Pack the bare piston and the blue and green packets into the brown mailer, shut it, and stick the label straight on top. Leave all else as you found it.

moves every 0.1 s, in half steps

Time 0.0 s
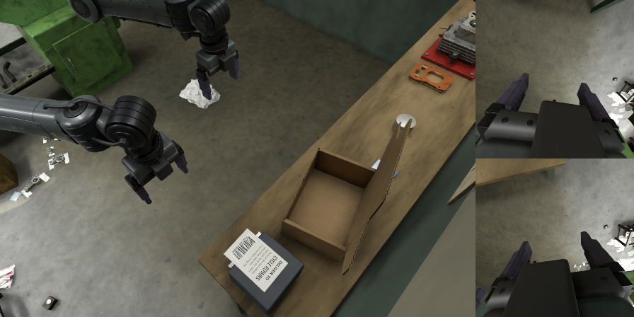C557 R446651332500600500430500428094e358601351 L475655411500600500430500429094e393608449

hold
B499502498
B497508493
B495517486
B492526480
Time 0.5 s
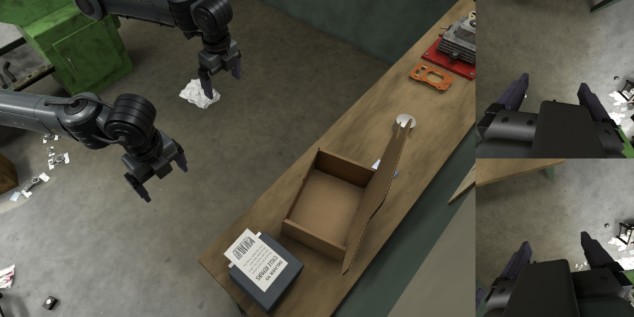C557 R446651334500600500428500431094e358601354 L477655412500600500428500431094e396608451

B490534473
B488541467
B486547462
B484553458
B483558453
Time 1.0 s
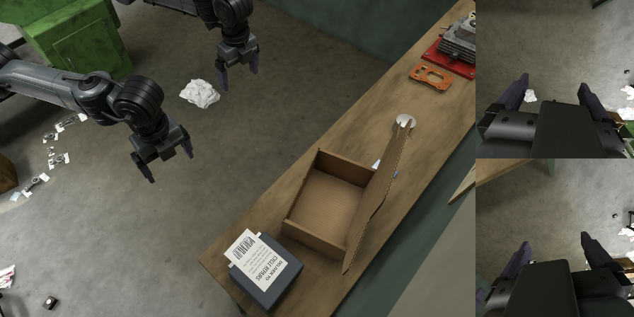C557 R448651344500600500420500440094e363601376 L488655417500600500420500440094e413608467

B483562450
B483564448
B482566447
B481566446
B481566447
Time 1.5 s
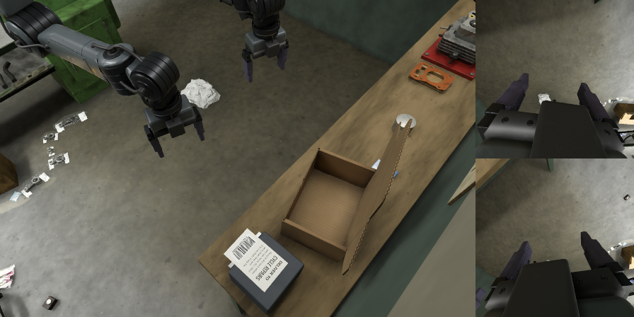C557 R453651359500600500410500457094e376601407 L507655423500600500410500457094e443608487

B482564449
B483561451
B484558453
B485553457
B487546462
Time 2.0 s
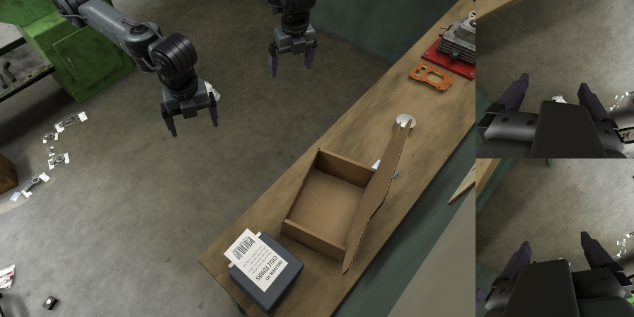C557 R461651373500600500403500476094e393601433 L526655425500600500403500476094e474608499

B488540468
B490533474
B492525480
B495516486
B497508493
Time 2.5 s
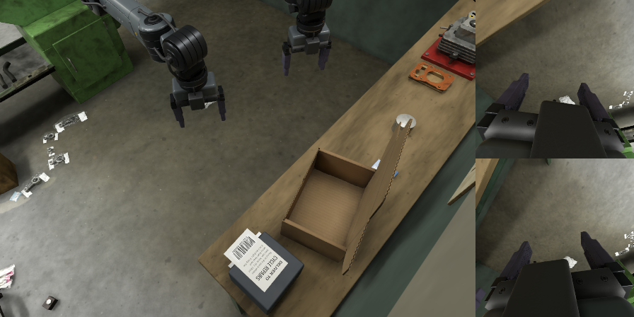C557 R465651378500600500401500483094e404601445 L534655424500600500401500484094e490608503

hold
hold
hold
hold
hold
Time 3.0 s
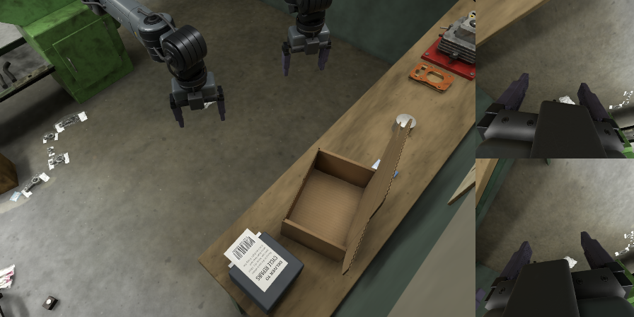C557 R464651378500600500401500484094e404601445 L534655424500600500401500484094e490608503

R481494491490500502500 L504492482497494497497
R460486478479502502500 L509482459493486496490
R434476465465502502500 L512472432490476493500
R417466457453502506500 L517466412486470489483
R410464453451502506500 L521462405484468488500
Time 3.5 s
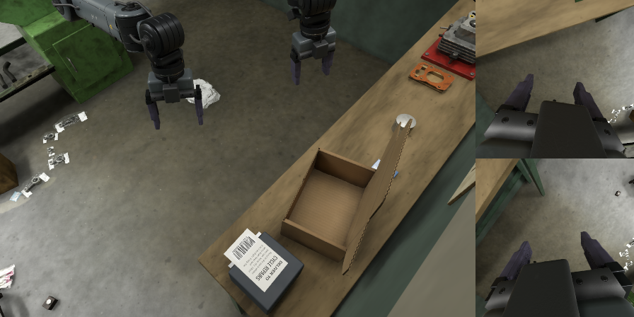C557 R449645370497595470401492486094e385605444 L537649408508599492407504465077e499609497

R411462454453498503500 L523458403483466489492
R412460456456494500500 L521458405484466491500
R413462459462490497493 L521460405484466491493
R413464459466484492500 L521460405483466489500
R415464459471478489485 L521460407483468489493
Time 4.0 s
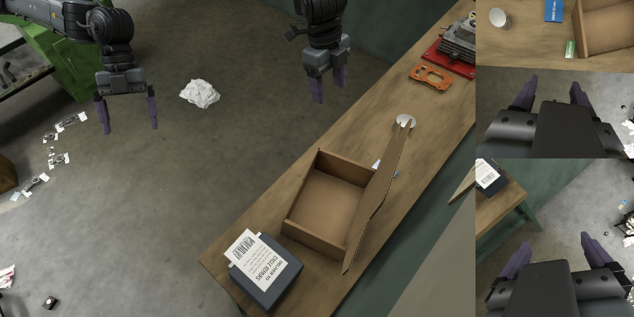C557 R425635358505578437402490480087e348595438 L544637382522596482423506436056e518607481

R417462463477470489500e407472552 L523460409484468488500
R418462464481464488492e417468556 L523458406484466488493
R418462464484460485500e416454542 L523458406484466491500
R420464465485458483492e414436524 L522460410484468491497
R421464470488456483500 L516468430486474492500
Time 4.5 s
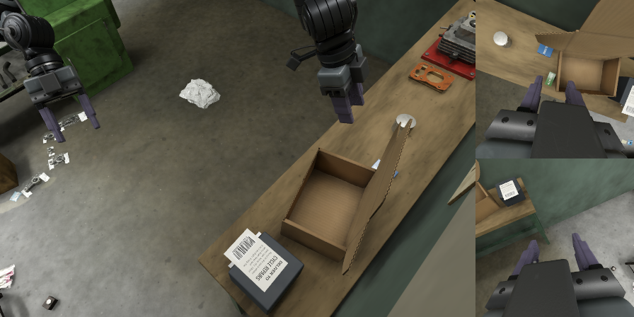C557 R403624348538564433415497448064e323584449 L550627357538590478447502415045e532597459

R426464471488458483496 L511476453490482493500
R441468478491466486500 L505488477
R459478486493476490500 L503496491
R480488492497488494500
hold
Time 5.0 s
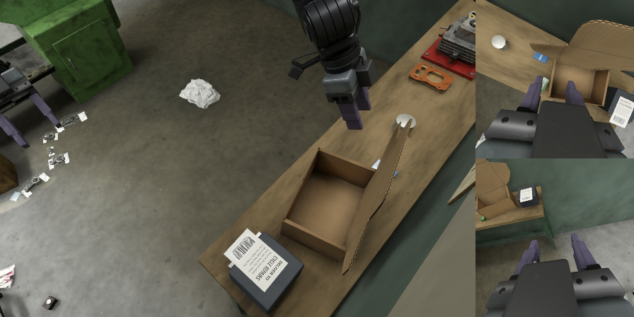C557 R391618344558556441429500430060e312571449 L551624353541588478452500412045e534593453

hold
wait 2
R500500500
L497500500
hold
hold
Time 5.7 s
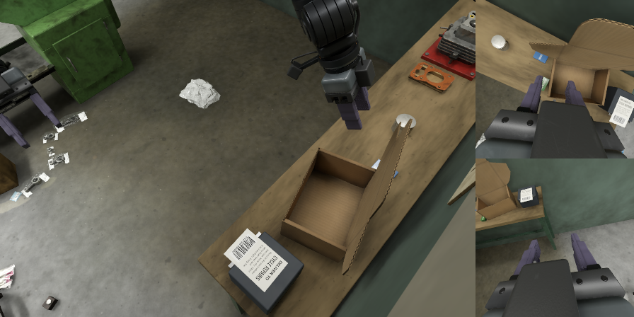C557 R391618344558556441428500430060e312571449 L551624353541588478452500412045e534593453

hold
R500504500 L500504500
R500514500e500514500 L500514500e499514499
R500528500e499530501 L500528500e499530499
R500540500e499540501 L500540500e500540500
R500548500e501544501 L500548500e499542501
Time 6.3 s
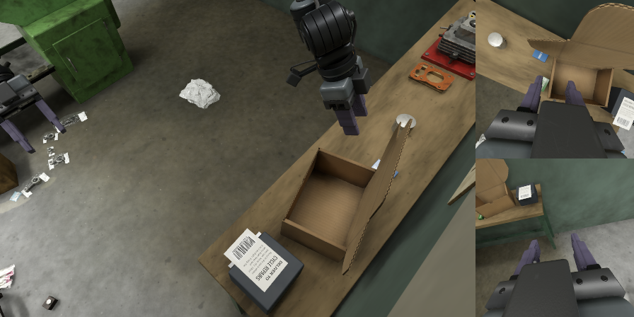C557 R391623344558556441428500430060e312576449 L551629353541588478452500412045e534598453

R500552500e503546503 L500552500e499542501
R500546500e501544501 L500546500e499542501
R500540500e499540501 L500540500e500542500
R500540500e499540501 L500540500e500542500
R500540500e499540501 L500540500e500542500
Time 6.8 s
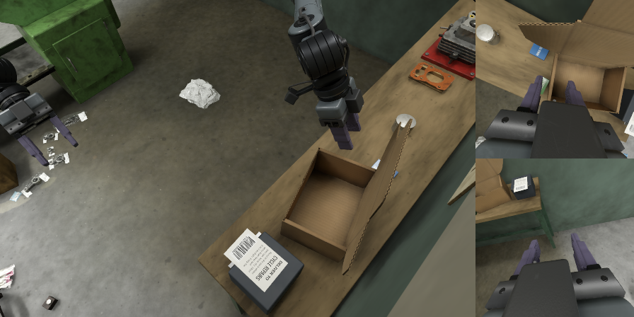C557 R391637344558556441428500430060e313588449 L551643352541588477452500412045e534610454

R500540500e500540500 L500540500e500542500
R500542500e499542501 L500540500e500542500
R500542500e499542501 L500540500e500542500
R500538500e499540501 L500538500e500542500
R500526500e496534499 L500528500e501538499
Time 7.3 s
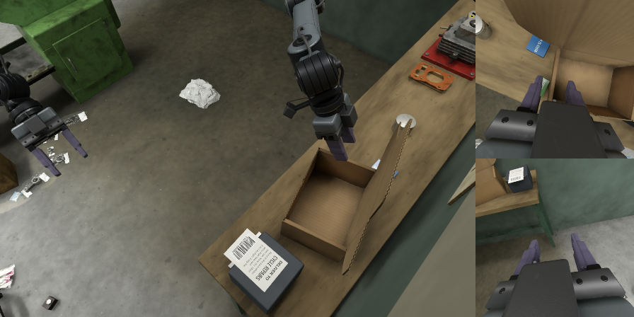C557 R391648344558556441428500430060e313600449 L551654352541588478452500412045e534621454

R500512500e497520500 L500514500e501522499
Re499506501
hold
hold
R500502500
hold
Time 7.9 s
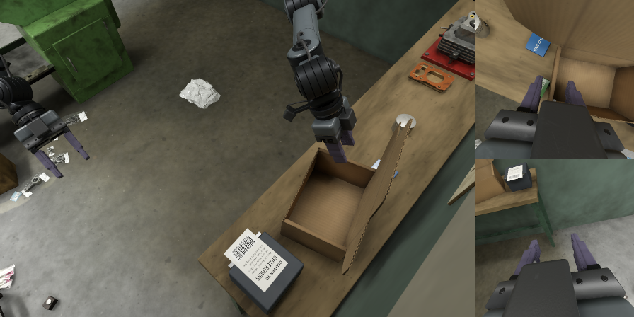C557 R391650344558556441428500430060e312602449 L551656352541588478452500412045e534624453

L499502501500500503500
L496506504502500504497
L496518504503500506500
L500532503506500508500
L499542501506500511500
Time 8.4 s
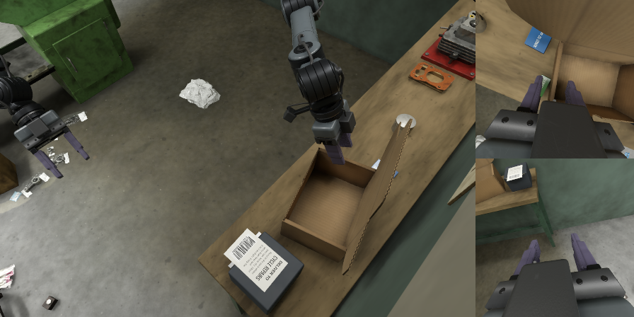C557 R391650344558556441428500430060e312602449 L550660353537591480452500412044e531626453

L499544501506500511500
L500536500505500510497
L500524500504500507500
L500512500502500504497
hold
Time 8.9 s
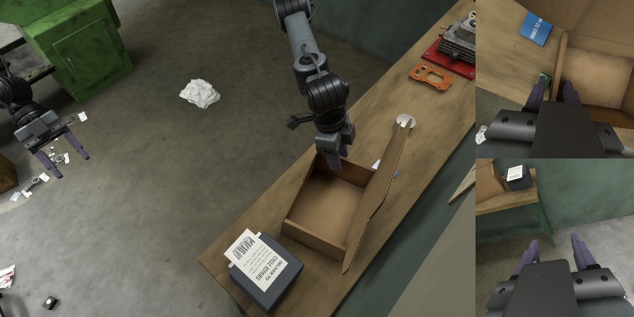C557 R391650344558556441428500430060e312602449 L550668353530594484452500412036e526627452

L500500500500500500497
hold
L500500500500500500497
hold
L500500500500500500497
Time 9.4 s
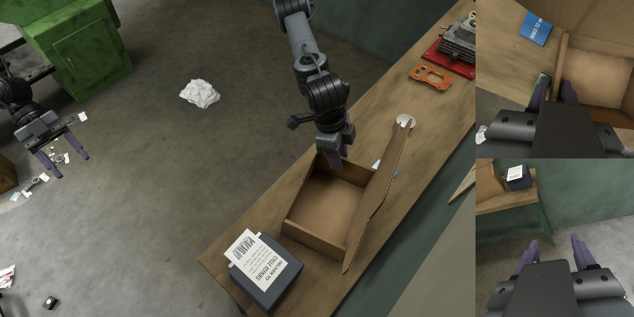C557 R391650344558556441428500430060e312602449 L550668353530594483452500412030e526627452

L500500500
L500500500500500500497
hold
L500500500500500500497
hold
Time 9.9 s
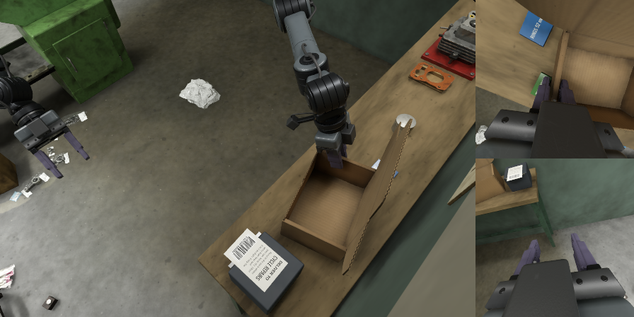C557 R391650344558556441428500430060e312602449 L550668353530594483452500412021e526627452

L500500500500500500497
hold
L500500500500500500497
hold
L500500500500500500497
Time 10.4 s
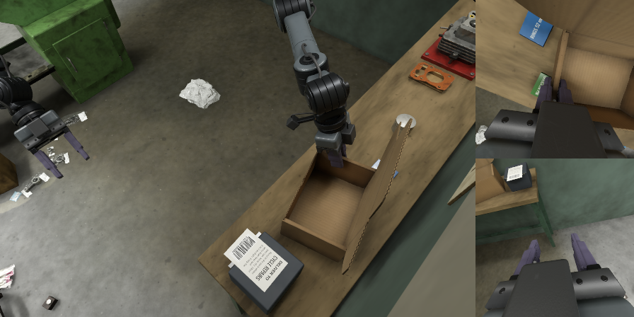C557 R391650344558556441428500430060e312602449 L550668353530594483452500412015e526627452

hold
L500500500500500500497
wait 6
L496500502500506500500
L490500505500512500500
L480500509500520500500
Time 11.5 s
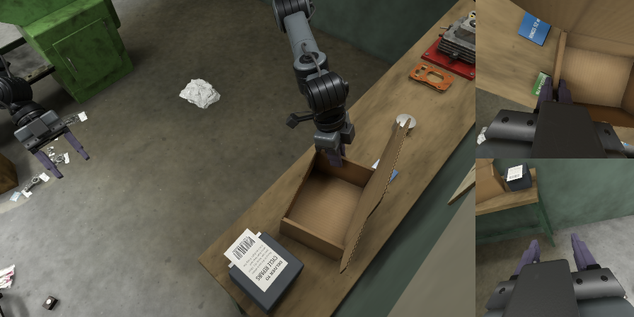C557 R391650344558556441428500430060e312602449 L549668353529594482449500414013e526628453

L476500511500528500500
L475500512500532500500
L475500512500530500500
L480500509500524500500
L486500506500516500527
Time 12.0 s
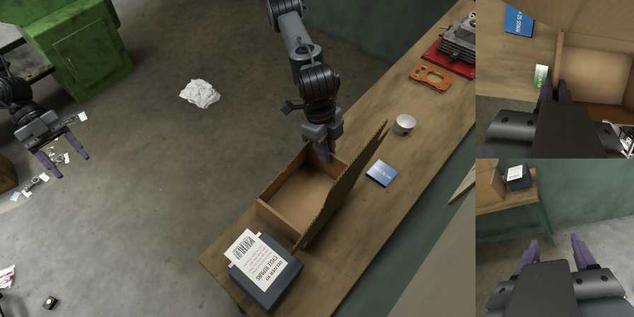C557 R391650344558556441428500430060e312602449 L543668356524594475429499429013e522632459

L494500503500508500500
hold
L500500500
hold
hold
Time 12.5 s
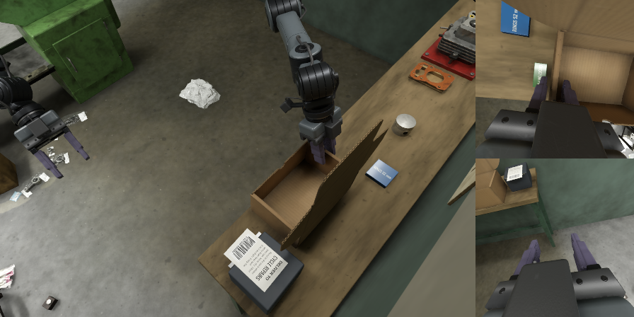C557 R391650344558556441428500430060e312602449 L542668357522594474425499433029e521632460

hold
hold
L500498500499500499500
L500478500494500495500
L503456503488500489509
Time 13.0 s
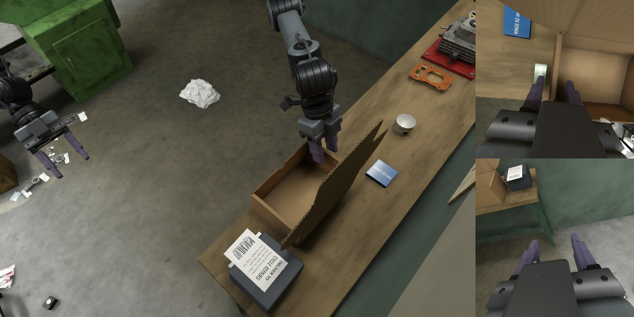C557 R391650344558556441428500430060e312602449 L542664357525592471425500433040e522632461

L517442511484498485500
L536442523483496484530
L560464538488494489500
L582490550496492496526
L591502553499492499500
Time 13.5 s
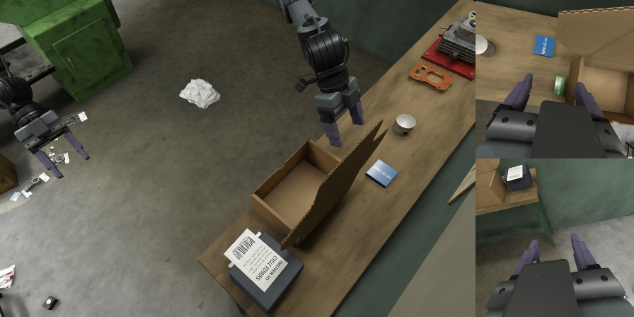C557 R391650344558556441428500430060e312602449 L557655367536586464429500430080e531633472

L595504551500490500500
L598504551500488500500
L598504548499488499500
L598504548500488497500
L596506550500488497500
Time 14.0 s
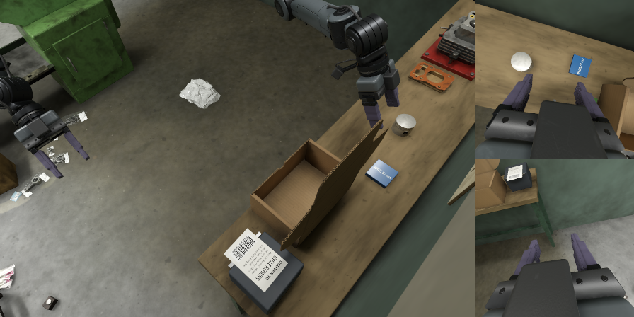C557 R391650344558556441428500430060e312602449 L584656380540586467437500422080e529635479

L598504548499488499500
L593504547499488499500
L575502538500490497500
L555502527500494497500
L529500513
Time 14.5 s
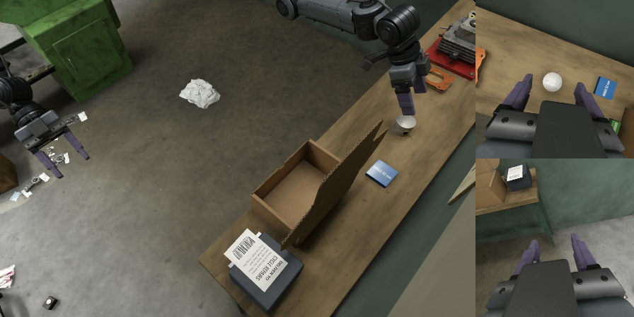C557 R391650344558556441428500430060e312602449 L604657391543585470443500418080e530635479

L507500504500498500500
hold
hold
L500518497503500506500
L501538496507500510500
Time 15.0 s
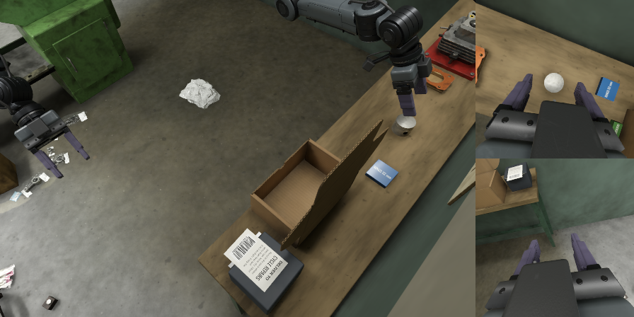C557 R391650344558556441428500430060e312602449 L604658391542586471444500417080e530634478

L503562494512500517500
L504578493513500521500
L503576494512500517500
L500562497509500511500
L500544500
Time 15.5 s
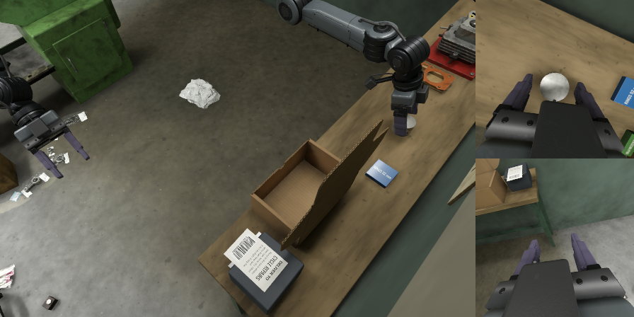C557 R391650344558556441428500430060e312602449 L605677389529594480444500417080e532632470

L500526500
L500512500
hold
hold
L500498500500500500496
hold
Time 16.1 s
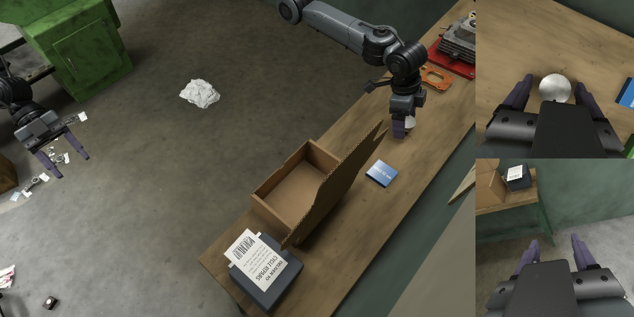C557 R391650344558556441428500430060e312602449 L605680389529594481444500417080e532632470

L500500500
hold
L500500500500500500496
hold
L500500500500500500496
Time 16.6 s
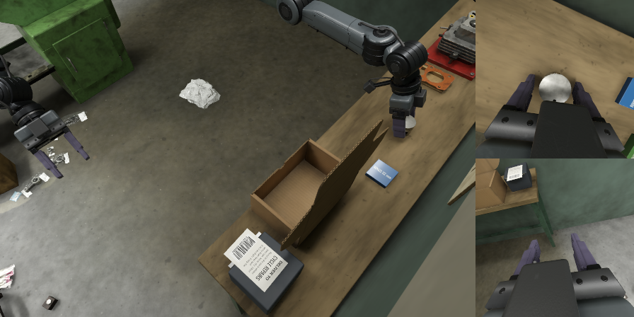C557 R391650344558556441428500430060e312602449 L605680389528594481444500417072e532632470

hold
L500500500500500500496
hold
L500500500500500500496
hold
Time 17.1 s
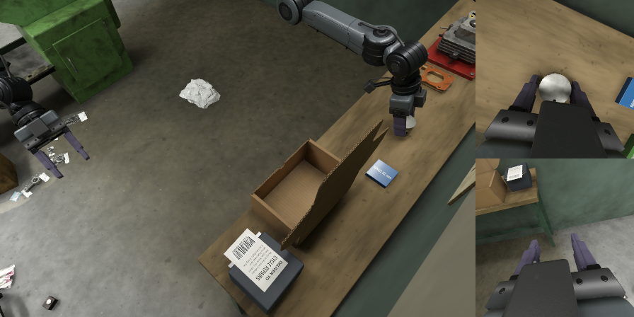C557 R391650344558556441428500430060e312602449 L605680389528594481444500417060e532632470

L500500500500500500496
hold
L500500500500500500496
hold
L500500500500500500496
hold
L500500500500500500496
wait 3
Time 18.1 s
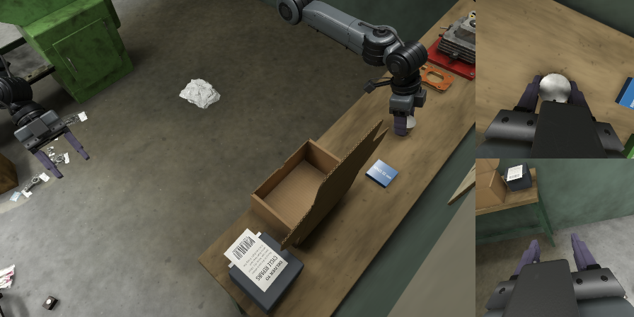C557 R391650344558556441428500430060e312602449 L605680389529594481444500417052e532632470

L500476500
L494454497
L474442481497502497500
L447442466494504495500
L427450455494504492500
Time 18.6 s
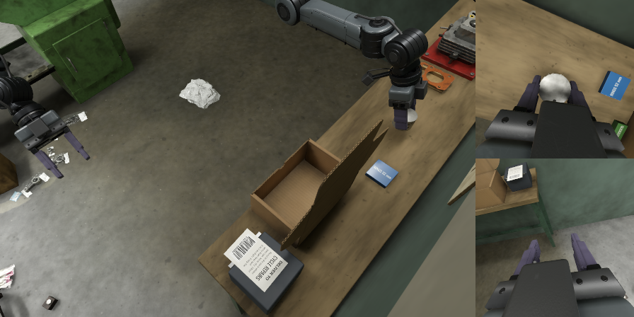C557 R391650344558556441428500430060e312602449 L599669385530593478443500418052e530633470

L418456450493506490500
L417458449491506489500
L415456447491506489500
L415458447493506490500
L416460446493506490500
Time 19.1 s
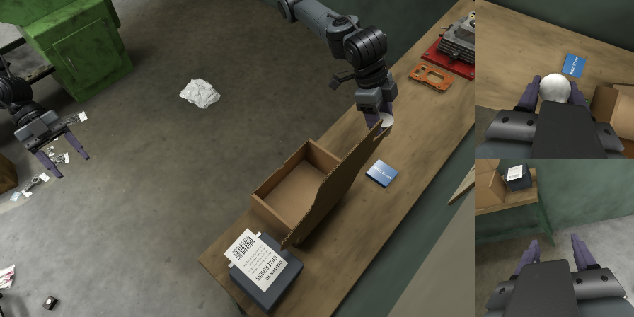C557 R391650344558556441428500430060e312602449 L576657371538587470439500421052e532632472

L418466441493506493500
L419472437496504496500
L419482432499504499500
L420492427500506500500
L419496426501506501500
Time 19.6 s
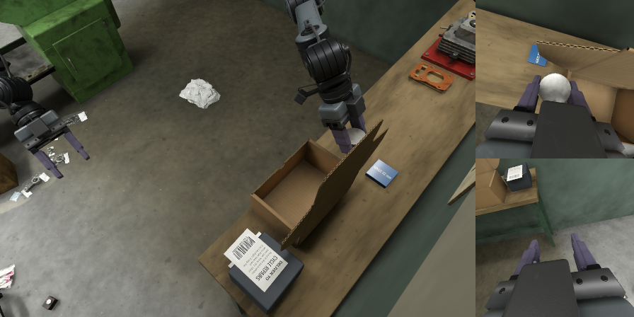C557 R391650344558556441428500430060e312602449 L554651353540585466435500424052e535627460

L420498424501506501500
L421498423500506503500
L420498424500506503500
L422500426502504504500
L427506431502504504500
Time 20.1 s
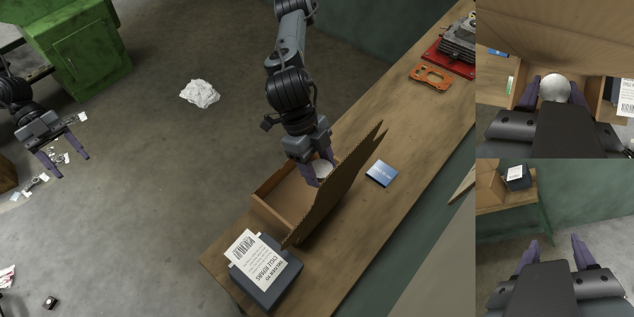C557 R391650344558556441428500430060e312602449 L534651335538586465432500427052e525619440

L445530448504504507500
L465560467510504510500
L485588486515502514500
L497600497515500517500
L500590503510500512500
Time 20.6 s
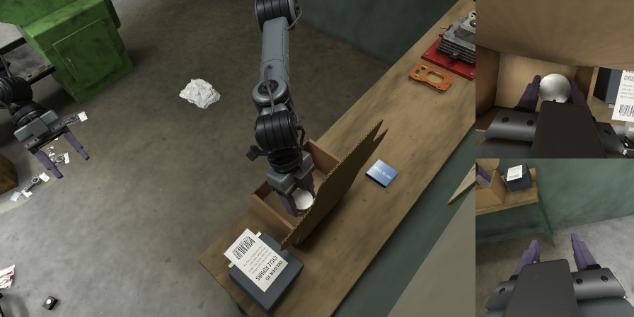C557 R391650344558556441428500430060e312602449 L523669324527593474430500428052e512612429

L500564503504500507500
L500540503503500503500
L501522501501500501511
L501510499
hold
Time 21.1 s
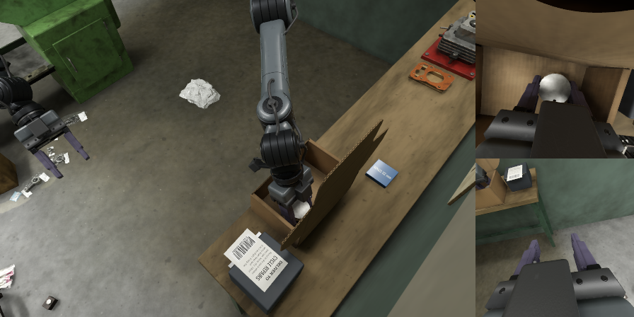C557 R391650344558556441428500430060e312602449 L523679324524594476430500428052e510610426

hold
hold
hold
hold
hold
L500478500496500496500
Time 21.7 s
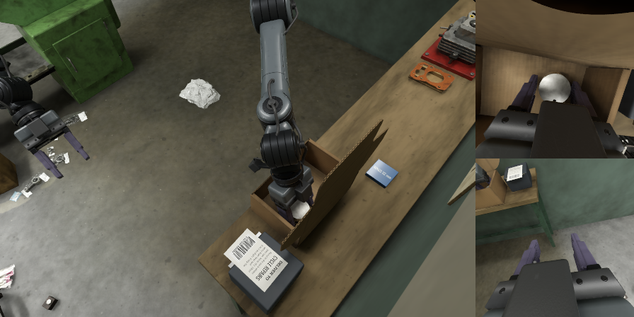C557 R391650344558556441428500430060e312602449 L523679324524594476430500428063e510610426

L500454500493500493500
L501426501491500489500e529520525
L504408501488502486503
L510412510487508488500
L519434526490514490508
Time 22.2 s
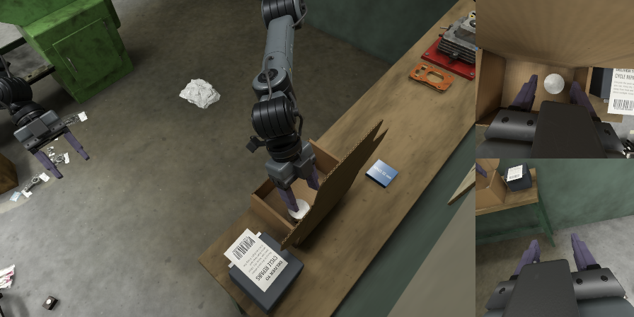C557 R391650343558556441428500430060e312602449 L524660325532588466428500430063e518616434

L537464548494528495500
L554488565496540499506
L563500576497546500500
L562502578500548500505
L562502575500546500500
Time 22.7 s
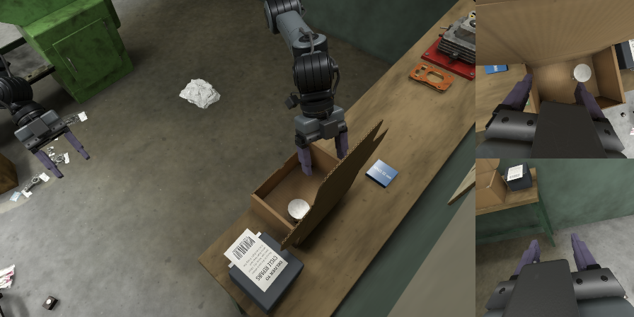C557 R391650344558556441428500430060e312602449 L539654345517586452406499465082e520630455

L563502573499546499506
L564504569499546499500
L564506560500546500500
L560508538500546500500
L560508515500546500500
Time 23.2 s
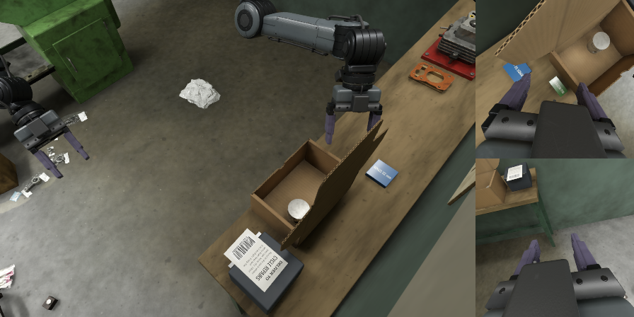C557 R391650344558556441428500430060e312602449 L556656360495585448400499509088e501630451

L561506497500548500500
L560506483500548500500
L562506478500546500500
L563504480500546500500
L562504481499546499500
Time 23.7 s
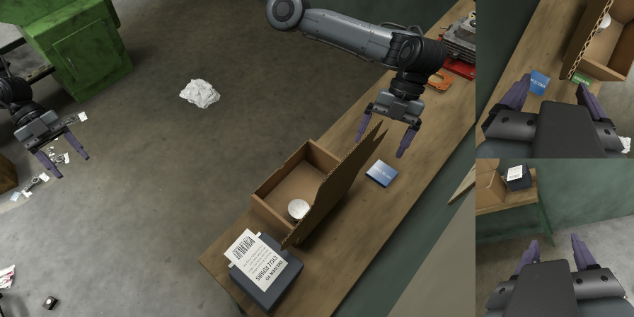C557 R391650344558556441428500430060e312602449 L573658356472585455414499552088e521615434

L559504481497544500500
L548506487499536501500
L535504492500526500500
L517504497500514500500
hold
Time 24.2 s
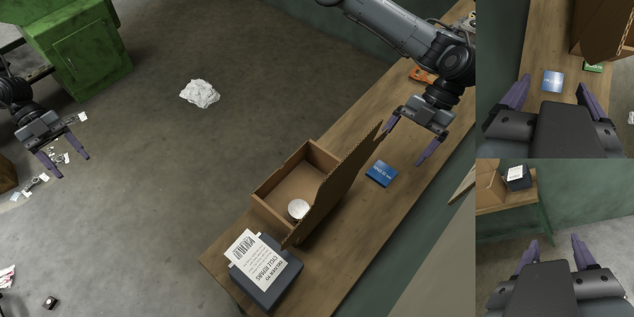C557 R391650344558556441428500430060e312602449 L583659353461584463430500572088e547601435

hold
L500502500
hold
L500502500501500499500
L499516499504500496500
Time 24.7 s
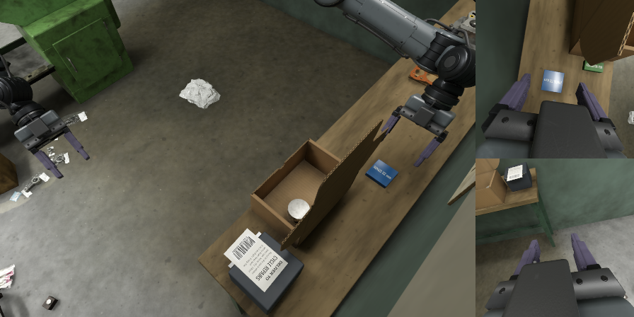C557 R391650344558556441428500430060e312602449 L583660353462585463430500572088e547601435

L494536497508500491500
L493560496514500485500
L490576493516500483500
L491576495515500484500
L494564497510500487500
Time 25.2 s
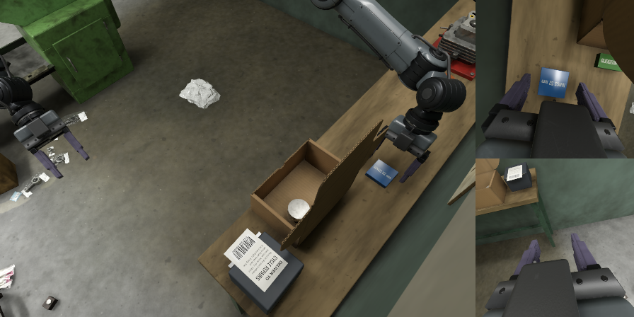C557 R391650344558556441428500430060e312602449 L580677352473593475430499572088e547601435

L499546499
L500528500
L501512499
hold
L500500500501500499500
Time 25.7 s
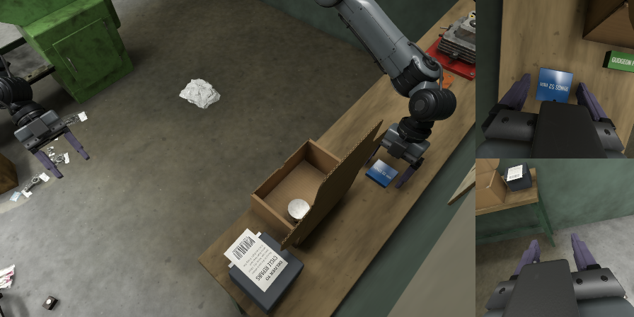C557 R391650344558556441428500430060e312602449 L580683352475594476430500572088e547598434

L500500500501500499497
L500500500
hold
L500500500500500500496
hold
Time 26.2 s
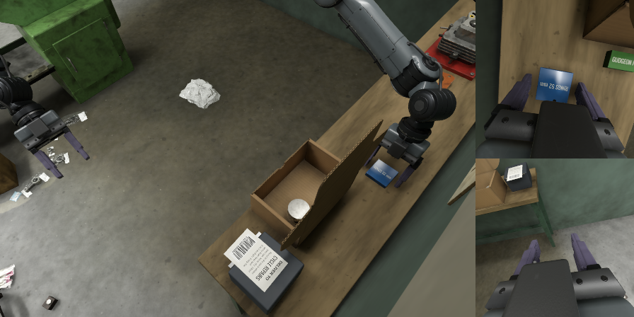C557 R391650344558556441428500430060e312602449 L580683352476594476430500572084e547598434

L500500500500500500497
hold
L500500500500500500497
hold
L500500500500500500497
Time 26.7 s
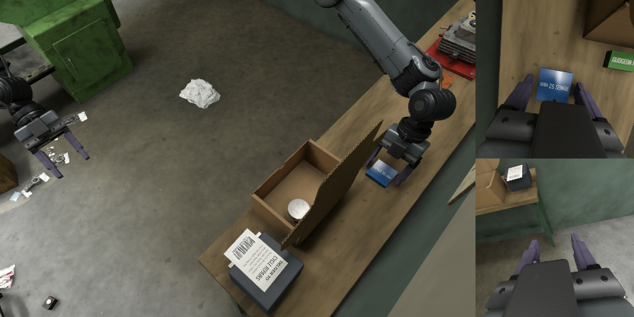C557 R391650344558556441428500430060e312602449 L580683352476594476430500572075e547598434

hold
L500500500500500500497
hold
L500500500500500500497
hold
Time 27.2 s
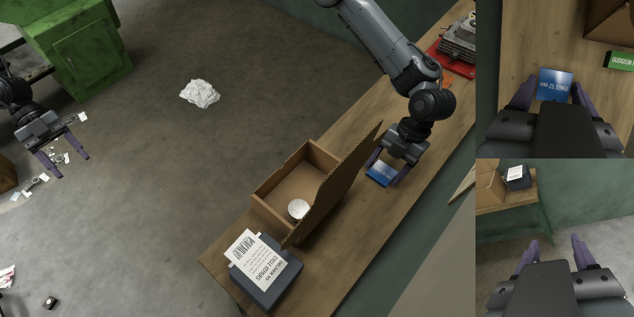C557 R391650344558556441428500430060e312602449 L580683352476594476430500572069e547598434

L500500500500500500497
hold
L500500500500500500497
hold
L500500500500500500497
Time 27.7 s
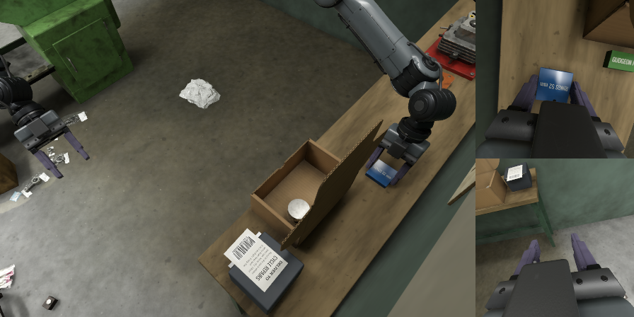C557 R391650344558556441428500430060e312602449 L580683352476594476430500572060e547598434

hold
L500500500500500500497
hold
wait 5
L500476500
L497454503499498501500
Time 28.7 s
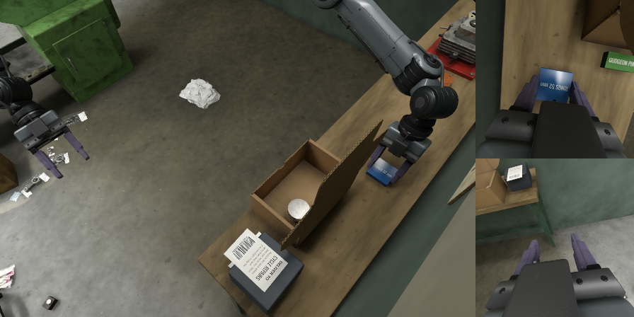C557 R391650344558556441428500430060e312602449 L580681352476594476430500572059e547599434

L488444516495490506500e477550525
L477442530492482509500
L472442545488478510500
L468440555485472513500
L466444559485466513500e370526463
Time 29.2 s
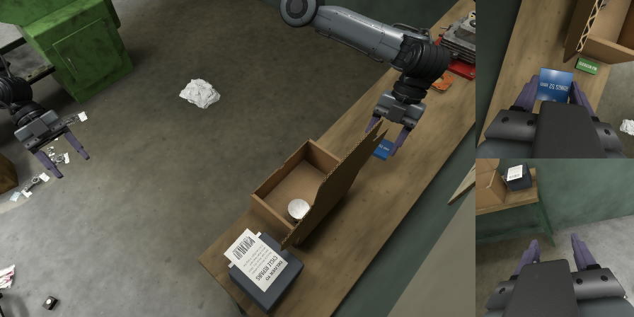C557 R391650344558556441428500430060e312602449 L574662363475588460417502556059e530615438

L460452553488462513500e356504452
L452462542490460513500e362496466
L450470518493458510500e388512502
L452480493497454506500e420536538
L454488473500454503500e461560573
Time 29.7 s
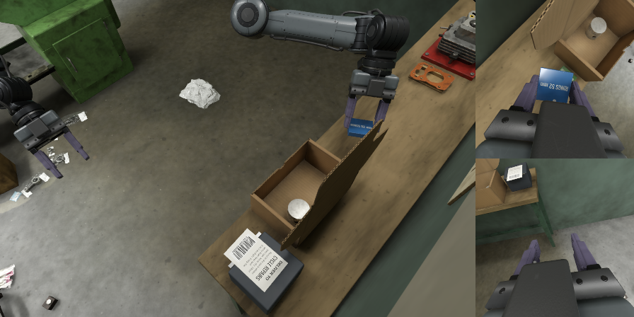C557 R391650344558556441428500430060e312602449 L561654367488583446402498518059e498619435

L454494462501454501500e498572598
L452496457503456500500e531568607
L448500456503456500500
L446498455501454501500
L445500453501452501500
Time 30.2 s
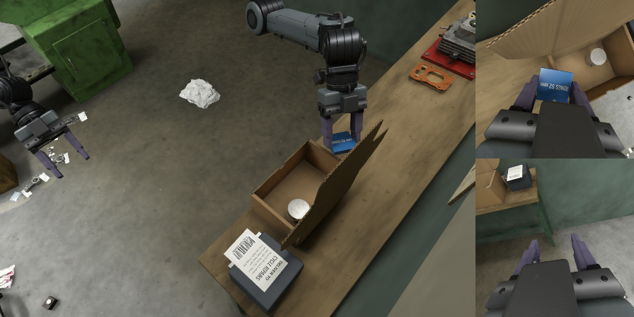C557 R391650344558556441428500430060e312602449 L547653356511585449403498475059e508634460

L445498453503450500500
L446500455503450500500
L448502456503452500500
L448504459504454501500
L458524469507462504500
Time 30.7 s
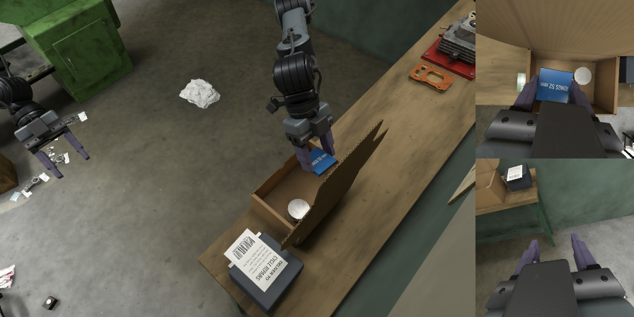C557 R391650344558556441428500430060e312602449 L533654344532587462424499435059e527627454

L470552480510474507500
L484582491513488512500
L494600497513496515500
L499592501512500514500
L499568501507502507500
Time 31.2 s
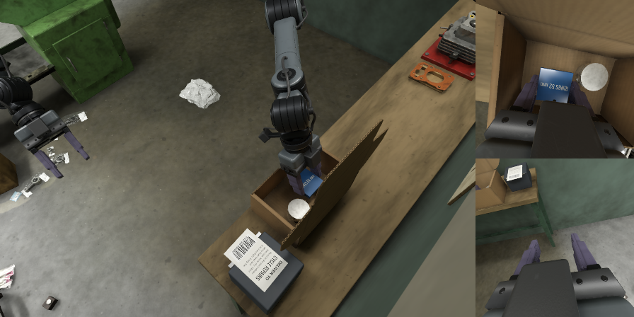C557 R391650344558556441428500430060e312602449 L530676342525594475430500428059e520625447

L500544500503502503500
L500528500501500501512
L500512500
hold
L500500500
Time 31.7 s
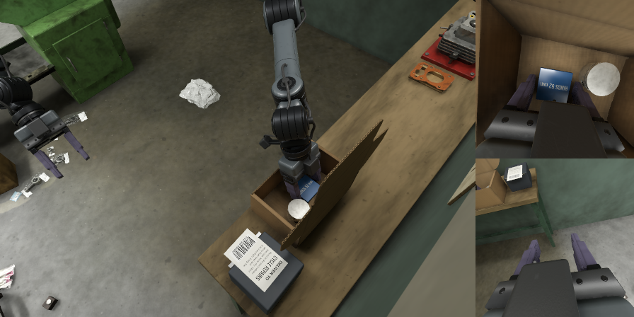C557 R391650344558556441428500430060e312602449 L530681342524594476430500428071e519625446

hold
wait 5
L503500500
hold
hold
hold
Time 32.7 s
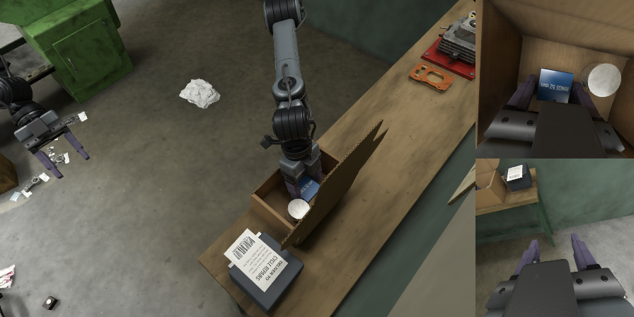C557 R391650344558556441428500430060e312602449 L531682342524594476430500428071e519625446

L497478500497500497500
L500452500493500493500
L500426500490500490500
L500406500488500489500
L503404503487504488500
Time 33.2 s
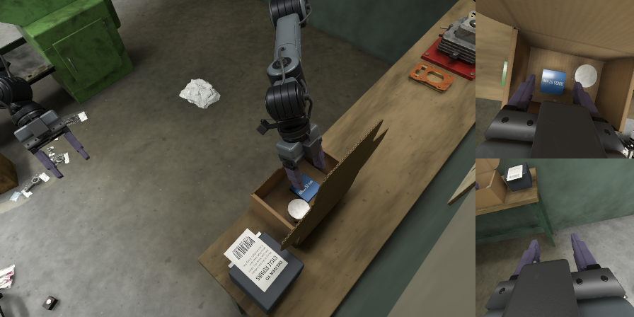C557 R391650344558556441428500430060e312602449 L530663342531590468430499429071e524626449

L507420507488512489505
L513452515493526493500
L520482522496538499509
L525498526497544500500
L526502530497546500504
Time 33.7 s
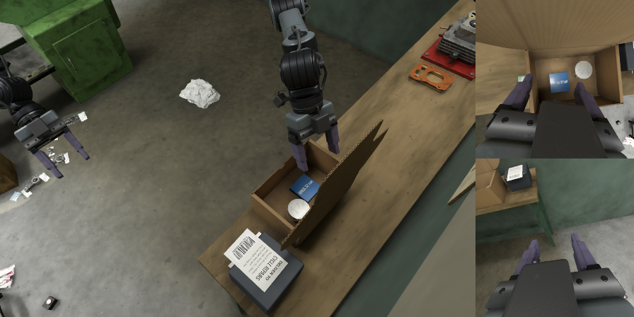C557 R391650344558556441428500430060e312602449 L534655347524586456414499450080e524631458

L525502529497548500500
L525502529497548500504
L523504528499548499500e429506488
L522504526499546499500
L523504525497546500500
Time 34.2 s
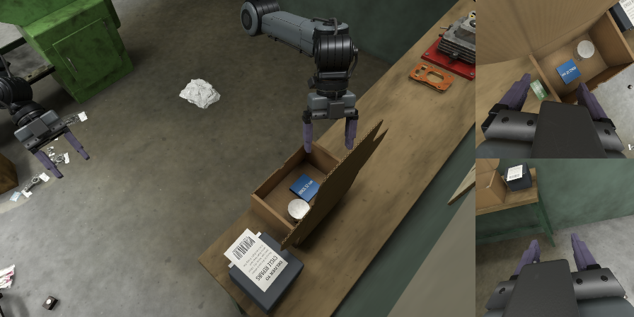C557 R391650344558556441428500430060e312602449 L541655355502585447400498493088e504634459

L518506525497548500500
L513508524499548499500
L515508522499548499500
L515506522500548500500
L510506521500548500500e501440429
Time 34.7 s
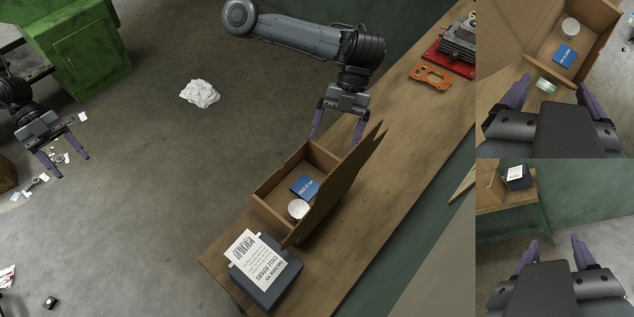C557 R391650344558556441428500430060e312602449 L545657362476583450409499542088e493620437

L510508521500548500500e514452447
L512508522499546499500e523464461
L512504517499536499500e522478477
L509502511500526500500e519488488
L504502507500514500500
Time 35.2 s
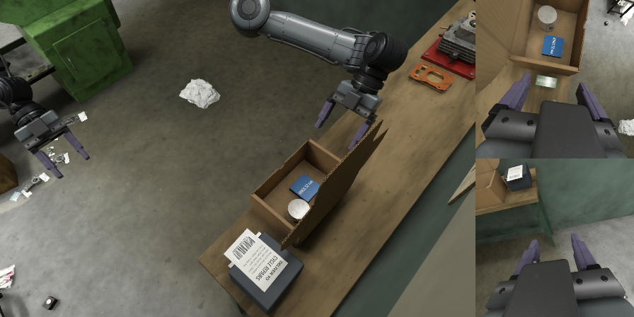C557 R391650344558556441428500430060e312602449 L547659366460583460429500570088e497611427

hold
hold
hold
L501516496504498496500
L505538491508498491500
L507562487514500485500
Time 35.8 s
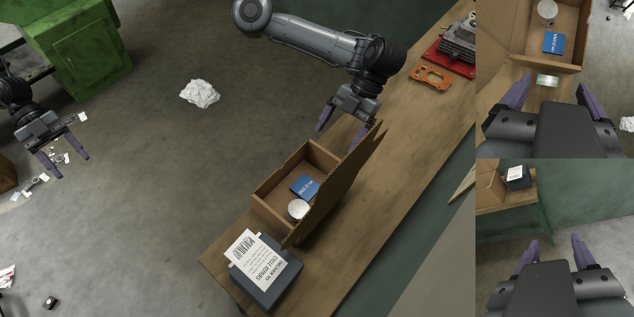C557 R391650344558556441428500430060e312602449 L548663365463585463429500570088e500615431

L508576483516500483500
L505576489517500485500
L503566494510498490500
L501546496503498494500
L499528499501500499500
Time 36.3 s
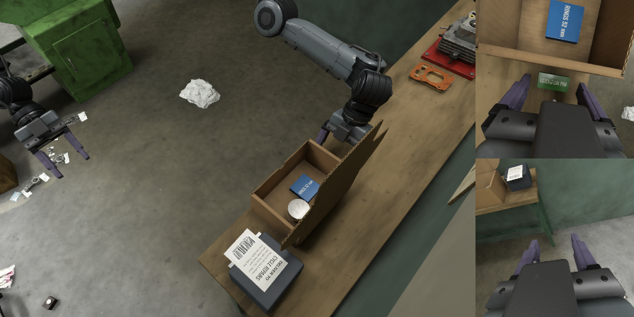C557 R391650344558556441428500430060e312602449 L549681363473593473429500570088e515625445

L501512499
hold
hold
L500500500500500500497
L500500500500500500496
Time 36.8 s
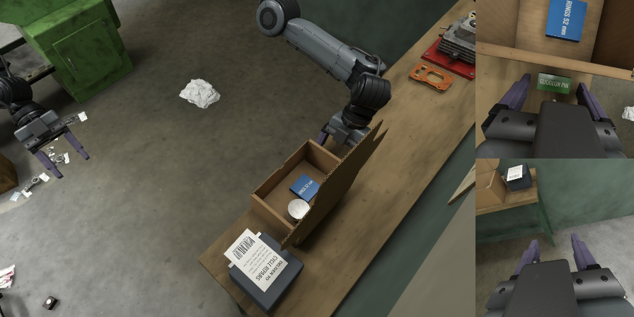C557 R391650344558556441428500430060e312602449 L549682363473593474429500570088e516625445

hold
L500498500500500500497
hold
L500500500500500500497
hold
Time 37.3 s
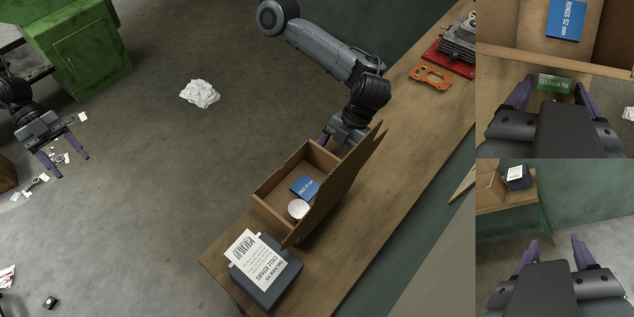C557 R391650344558556441428500430060e312602449 L549682363473593474429500570078e516625445

L500500500500500500497
L500500500
L500500500500500500497
hold
L500500500500500500497
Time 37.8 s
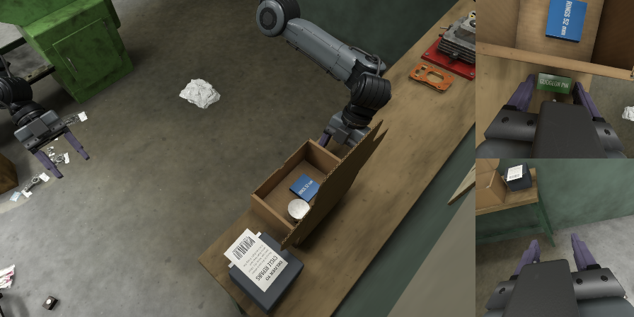C557 R391650344558556441428500430060e312602449 L549682363473593474429500570069e516625445

hold
L500500500500500500497
hold
L500500500500500500497
hold
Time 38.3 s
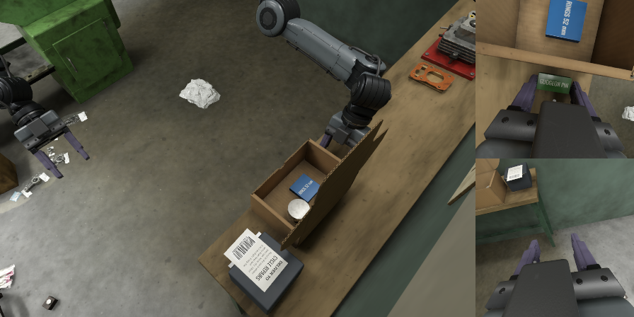C557 R391650344558556441428500430060e312602449 L549682363473593474429500570063e516625445

L500500500500500500497
hold
L500500500500500500497
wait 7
Le513498501
Le520496502
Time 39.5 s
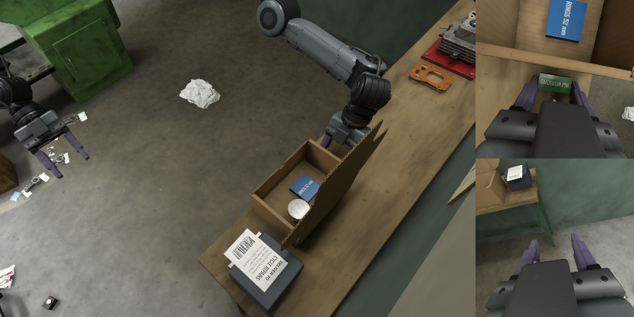C557 R391650344558556441428500430060e312602449 L549682363473593474429500570059e517625445

L501488499
L500468500
L501446501496492502500
L507430510490482507500e430486464
L515424519486472512500e414478457
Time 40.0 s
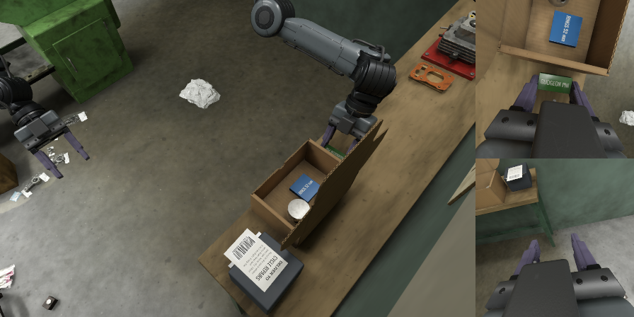C557 R391650344558556441428500430060e312602449 L550673363474592470426501567059e509623440

L515428525483464515500e417468457
L512438522485460513500
L506448514486458512500
L499460499492456509500
L490472485496456504500
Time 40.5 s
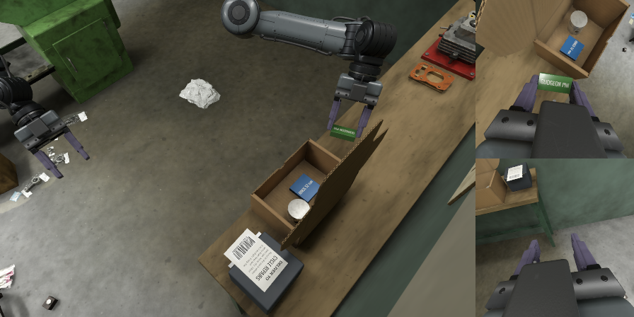C557 R391650344558556441428500430060e312602449 L552655367480583447406498533059e491617434

L482482475499456501500e499554565
L478490468501458501500e529566585
L476496464501460501500e554564598
L471500461501458501500
L465500461503456500500
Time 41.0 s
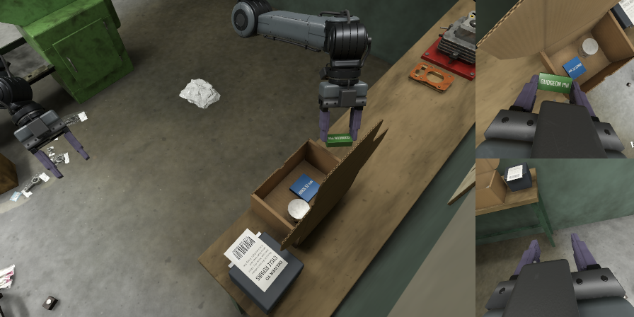C557 R391650344558556441428500430060e312602449 L546652359502583445400497493059e501633457

L462500459504454501500
L465500459504454501500
L468500458503454500500
L466500460503452500500
L466502463506452500500
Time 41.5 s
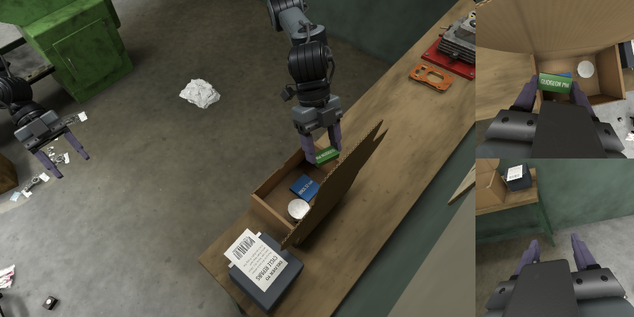C557 R391650344558556441428500430060e312602449 L536653348524586454413498450059e524631459

L467506466506456500500
L474526472507466504500
L483554484509478508500
L490580493512490511500
L496592499513498512500
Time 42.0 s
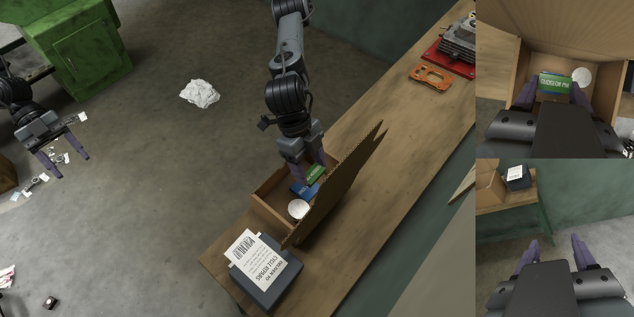C557 R391650344558556441428500430060e312602449 L531664341531590470431500428059e524625447

L499578499510500510500
L500556500
L500534500
L500520503500502500512
L500508500
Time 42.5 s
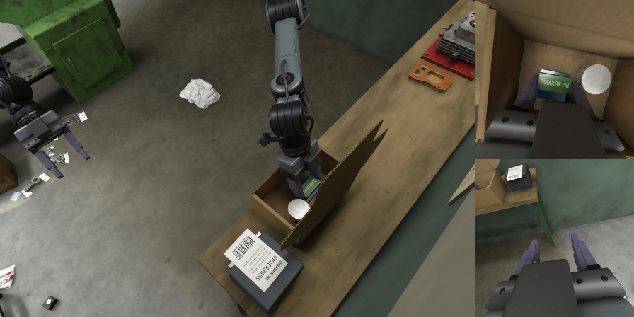C557 R391650344558556441428500430060e312602449 L530678342527593474430500428059e521625446

hold
hold
hold
hold
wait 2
L500478500497500497500
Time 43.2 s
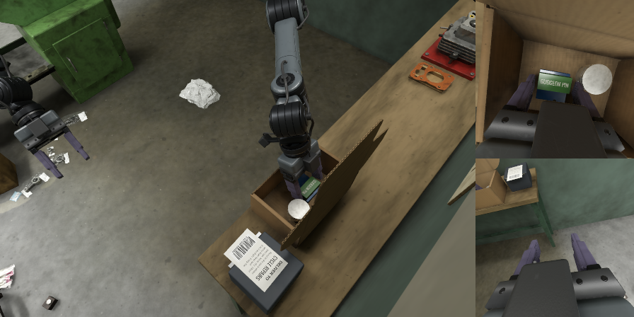C557 R391650344558556441428500430060e312602449 L530678341527593474430500428071e521625446

L500452500493500493500
L500424500488500489500
L500408500485500486500
L500416500487500488500
L500440500491500492500
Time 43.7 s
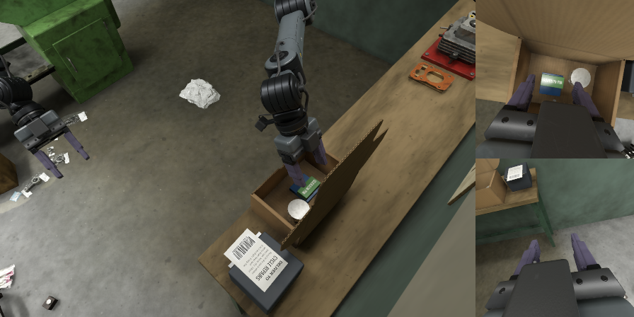C557 R391650344558556441428500430060e312602449 L530659342536586464430499428071e528624449

L500468500497500494500
hold
hold
hold
B500499501
B501496507
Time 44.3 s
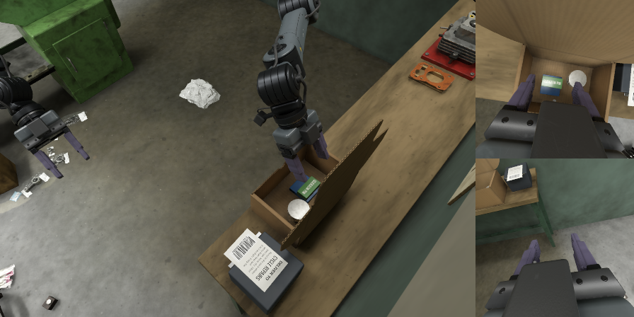C557 R391650344558556441428500430060e312602449 L531655342538585463430500428071e530624449

B504490518
B507483532
B509476544
B511471554
B513467562
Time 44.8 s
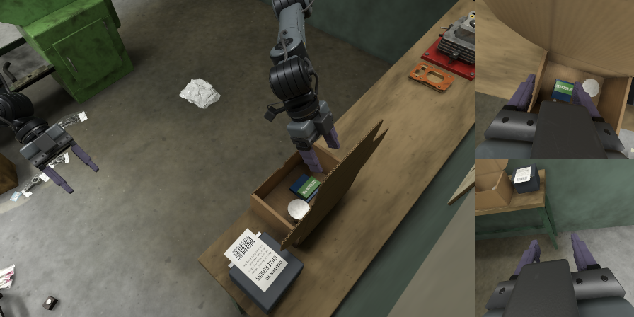C557 R402650333565556449438500421060e310602427 L540655349542585469440500420071e525624455

B515463569
B515461573
B516461575
B516462574
B515463570
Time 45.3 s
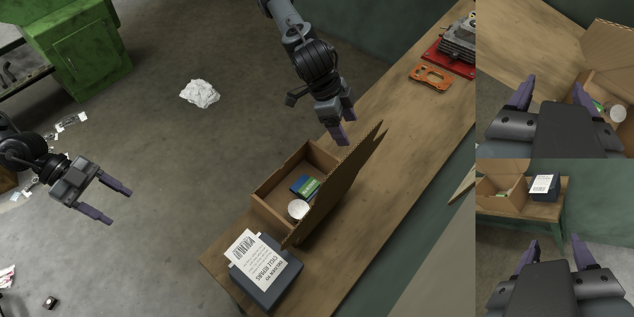C557 R428650316577556469462500407060e314602381 L557655369549585481464500407071e513624467

B513466564
B512470555
B510476545
B507482534
B504489522
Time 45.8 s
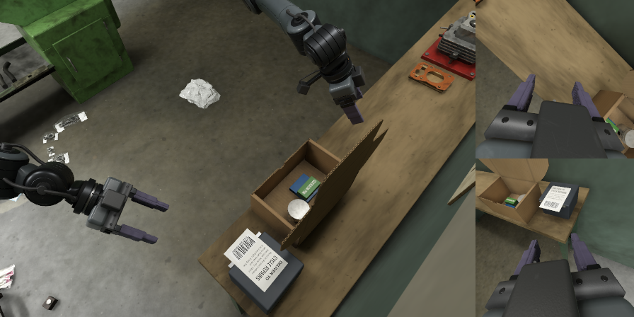C557 R448650308581556484480500402060e324602350 L564655384552585491482500402071e503624473

hold
hold
hold
hold
hold
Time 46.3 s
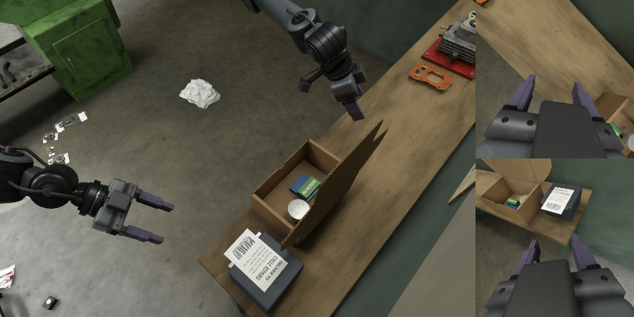C557 R451650308581556486482500402060e325602348 L565655387552585492485500401071e502624474

hold
hold
R513496498501492490497 L505494494500508492496
R528490494504484479496 L512488484497518480500
R542486490508474469500 L521480475496526469500
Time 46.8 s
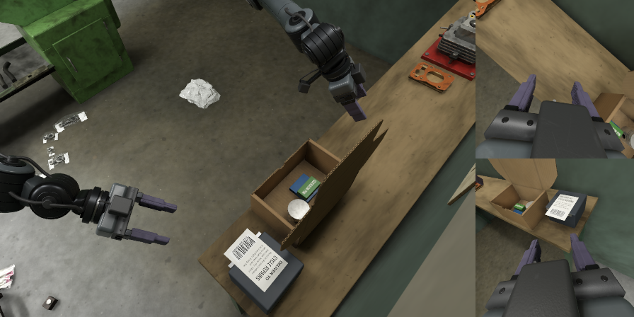C557 R455648307588547494491504400056e327604348 L567653385559579486476501403067e504623476

R553480487509466459496 L523474470496534460496
R558478486510464454500 L523472467495540459500
R558478488509464456496 L520474467493542463496
R556478487507466460500 L517476467495544470500
R558480483505470469496 L513476466495546476496
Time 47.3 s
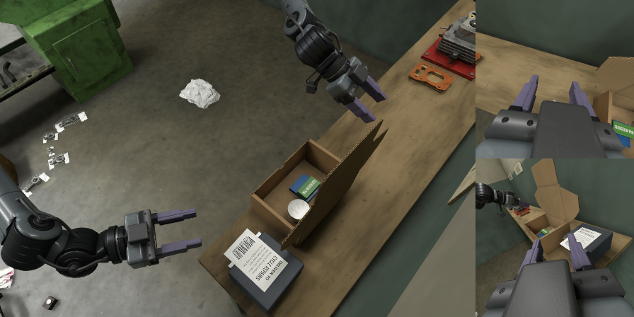C557 R470643303596510528527508404045e351609340 L573646376571555457443511418056e517613487

R563482477498476484500 L512478467495550485500
R567486473490484499496 L508484471497554492496e518480533
R573488467483492515500 L505486474497556497500e522472526
R578492464478498529500 L502486474499558501496
R581496461471504539500 L499486475500560503500
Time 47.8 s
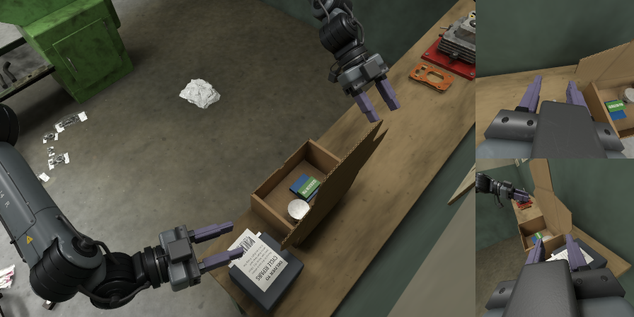C557 R490640295590524535537499407041e382594330 L574642368543550425411513457048e522607494

R580498460469508545500 L499488477502560504496
R564498467474508539500 L499488480502560504500
R546496475480506527500 L499486480502558504496
R522500485488504516500 L495488482502558504500
R505500494 L492490482500558503500
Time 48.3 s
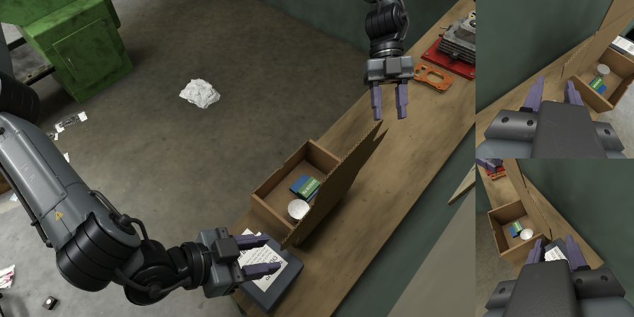C557 R503639289582552524533490406041e399580330 L574639363496552415401511511040e529595483

L494488486500546503500e517424406
L498488490500532503500e506428418
L503494500501516501500e501456449
hold
hold
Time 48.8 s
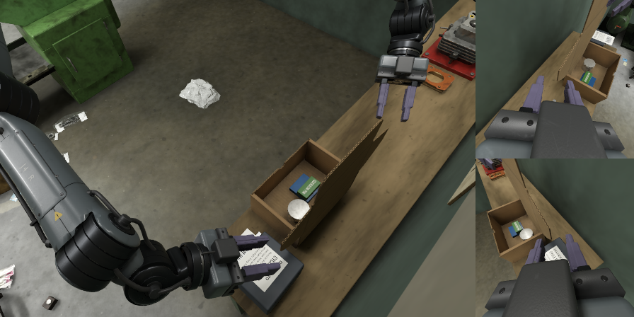C557 R503639289582552524533490406041e399580330 L573637361478552417405509531040e531581466

L500502500500500500500
hold
hold
R507504504 L496504493
R514510511 L490510485
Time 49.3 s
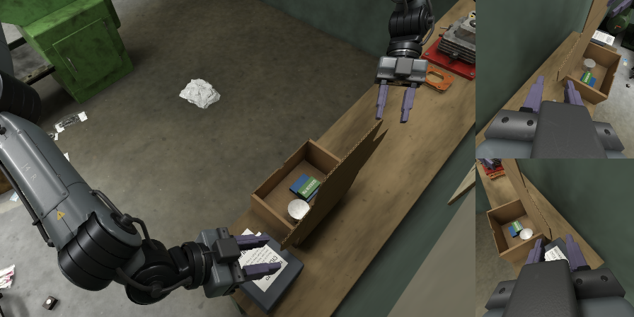C557 R504640289582552524533490406041e400580330 L573638360478552417405509531040e531581465

R525514518 L482516475
R532520522 L478520468
R536524523 L476524464
R535522524500500500496 L476522464500500500496
R523516525 L477518475
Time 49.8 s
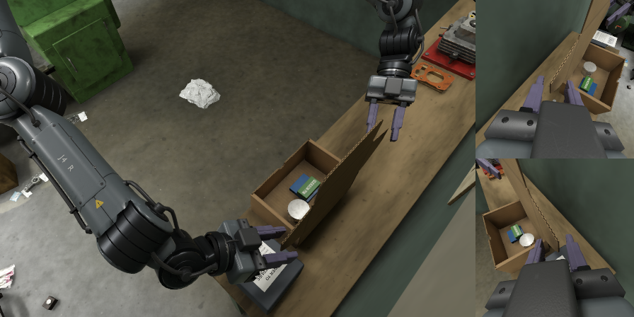C557 R512645296582552524533491406041e408582335 L567643351478552417405509531040e527583458

R509512522 L479512491
R496510521 L479510505
R489506520 L479504510
R485502519500500500496 L478502515500500500496
R485500519 L481500515
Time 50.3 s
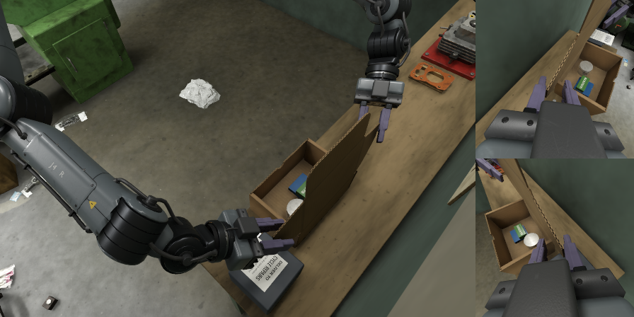C557 R510647301582552524533490406033e399588333 L561645353479552417405510531033e528589466

R488500516500498500496 L485500513500502500496
R493500510 L490500507
R497500506500500500496 L494500503500500500496
hold
R499502501501500499496 L499502501500500500496
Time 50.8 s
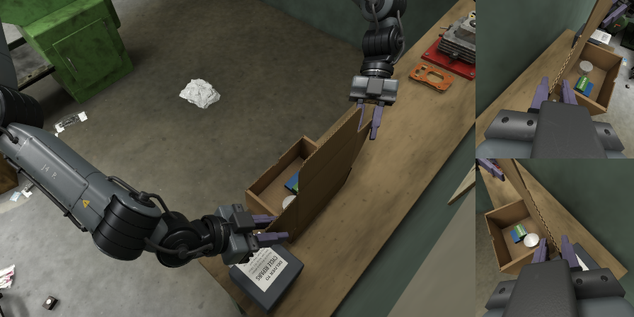C557 R509647303582552524533490406025e394590332 L559645355478552418405509531025e529591470

hold
R500500500500500500496 L500500500500500500496
hold
R500500500500500500496 L500500500500500500496
hold
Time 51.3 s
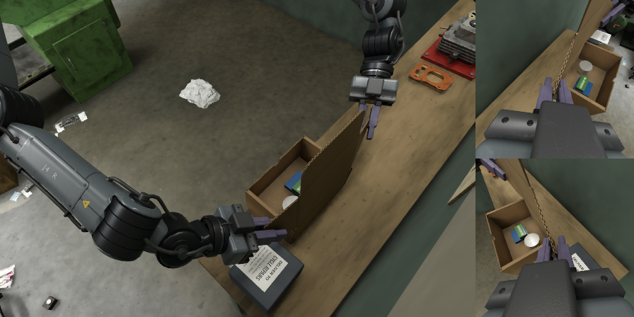C557 R509647303582552524534491406014e395590332 L559645355478552418405509531014e529591470

R501498499500500500496 L501500499500500500496
hold
R500500497500502500497 L503500500500498500497
hold
R497500497500502500497
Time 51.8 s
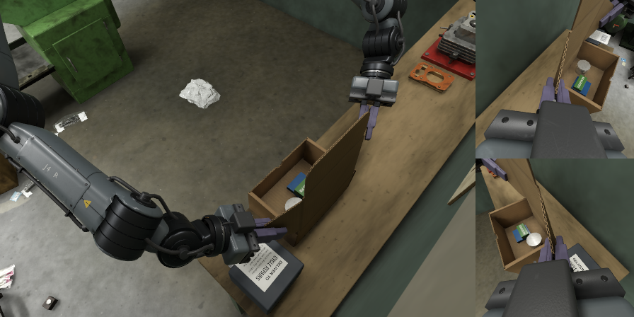C557 R509647303582552525534491406007e395590332 L559645354478552418406509532007e529590469

L503500503
L503500503499498499497
hold
L506500503500498500500
L506500503
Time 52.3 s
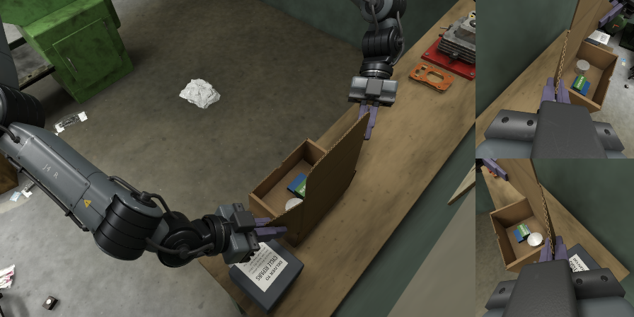C557 R509647304582552525534491406007e395590332 L558645354477552418406509532006e529591469

hold
R499502499500508500500 L502502504500492500500
R499502504501516499500 L496502504500484500500
R497504511500528497500 L486504506497474500500
R499504516501538496500 L480504506496464502500
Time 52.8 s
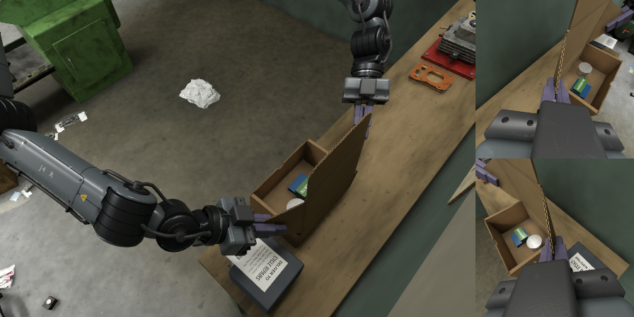C557 R510647305585551516523491403006e388596333 L557645355486551415403509522006e528596477

R498504520501544493500 L476504505494460500500
R499502518501544493500 L476502502494460500500
R502502518501542493500 L479502499493460502500
R503502517501542493500 L480502498492460500500
R503502520501542493500 L480502495492460500500
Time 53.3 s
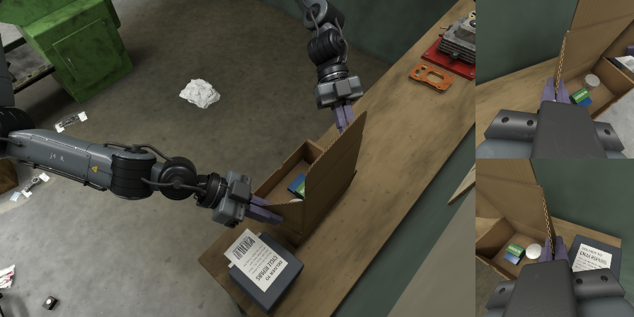C557 R509648310586545477478493403006e375611340 L551646356522546414403508479006e520610489

R506502520501542493500 L480502495493460502500
R508502518501542490500 L481502493493460502500
R509504517501542490500 L483504492492462500500
R509504517503542491500 L483504492492462500500
R512504517503542491500 L484504491492460500500
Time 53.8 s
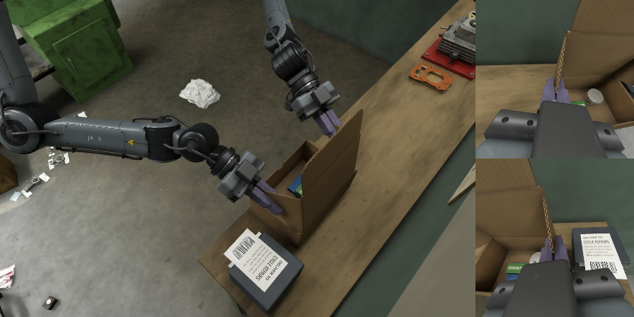C557 R511649315573540445441498419006e379621352 L546647354552541425417504444006e510620486

R510504515501540490500e558514535 L484502488492460500500e469518446
R509506514498536487500 L485502486492460503500e471512434
R503512514491524480500 L487504488490464499500
R498518514479512475500 L487508493489470495500
R490524513471500473500 L486512500481480488500
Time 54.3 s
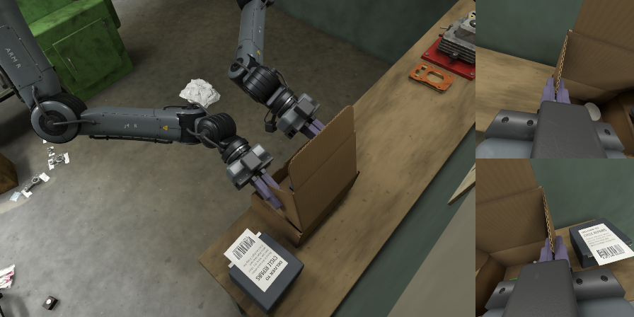C557 R511651318564522426424505435007e391625361 L542649352574533442439497421006e501624470

R490528510468492475500 L487518507477490478500
R490526507473488482500 L489522514477500472500
R493520502480486492500 L492520514479508469500
R496512499487490499500 L497516511485512475500
L500514508492512482518
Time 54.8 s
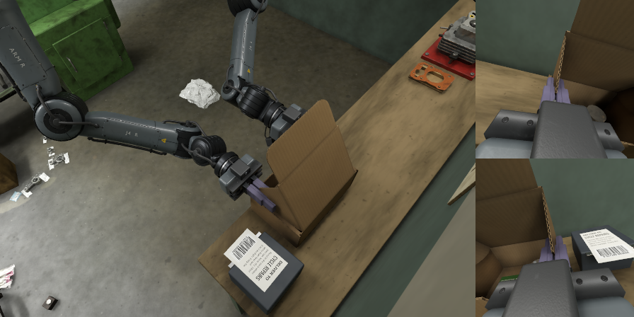C557 R508655319572499431431501428006e390627364 L540654355576503435435497424006e496627469

R503504500 L500508506497508489500
hold
hold
hold
L490500510
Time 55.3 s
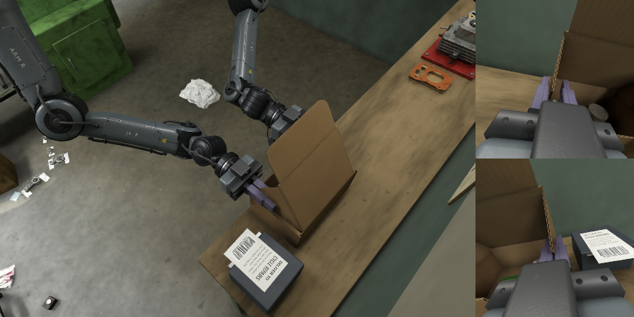C557 R509655319572500431431501428006e390627364 L540654355574500433433499426024e496627470

L477500522e502502516
L466496536503504500500e512502534
L464490543506508500509e526498554
L484474537514520500500
L515454522524536501516
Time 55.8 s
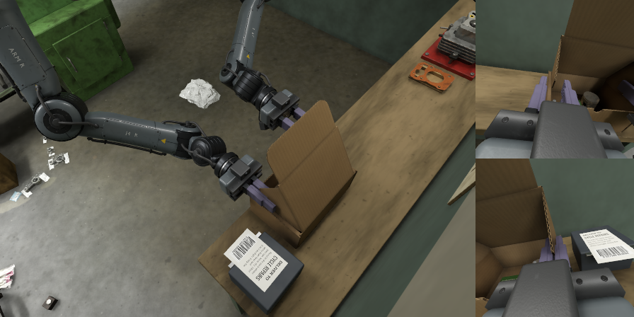C557 R509655319572500431431501428006e390627364 L533650364566506425425504434037e502625483

L537438513531546499500
L541434509534550499511
L534436502535550500500
L532438498535550500515e573382542
L531440491534550502500
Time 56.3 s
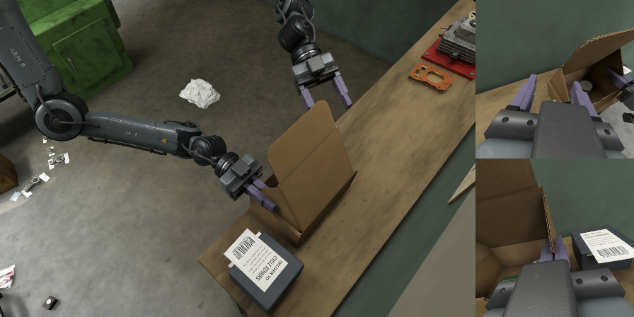C557 R509655319572500430430501428006e390627364 L543633365528532410404519477066e528597503

L531440485535550503515
L528440479537550502500
L528438477537550502514
L520440473534546502500
L509444467531542502500
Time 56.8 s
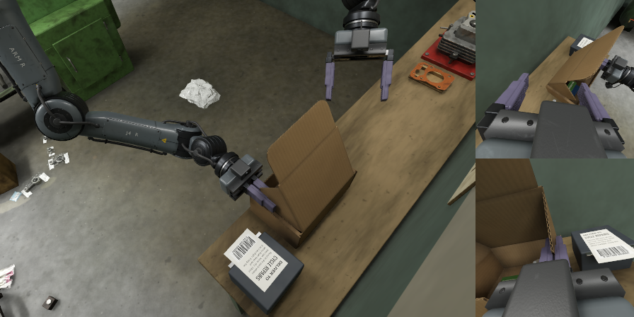C557 R509655319572500430430501428006e390627364 L549618359488560421405517527094e537576489

L485464455524530504500
L456486439513514504500
L446504441507504504500
R500502503500498500500 L455506452e489494454
L468508464499500501500
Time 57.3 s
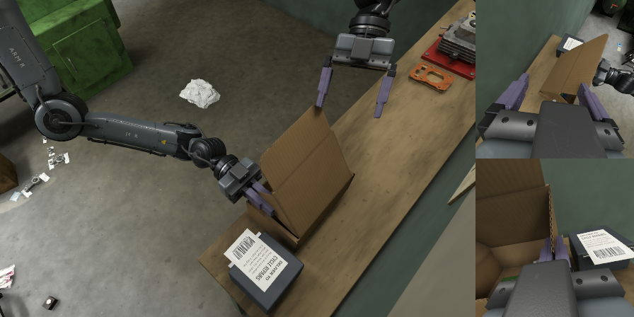C557 R508655318571500430430502429007e390627364 L540614346477567430409510540094e535567468

L480512478
hold
hold
L501498501500498500500
hold
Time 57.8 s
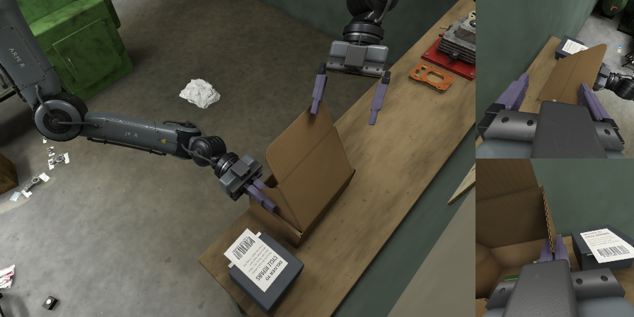C557 R509655319572500431431501428006e390627364 L538615345477567429408511539094e535568466

L497502500
L493512502502500504500
L485524505503500508500
L475536506505500510500
L469546507505500513500
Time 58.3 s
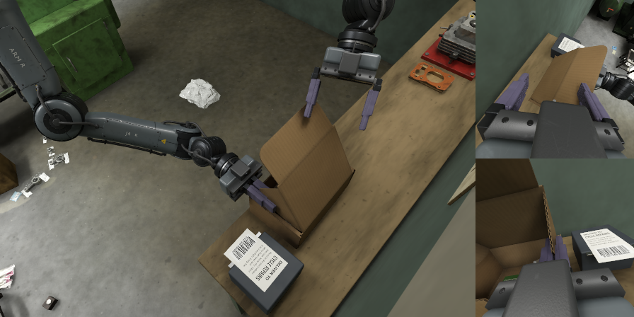C557 R509656319572500431431501428006e390627364 L536619346474567430408505539094e534570467

L471556508508500515500
L478560506508500515500
L487560502508500515500
L494558497508500515496
L504558496508500515500
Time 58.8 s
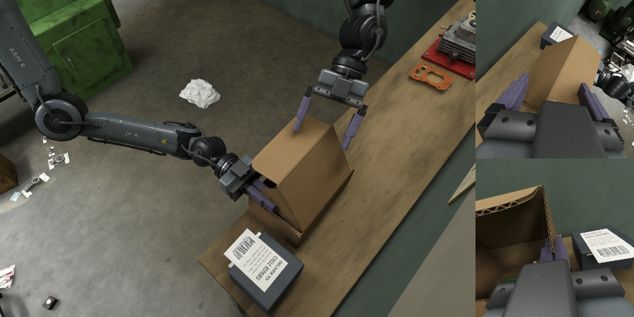C557 R509655319572499431431501428006e390627364 L531634346462566435409486539094e531577462

L510552493506500511500
L511544488
L512536487501498499496
L515528490498498493500
L515522492495500490496
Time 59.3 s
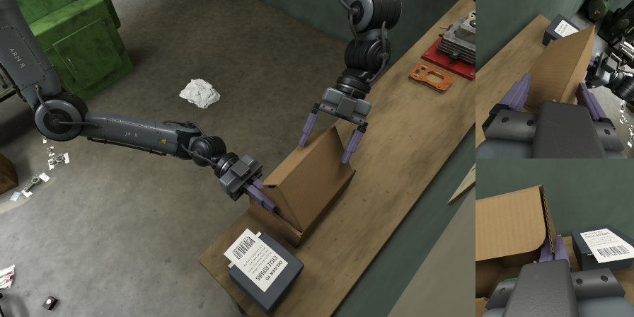C557 R509656319572500431431501428006e390627364 L534643344461566436409484539083e527579454

L514518497497500492500
R500500500500500500514 L511512497498498493496
L507506498
L504502501500500497496
hold
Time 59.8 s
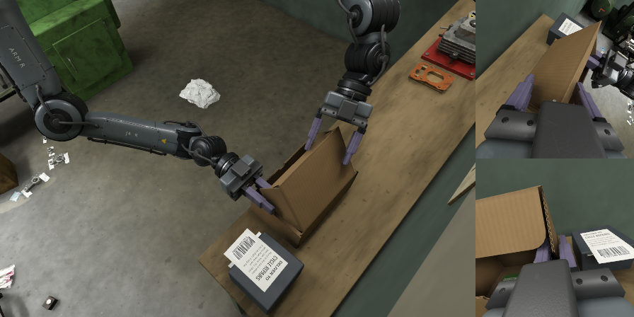C557 R509655319572500431431501428020e390627364 L536645343463567435409488539075e527579453

L500502500500500500496
hold
R494500503 L499504501500500500496
R485500513
R470502529e474504498 L497506503501500499496
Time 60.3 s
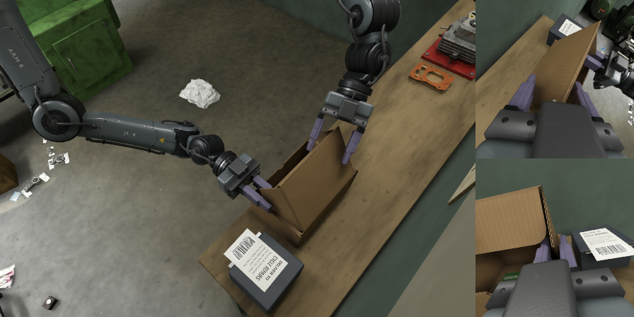C557 R507655321572500431431501428020e388627364 L536645343464566434409489539066e527579454

R455502545e460508498 L495510506498500493500
R445502552e453512503 L490516510495498485500
R459502538499502501500 L489518512495498485500
R483500515
R500498500499500499500
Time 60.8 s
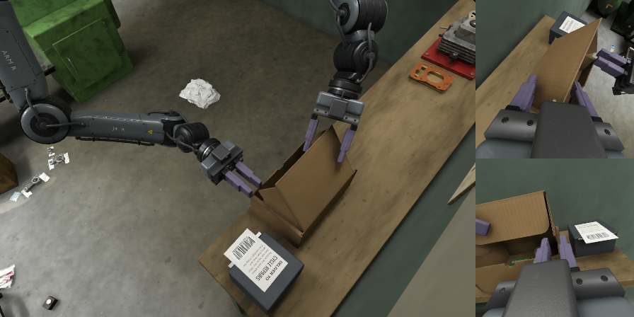C557 R498655329572500430430500428020e380629364 L535646344470567432408499539066e529582460

hold
hold
L499500501500500500500
hold
hold
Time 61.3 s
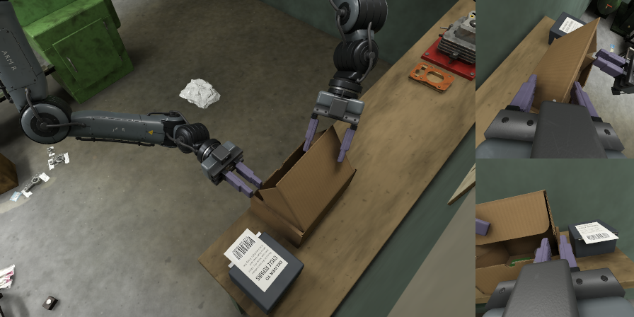C557 R498656329572500431431500428020e380629364 L535646344470566431408499539066e529582461

hold
hold
R473504508479508513503 L492526512492498476500
R452508513461514527505 L482544522485498455500
R455512507458516529500 L474544530486498462500
R473506491460516528508 L477532525494498480511
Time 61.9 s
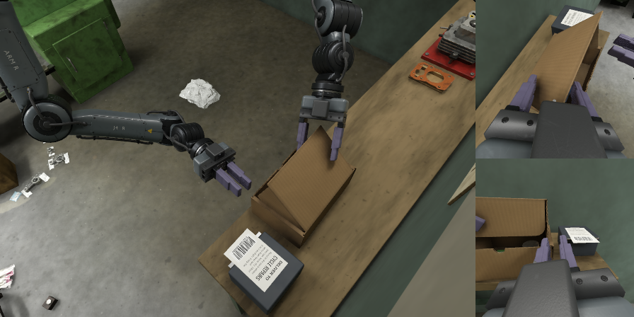C557 R490657330567494426427474437020e379630367 L531652347486565425411524538066e530588471

R485504481461514529500e513510527 L483520515503500503500
R487508479463514531500e511510527 L486516512510500521523
R484512482467514532500e510508518 L485516510514498529500
R488510478470514535500e506506514 L487516507515500531503
R492510476474514539500 L489520506513500527500
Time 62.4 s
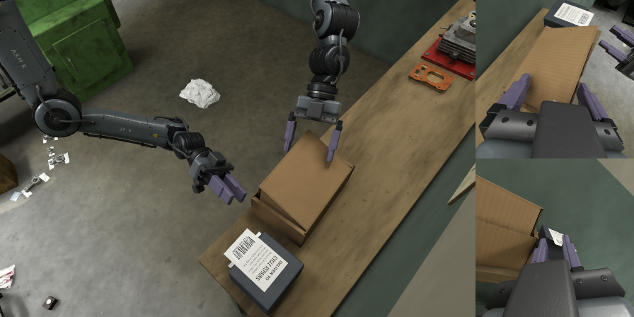C557 R487659325559487421434435462028e382633372 L528655350476567429408508539091e530589470

R491512478477514542500 L490522505510500521500
R491512475479514543500e501500501 L492524506508500515500
R492514473481514546500e503500503 L494518503505500510500
R494514475484514546500 L497512503503500506500
R495512473484514546500 L497504503503500503496
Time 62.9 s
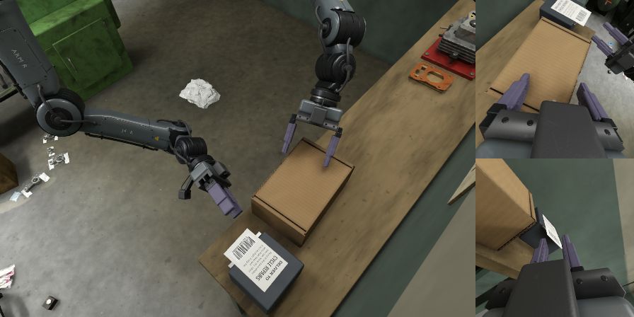C557 R485663318553494415464408484028e384632372 L527659351469567432408496539091e528590467

R495510473484514546500 L499496501
R494510475483514544500 L500488500
R495510479485510536500 L500474497
R498506484491508524500 L503464497
R498502493496504513500 L508468494500500500496
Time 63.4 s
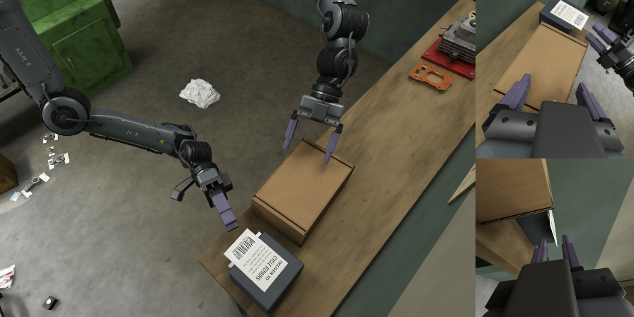C557 R484665311544499410498400500028e389631371 L527654351469567433408495539087e529588467

L514474491499500499500
L517480485497500497496
L521486484498500496500
L524486484498500496496
L522486482
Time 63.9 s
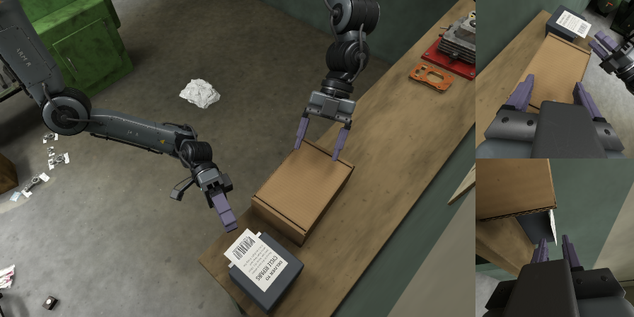C557 R483665311544500410500400500028e389631371 L532648347470567432408498539075e529584464

L517490488500500497496
L511494491
L505498494499500499496
L501500499
L500500503500500500496
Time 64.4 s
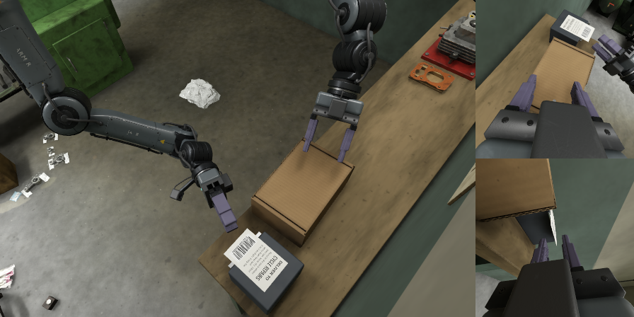C557 R483665311544500410500400500028e389631371 L535647345471567432408500539067e529583461

hold
L500500500500500500496
hold
L500500500500500500496
hold
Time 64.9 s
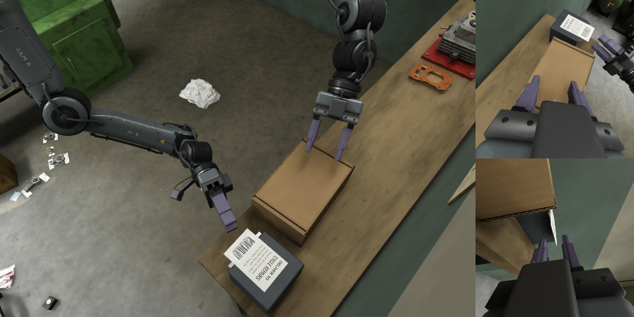C557 R483665311544500410500400500028e389631371 L535647345471567432408500539055e529583461

L500500500500500500496
hold
L500500500500500500496
hold
L500500500500500500496
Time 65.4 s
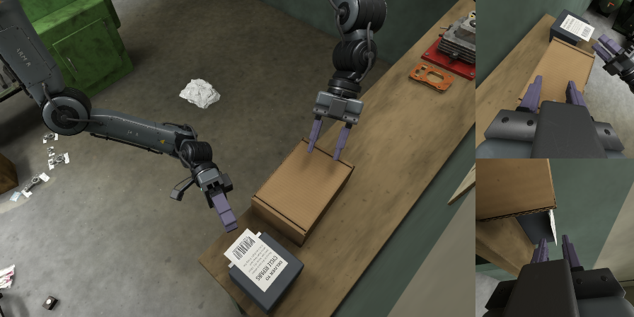C557 R483665311544500410500400500028e389631371 L535647345471567432408500539047e529583461

hold
L500500500500500500496
hold
L500500500500500500496
hold
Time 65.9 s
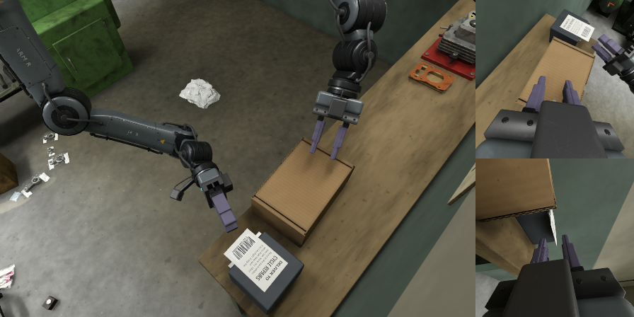C557 R483665311544500410500400500028e389631371 L535647345471567432408500539035e529583461

L500500500500500500496
hold
L500500500500500500496
hold
L500500500500500500496
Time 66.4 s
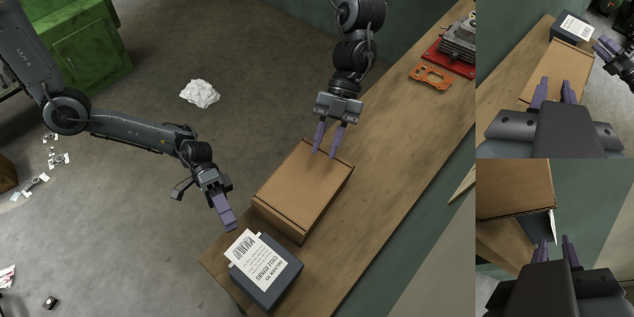C557 R483665311544500410500400500028e389631371 L535647345471567432408500539027e529583461

hold
L500500500500500500496
hold
L500500500500500500496
hold
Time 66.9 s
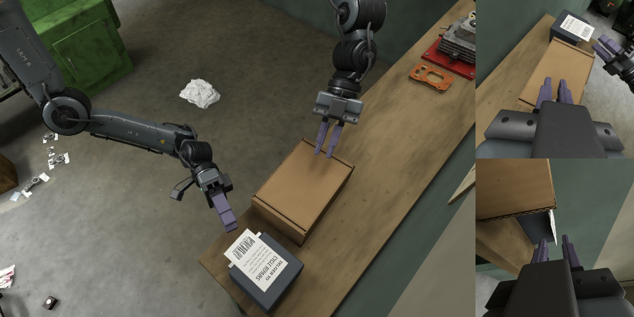C557 R483665311544500410500400500028e389631371 L535647345471567432408500539015e529583461

L500500500500500500496
hold
L500500500500500500497
hold
L500500500500500500497
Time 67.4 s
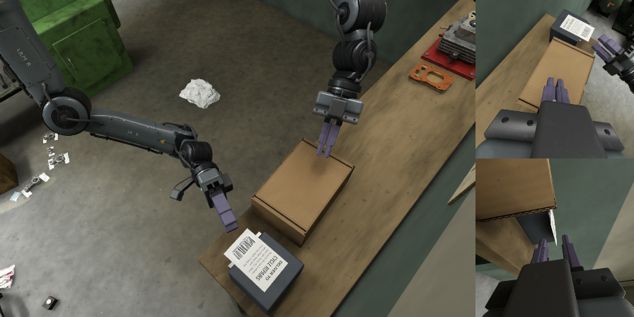C557 R483665311544500410500400500028e389631371 L535647345471567432408500539006e529583461

R503500494500502500500
R505500489500502500496
R509500481500504500500
R512500473500506500500
R515500470500508500500
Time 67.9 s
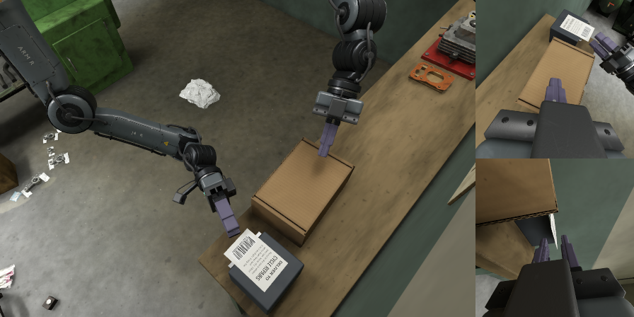C557 R485665307541500409500400500024e393630372 L535647345471567432408500539000e529583461

R515500470500508500496
R512500476500506500500
R507500481500504500500
R503500491
hold
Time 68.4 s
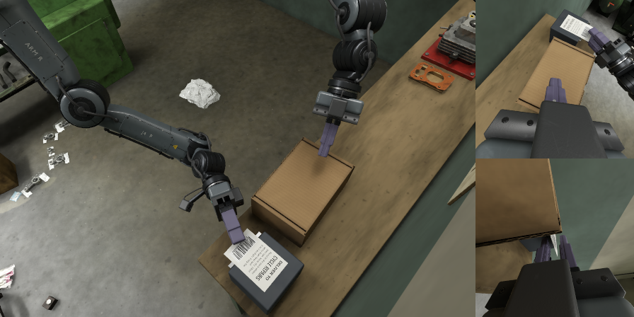C557 R488665301537500407500400500020e400628374 L535647345471567432408500539000e529583461

R500500500500500500496
hold
R501500499500500500496
hold
R501500501500500500497
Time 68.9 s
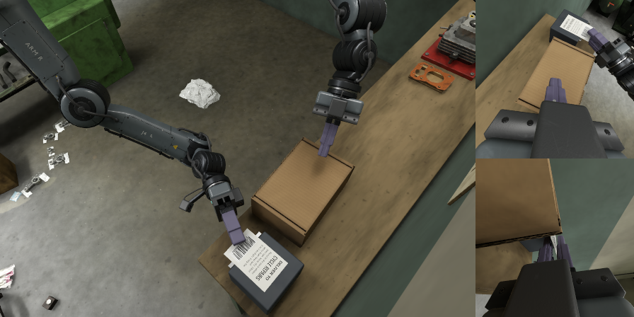C557 R488665301537500407500400500012e401627374 L535647345471567432408500539000e529583461

hold
R500500500500500500497
hold
R500500500500500500497
R500500500
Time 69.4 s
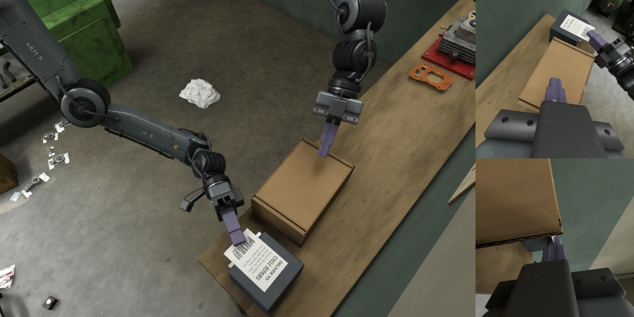C557 R488665301537500407500400500000e401627374 L535647345471567432408500539000e529583461

hold
hold
R500484500
R500464500
R501446501501498501500
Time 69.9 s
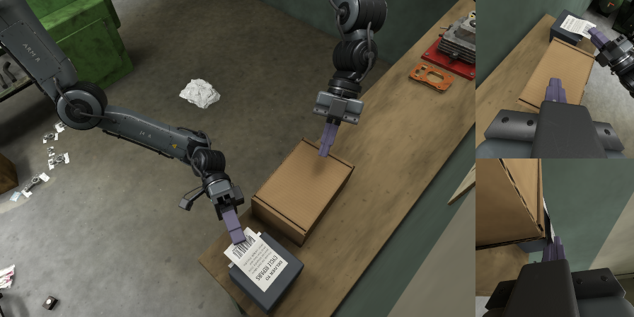C557 R488661301537500407500400500000e398627372 L535647345471567432408500539000e529583461

R504438504501494501500e462492456
R514446505499482501500
R526464511499468504500
R536480520499454507500
R542490526499444507500
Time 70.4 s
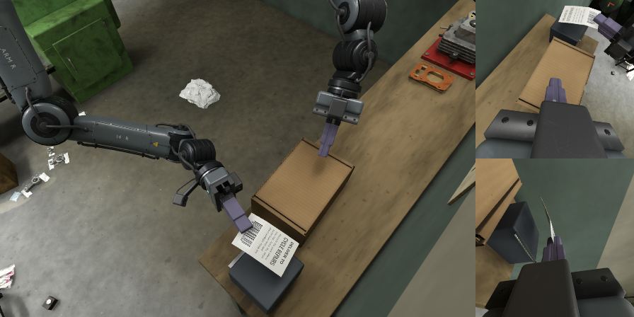C557 R494649304557502418504400501000e384624358 L535647345471567432408500539000e529583461

R542496529499440507500
R543496530500438508500
R543498533500438508500
R540498530500440508500
R538500533499440510500e496446449
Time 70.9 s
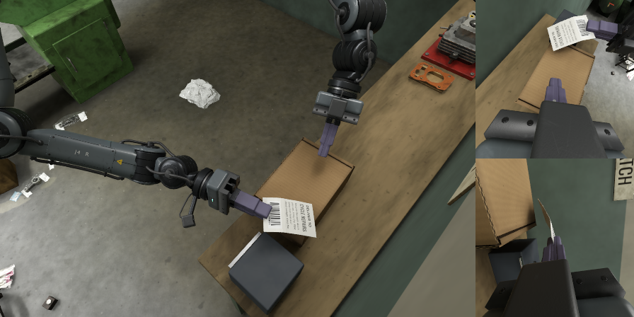C557 R504648312589506455509401505000e372613343 L535647345471567432408500539000e529583461

R538498533499438510500
R536498532500438508500
R533498532502440510500
R531500532502442510500
R528500529500446508500 L500502500
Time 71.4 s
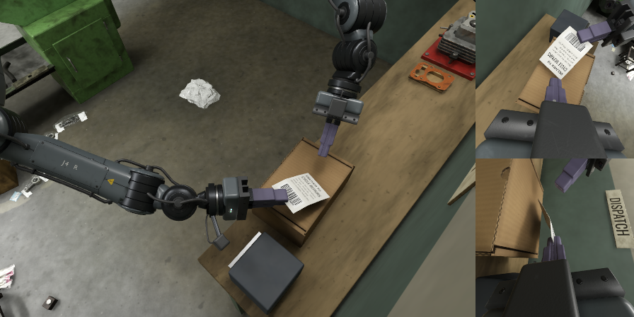C557 R514648322598515514513402512000e381601334 L535647345471567432408500539000e529583461

R521508525499454507500 L496508493500498500500
R516518518500466506500 L491516489500496500500
R507530510500480503500 L483526484500494500500
R503536506 L480530481500494500500
R500534503499498501500 L481528482500494500500
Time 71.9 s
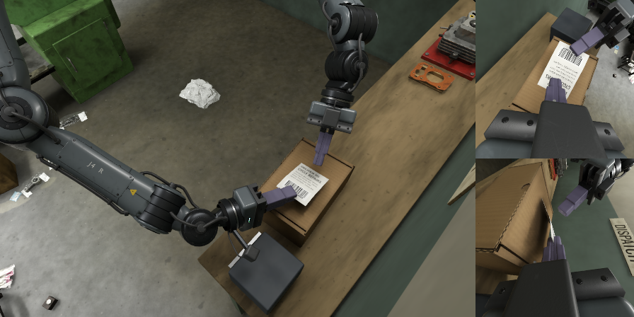C557 R518654326590518540513402516000e397599338 L532652341474567431406500535000e527586459

R500526500 L487520488
R501512499500500500500 L494510492500498500500
L500502497500498500500
R500500500
hold
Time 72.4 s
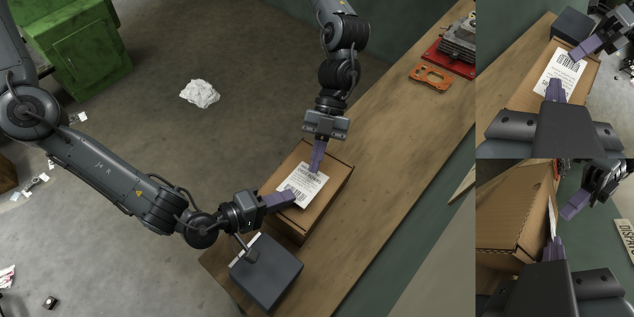C557 R518657326590519540513402516000e399600340 L530655340475567430406500533000e525588458

L499502501
L500506500
L500514500
L501522499
L501526499
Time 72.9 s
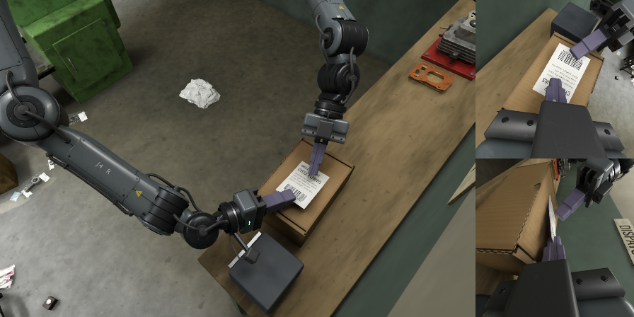C557 R517657326590519540513402516000e399600340 L530658340475567430406500533000e524589457

L501522499
L500516500
L500516503
R499500499500500500512 L499514504503498500500
hold
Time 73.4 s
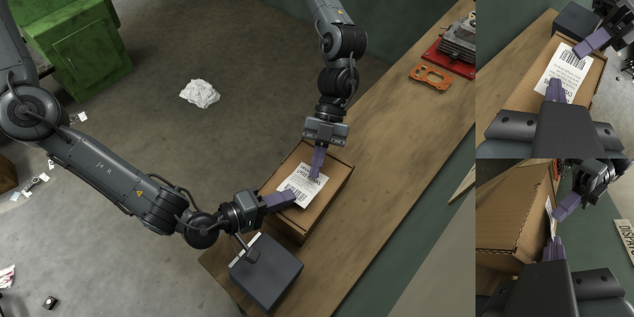C557 R518657326589519541513402516000e399600340 L531659339476566429405500533000e523590456

hold
hold
hold
hold
R497500500
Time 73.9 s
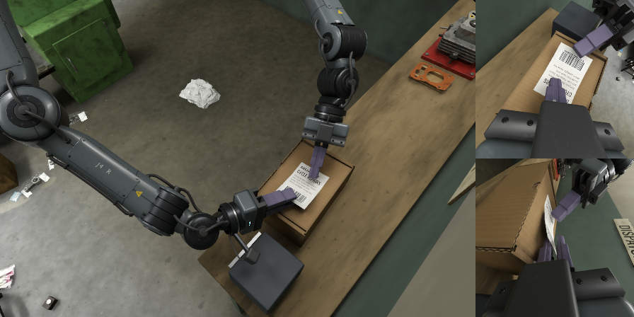C557 R518657326590519540513402517012e399600340 L531660339476567429405500532000e523590456

R487498496
R473492491 L497512506
R456486483 L493504502
R441480478501500501517 L490494496e503488494
R433470472 L482486481
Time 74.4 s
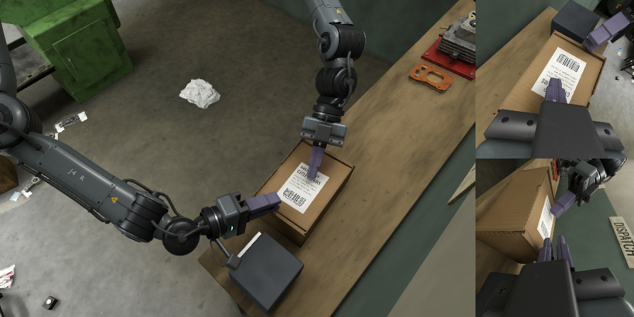C557 R509654322590519540513402516012e389598334 L530659339476567430405500532000e524589456

R433460469500500500538 L475480468
R430454467 L475498468
R431454471500500500528 L482516478
R444464478 L490522490
R461476486 L497518497
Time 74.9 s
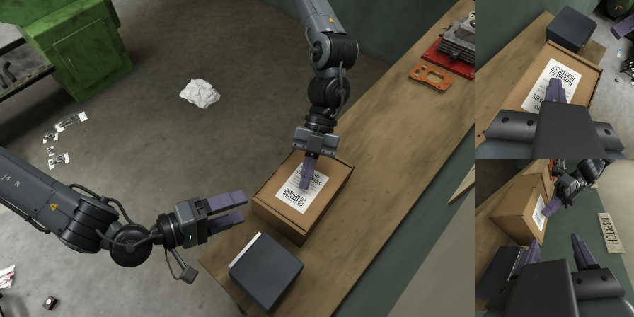C557 R491643314590519540514402516060e369590327 L524660332476567430405500532000e520589449

R481486493 L501514501
L500514506
R499502501
L499512507
L496504502
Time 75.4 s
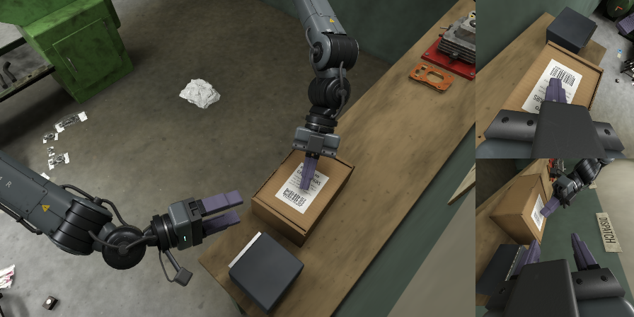C557 R489641313590519540514402516060e367589326 L525660332476567430405500532000e520590449

L490496496
L481486482
L477480470
L478496468
L482516478
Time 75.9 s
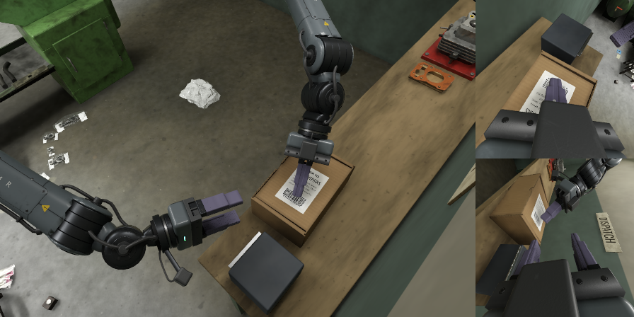C557 R489641313590519540514402516060e367589326 L520657326476567430405500532000e517588444

L490522490
L497518497
hold
L500514506
hold
L499512507
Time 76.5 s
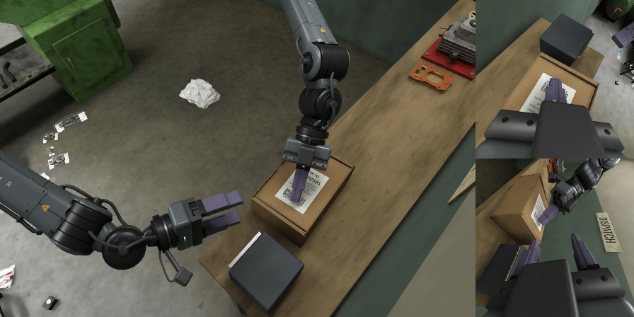C557 R489641313590519540514402516060e367589326 L519660324476567429405500533000e514589442

L499500507
L500484508503500500509
L502460513
L502442524500500500528
L503438549
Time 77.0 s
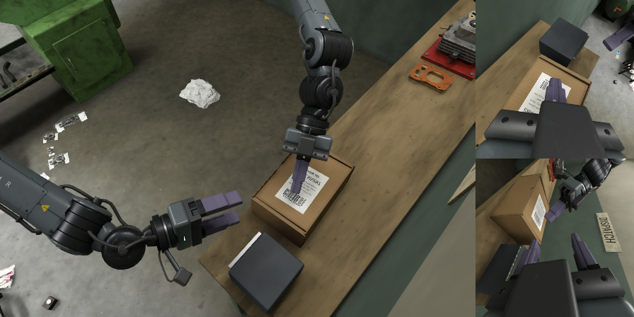C557 R488641313590519540514402516060e367589326 L519652328476567430405500532000e520587448

L503440572500500500540e558484585
L504444581500500500540
R500500500 L504446578500502500539
L502456562
L500470544
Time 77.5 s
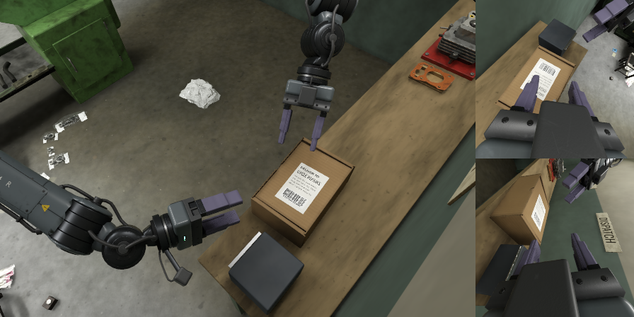C557 R488641313590519540514402516060e367589326 L520637347476568430405500532060e532584470

L501484523
hold
hold
hold
hold
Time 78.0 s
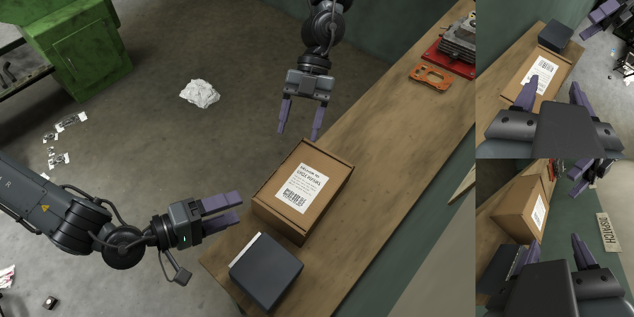C557 R488641313590519540514402516060e367589326 L520635350476568430406500533060e533583473

hold
hold
hold
hold
hold
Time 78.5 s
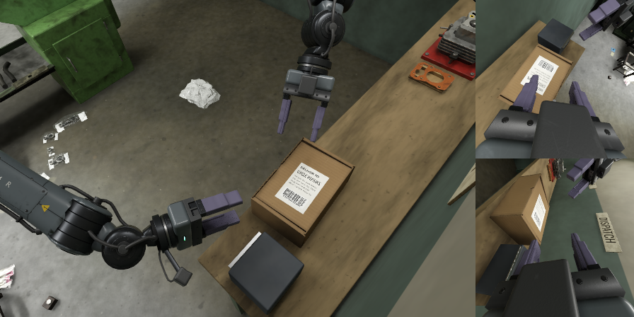C557 R488641313590519540514402516060e367589326 L520635350476568430406500533060e533583473

done
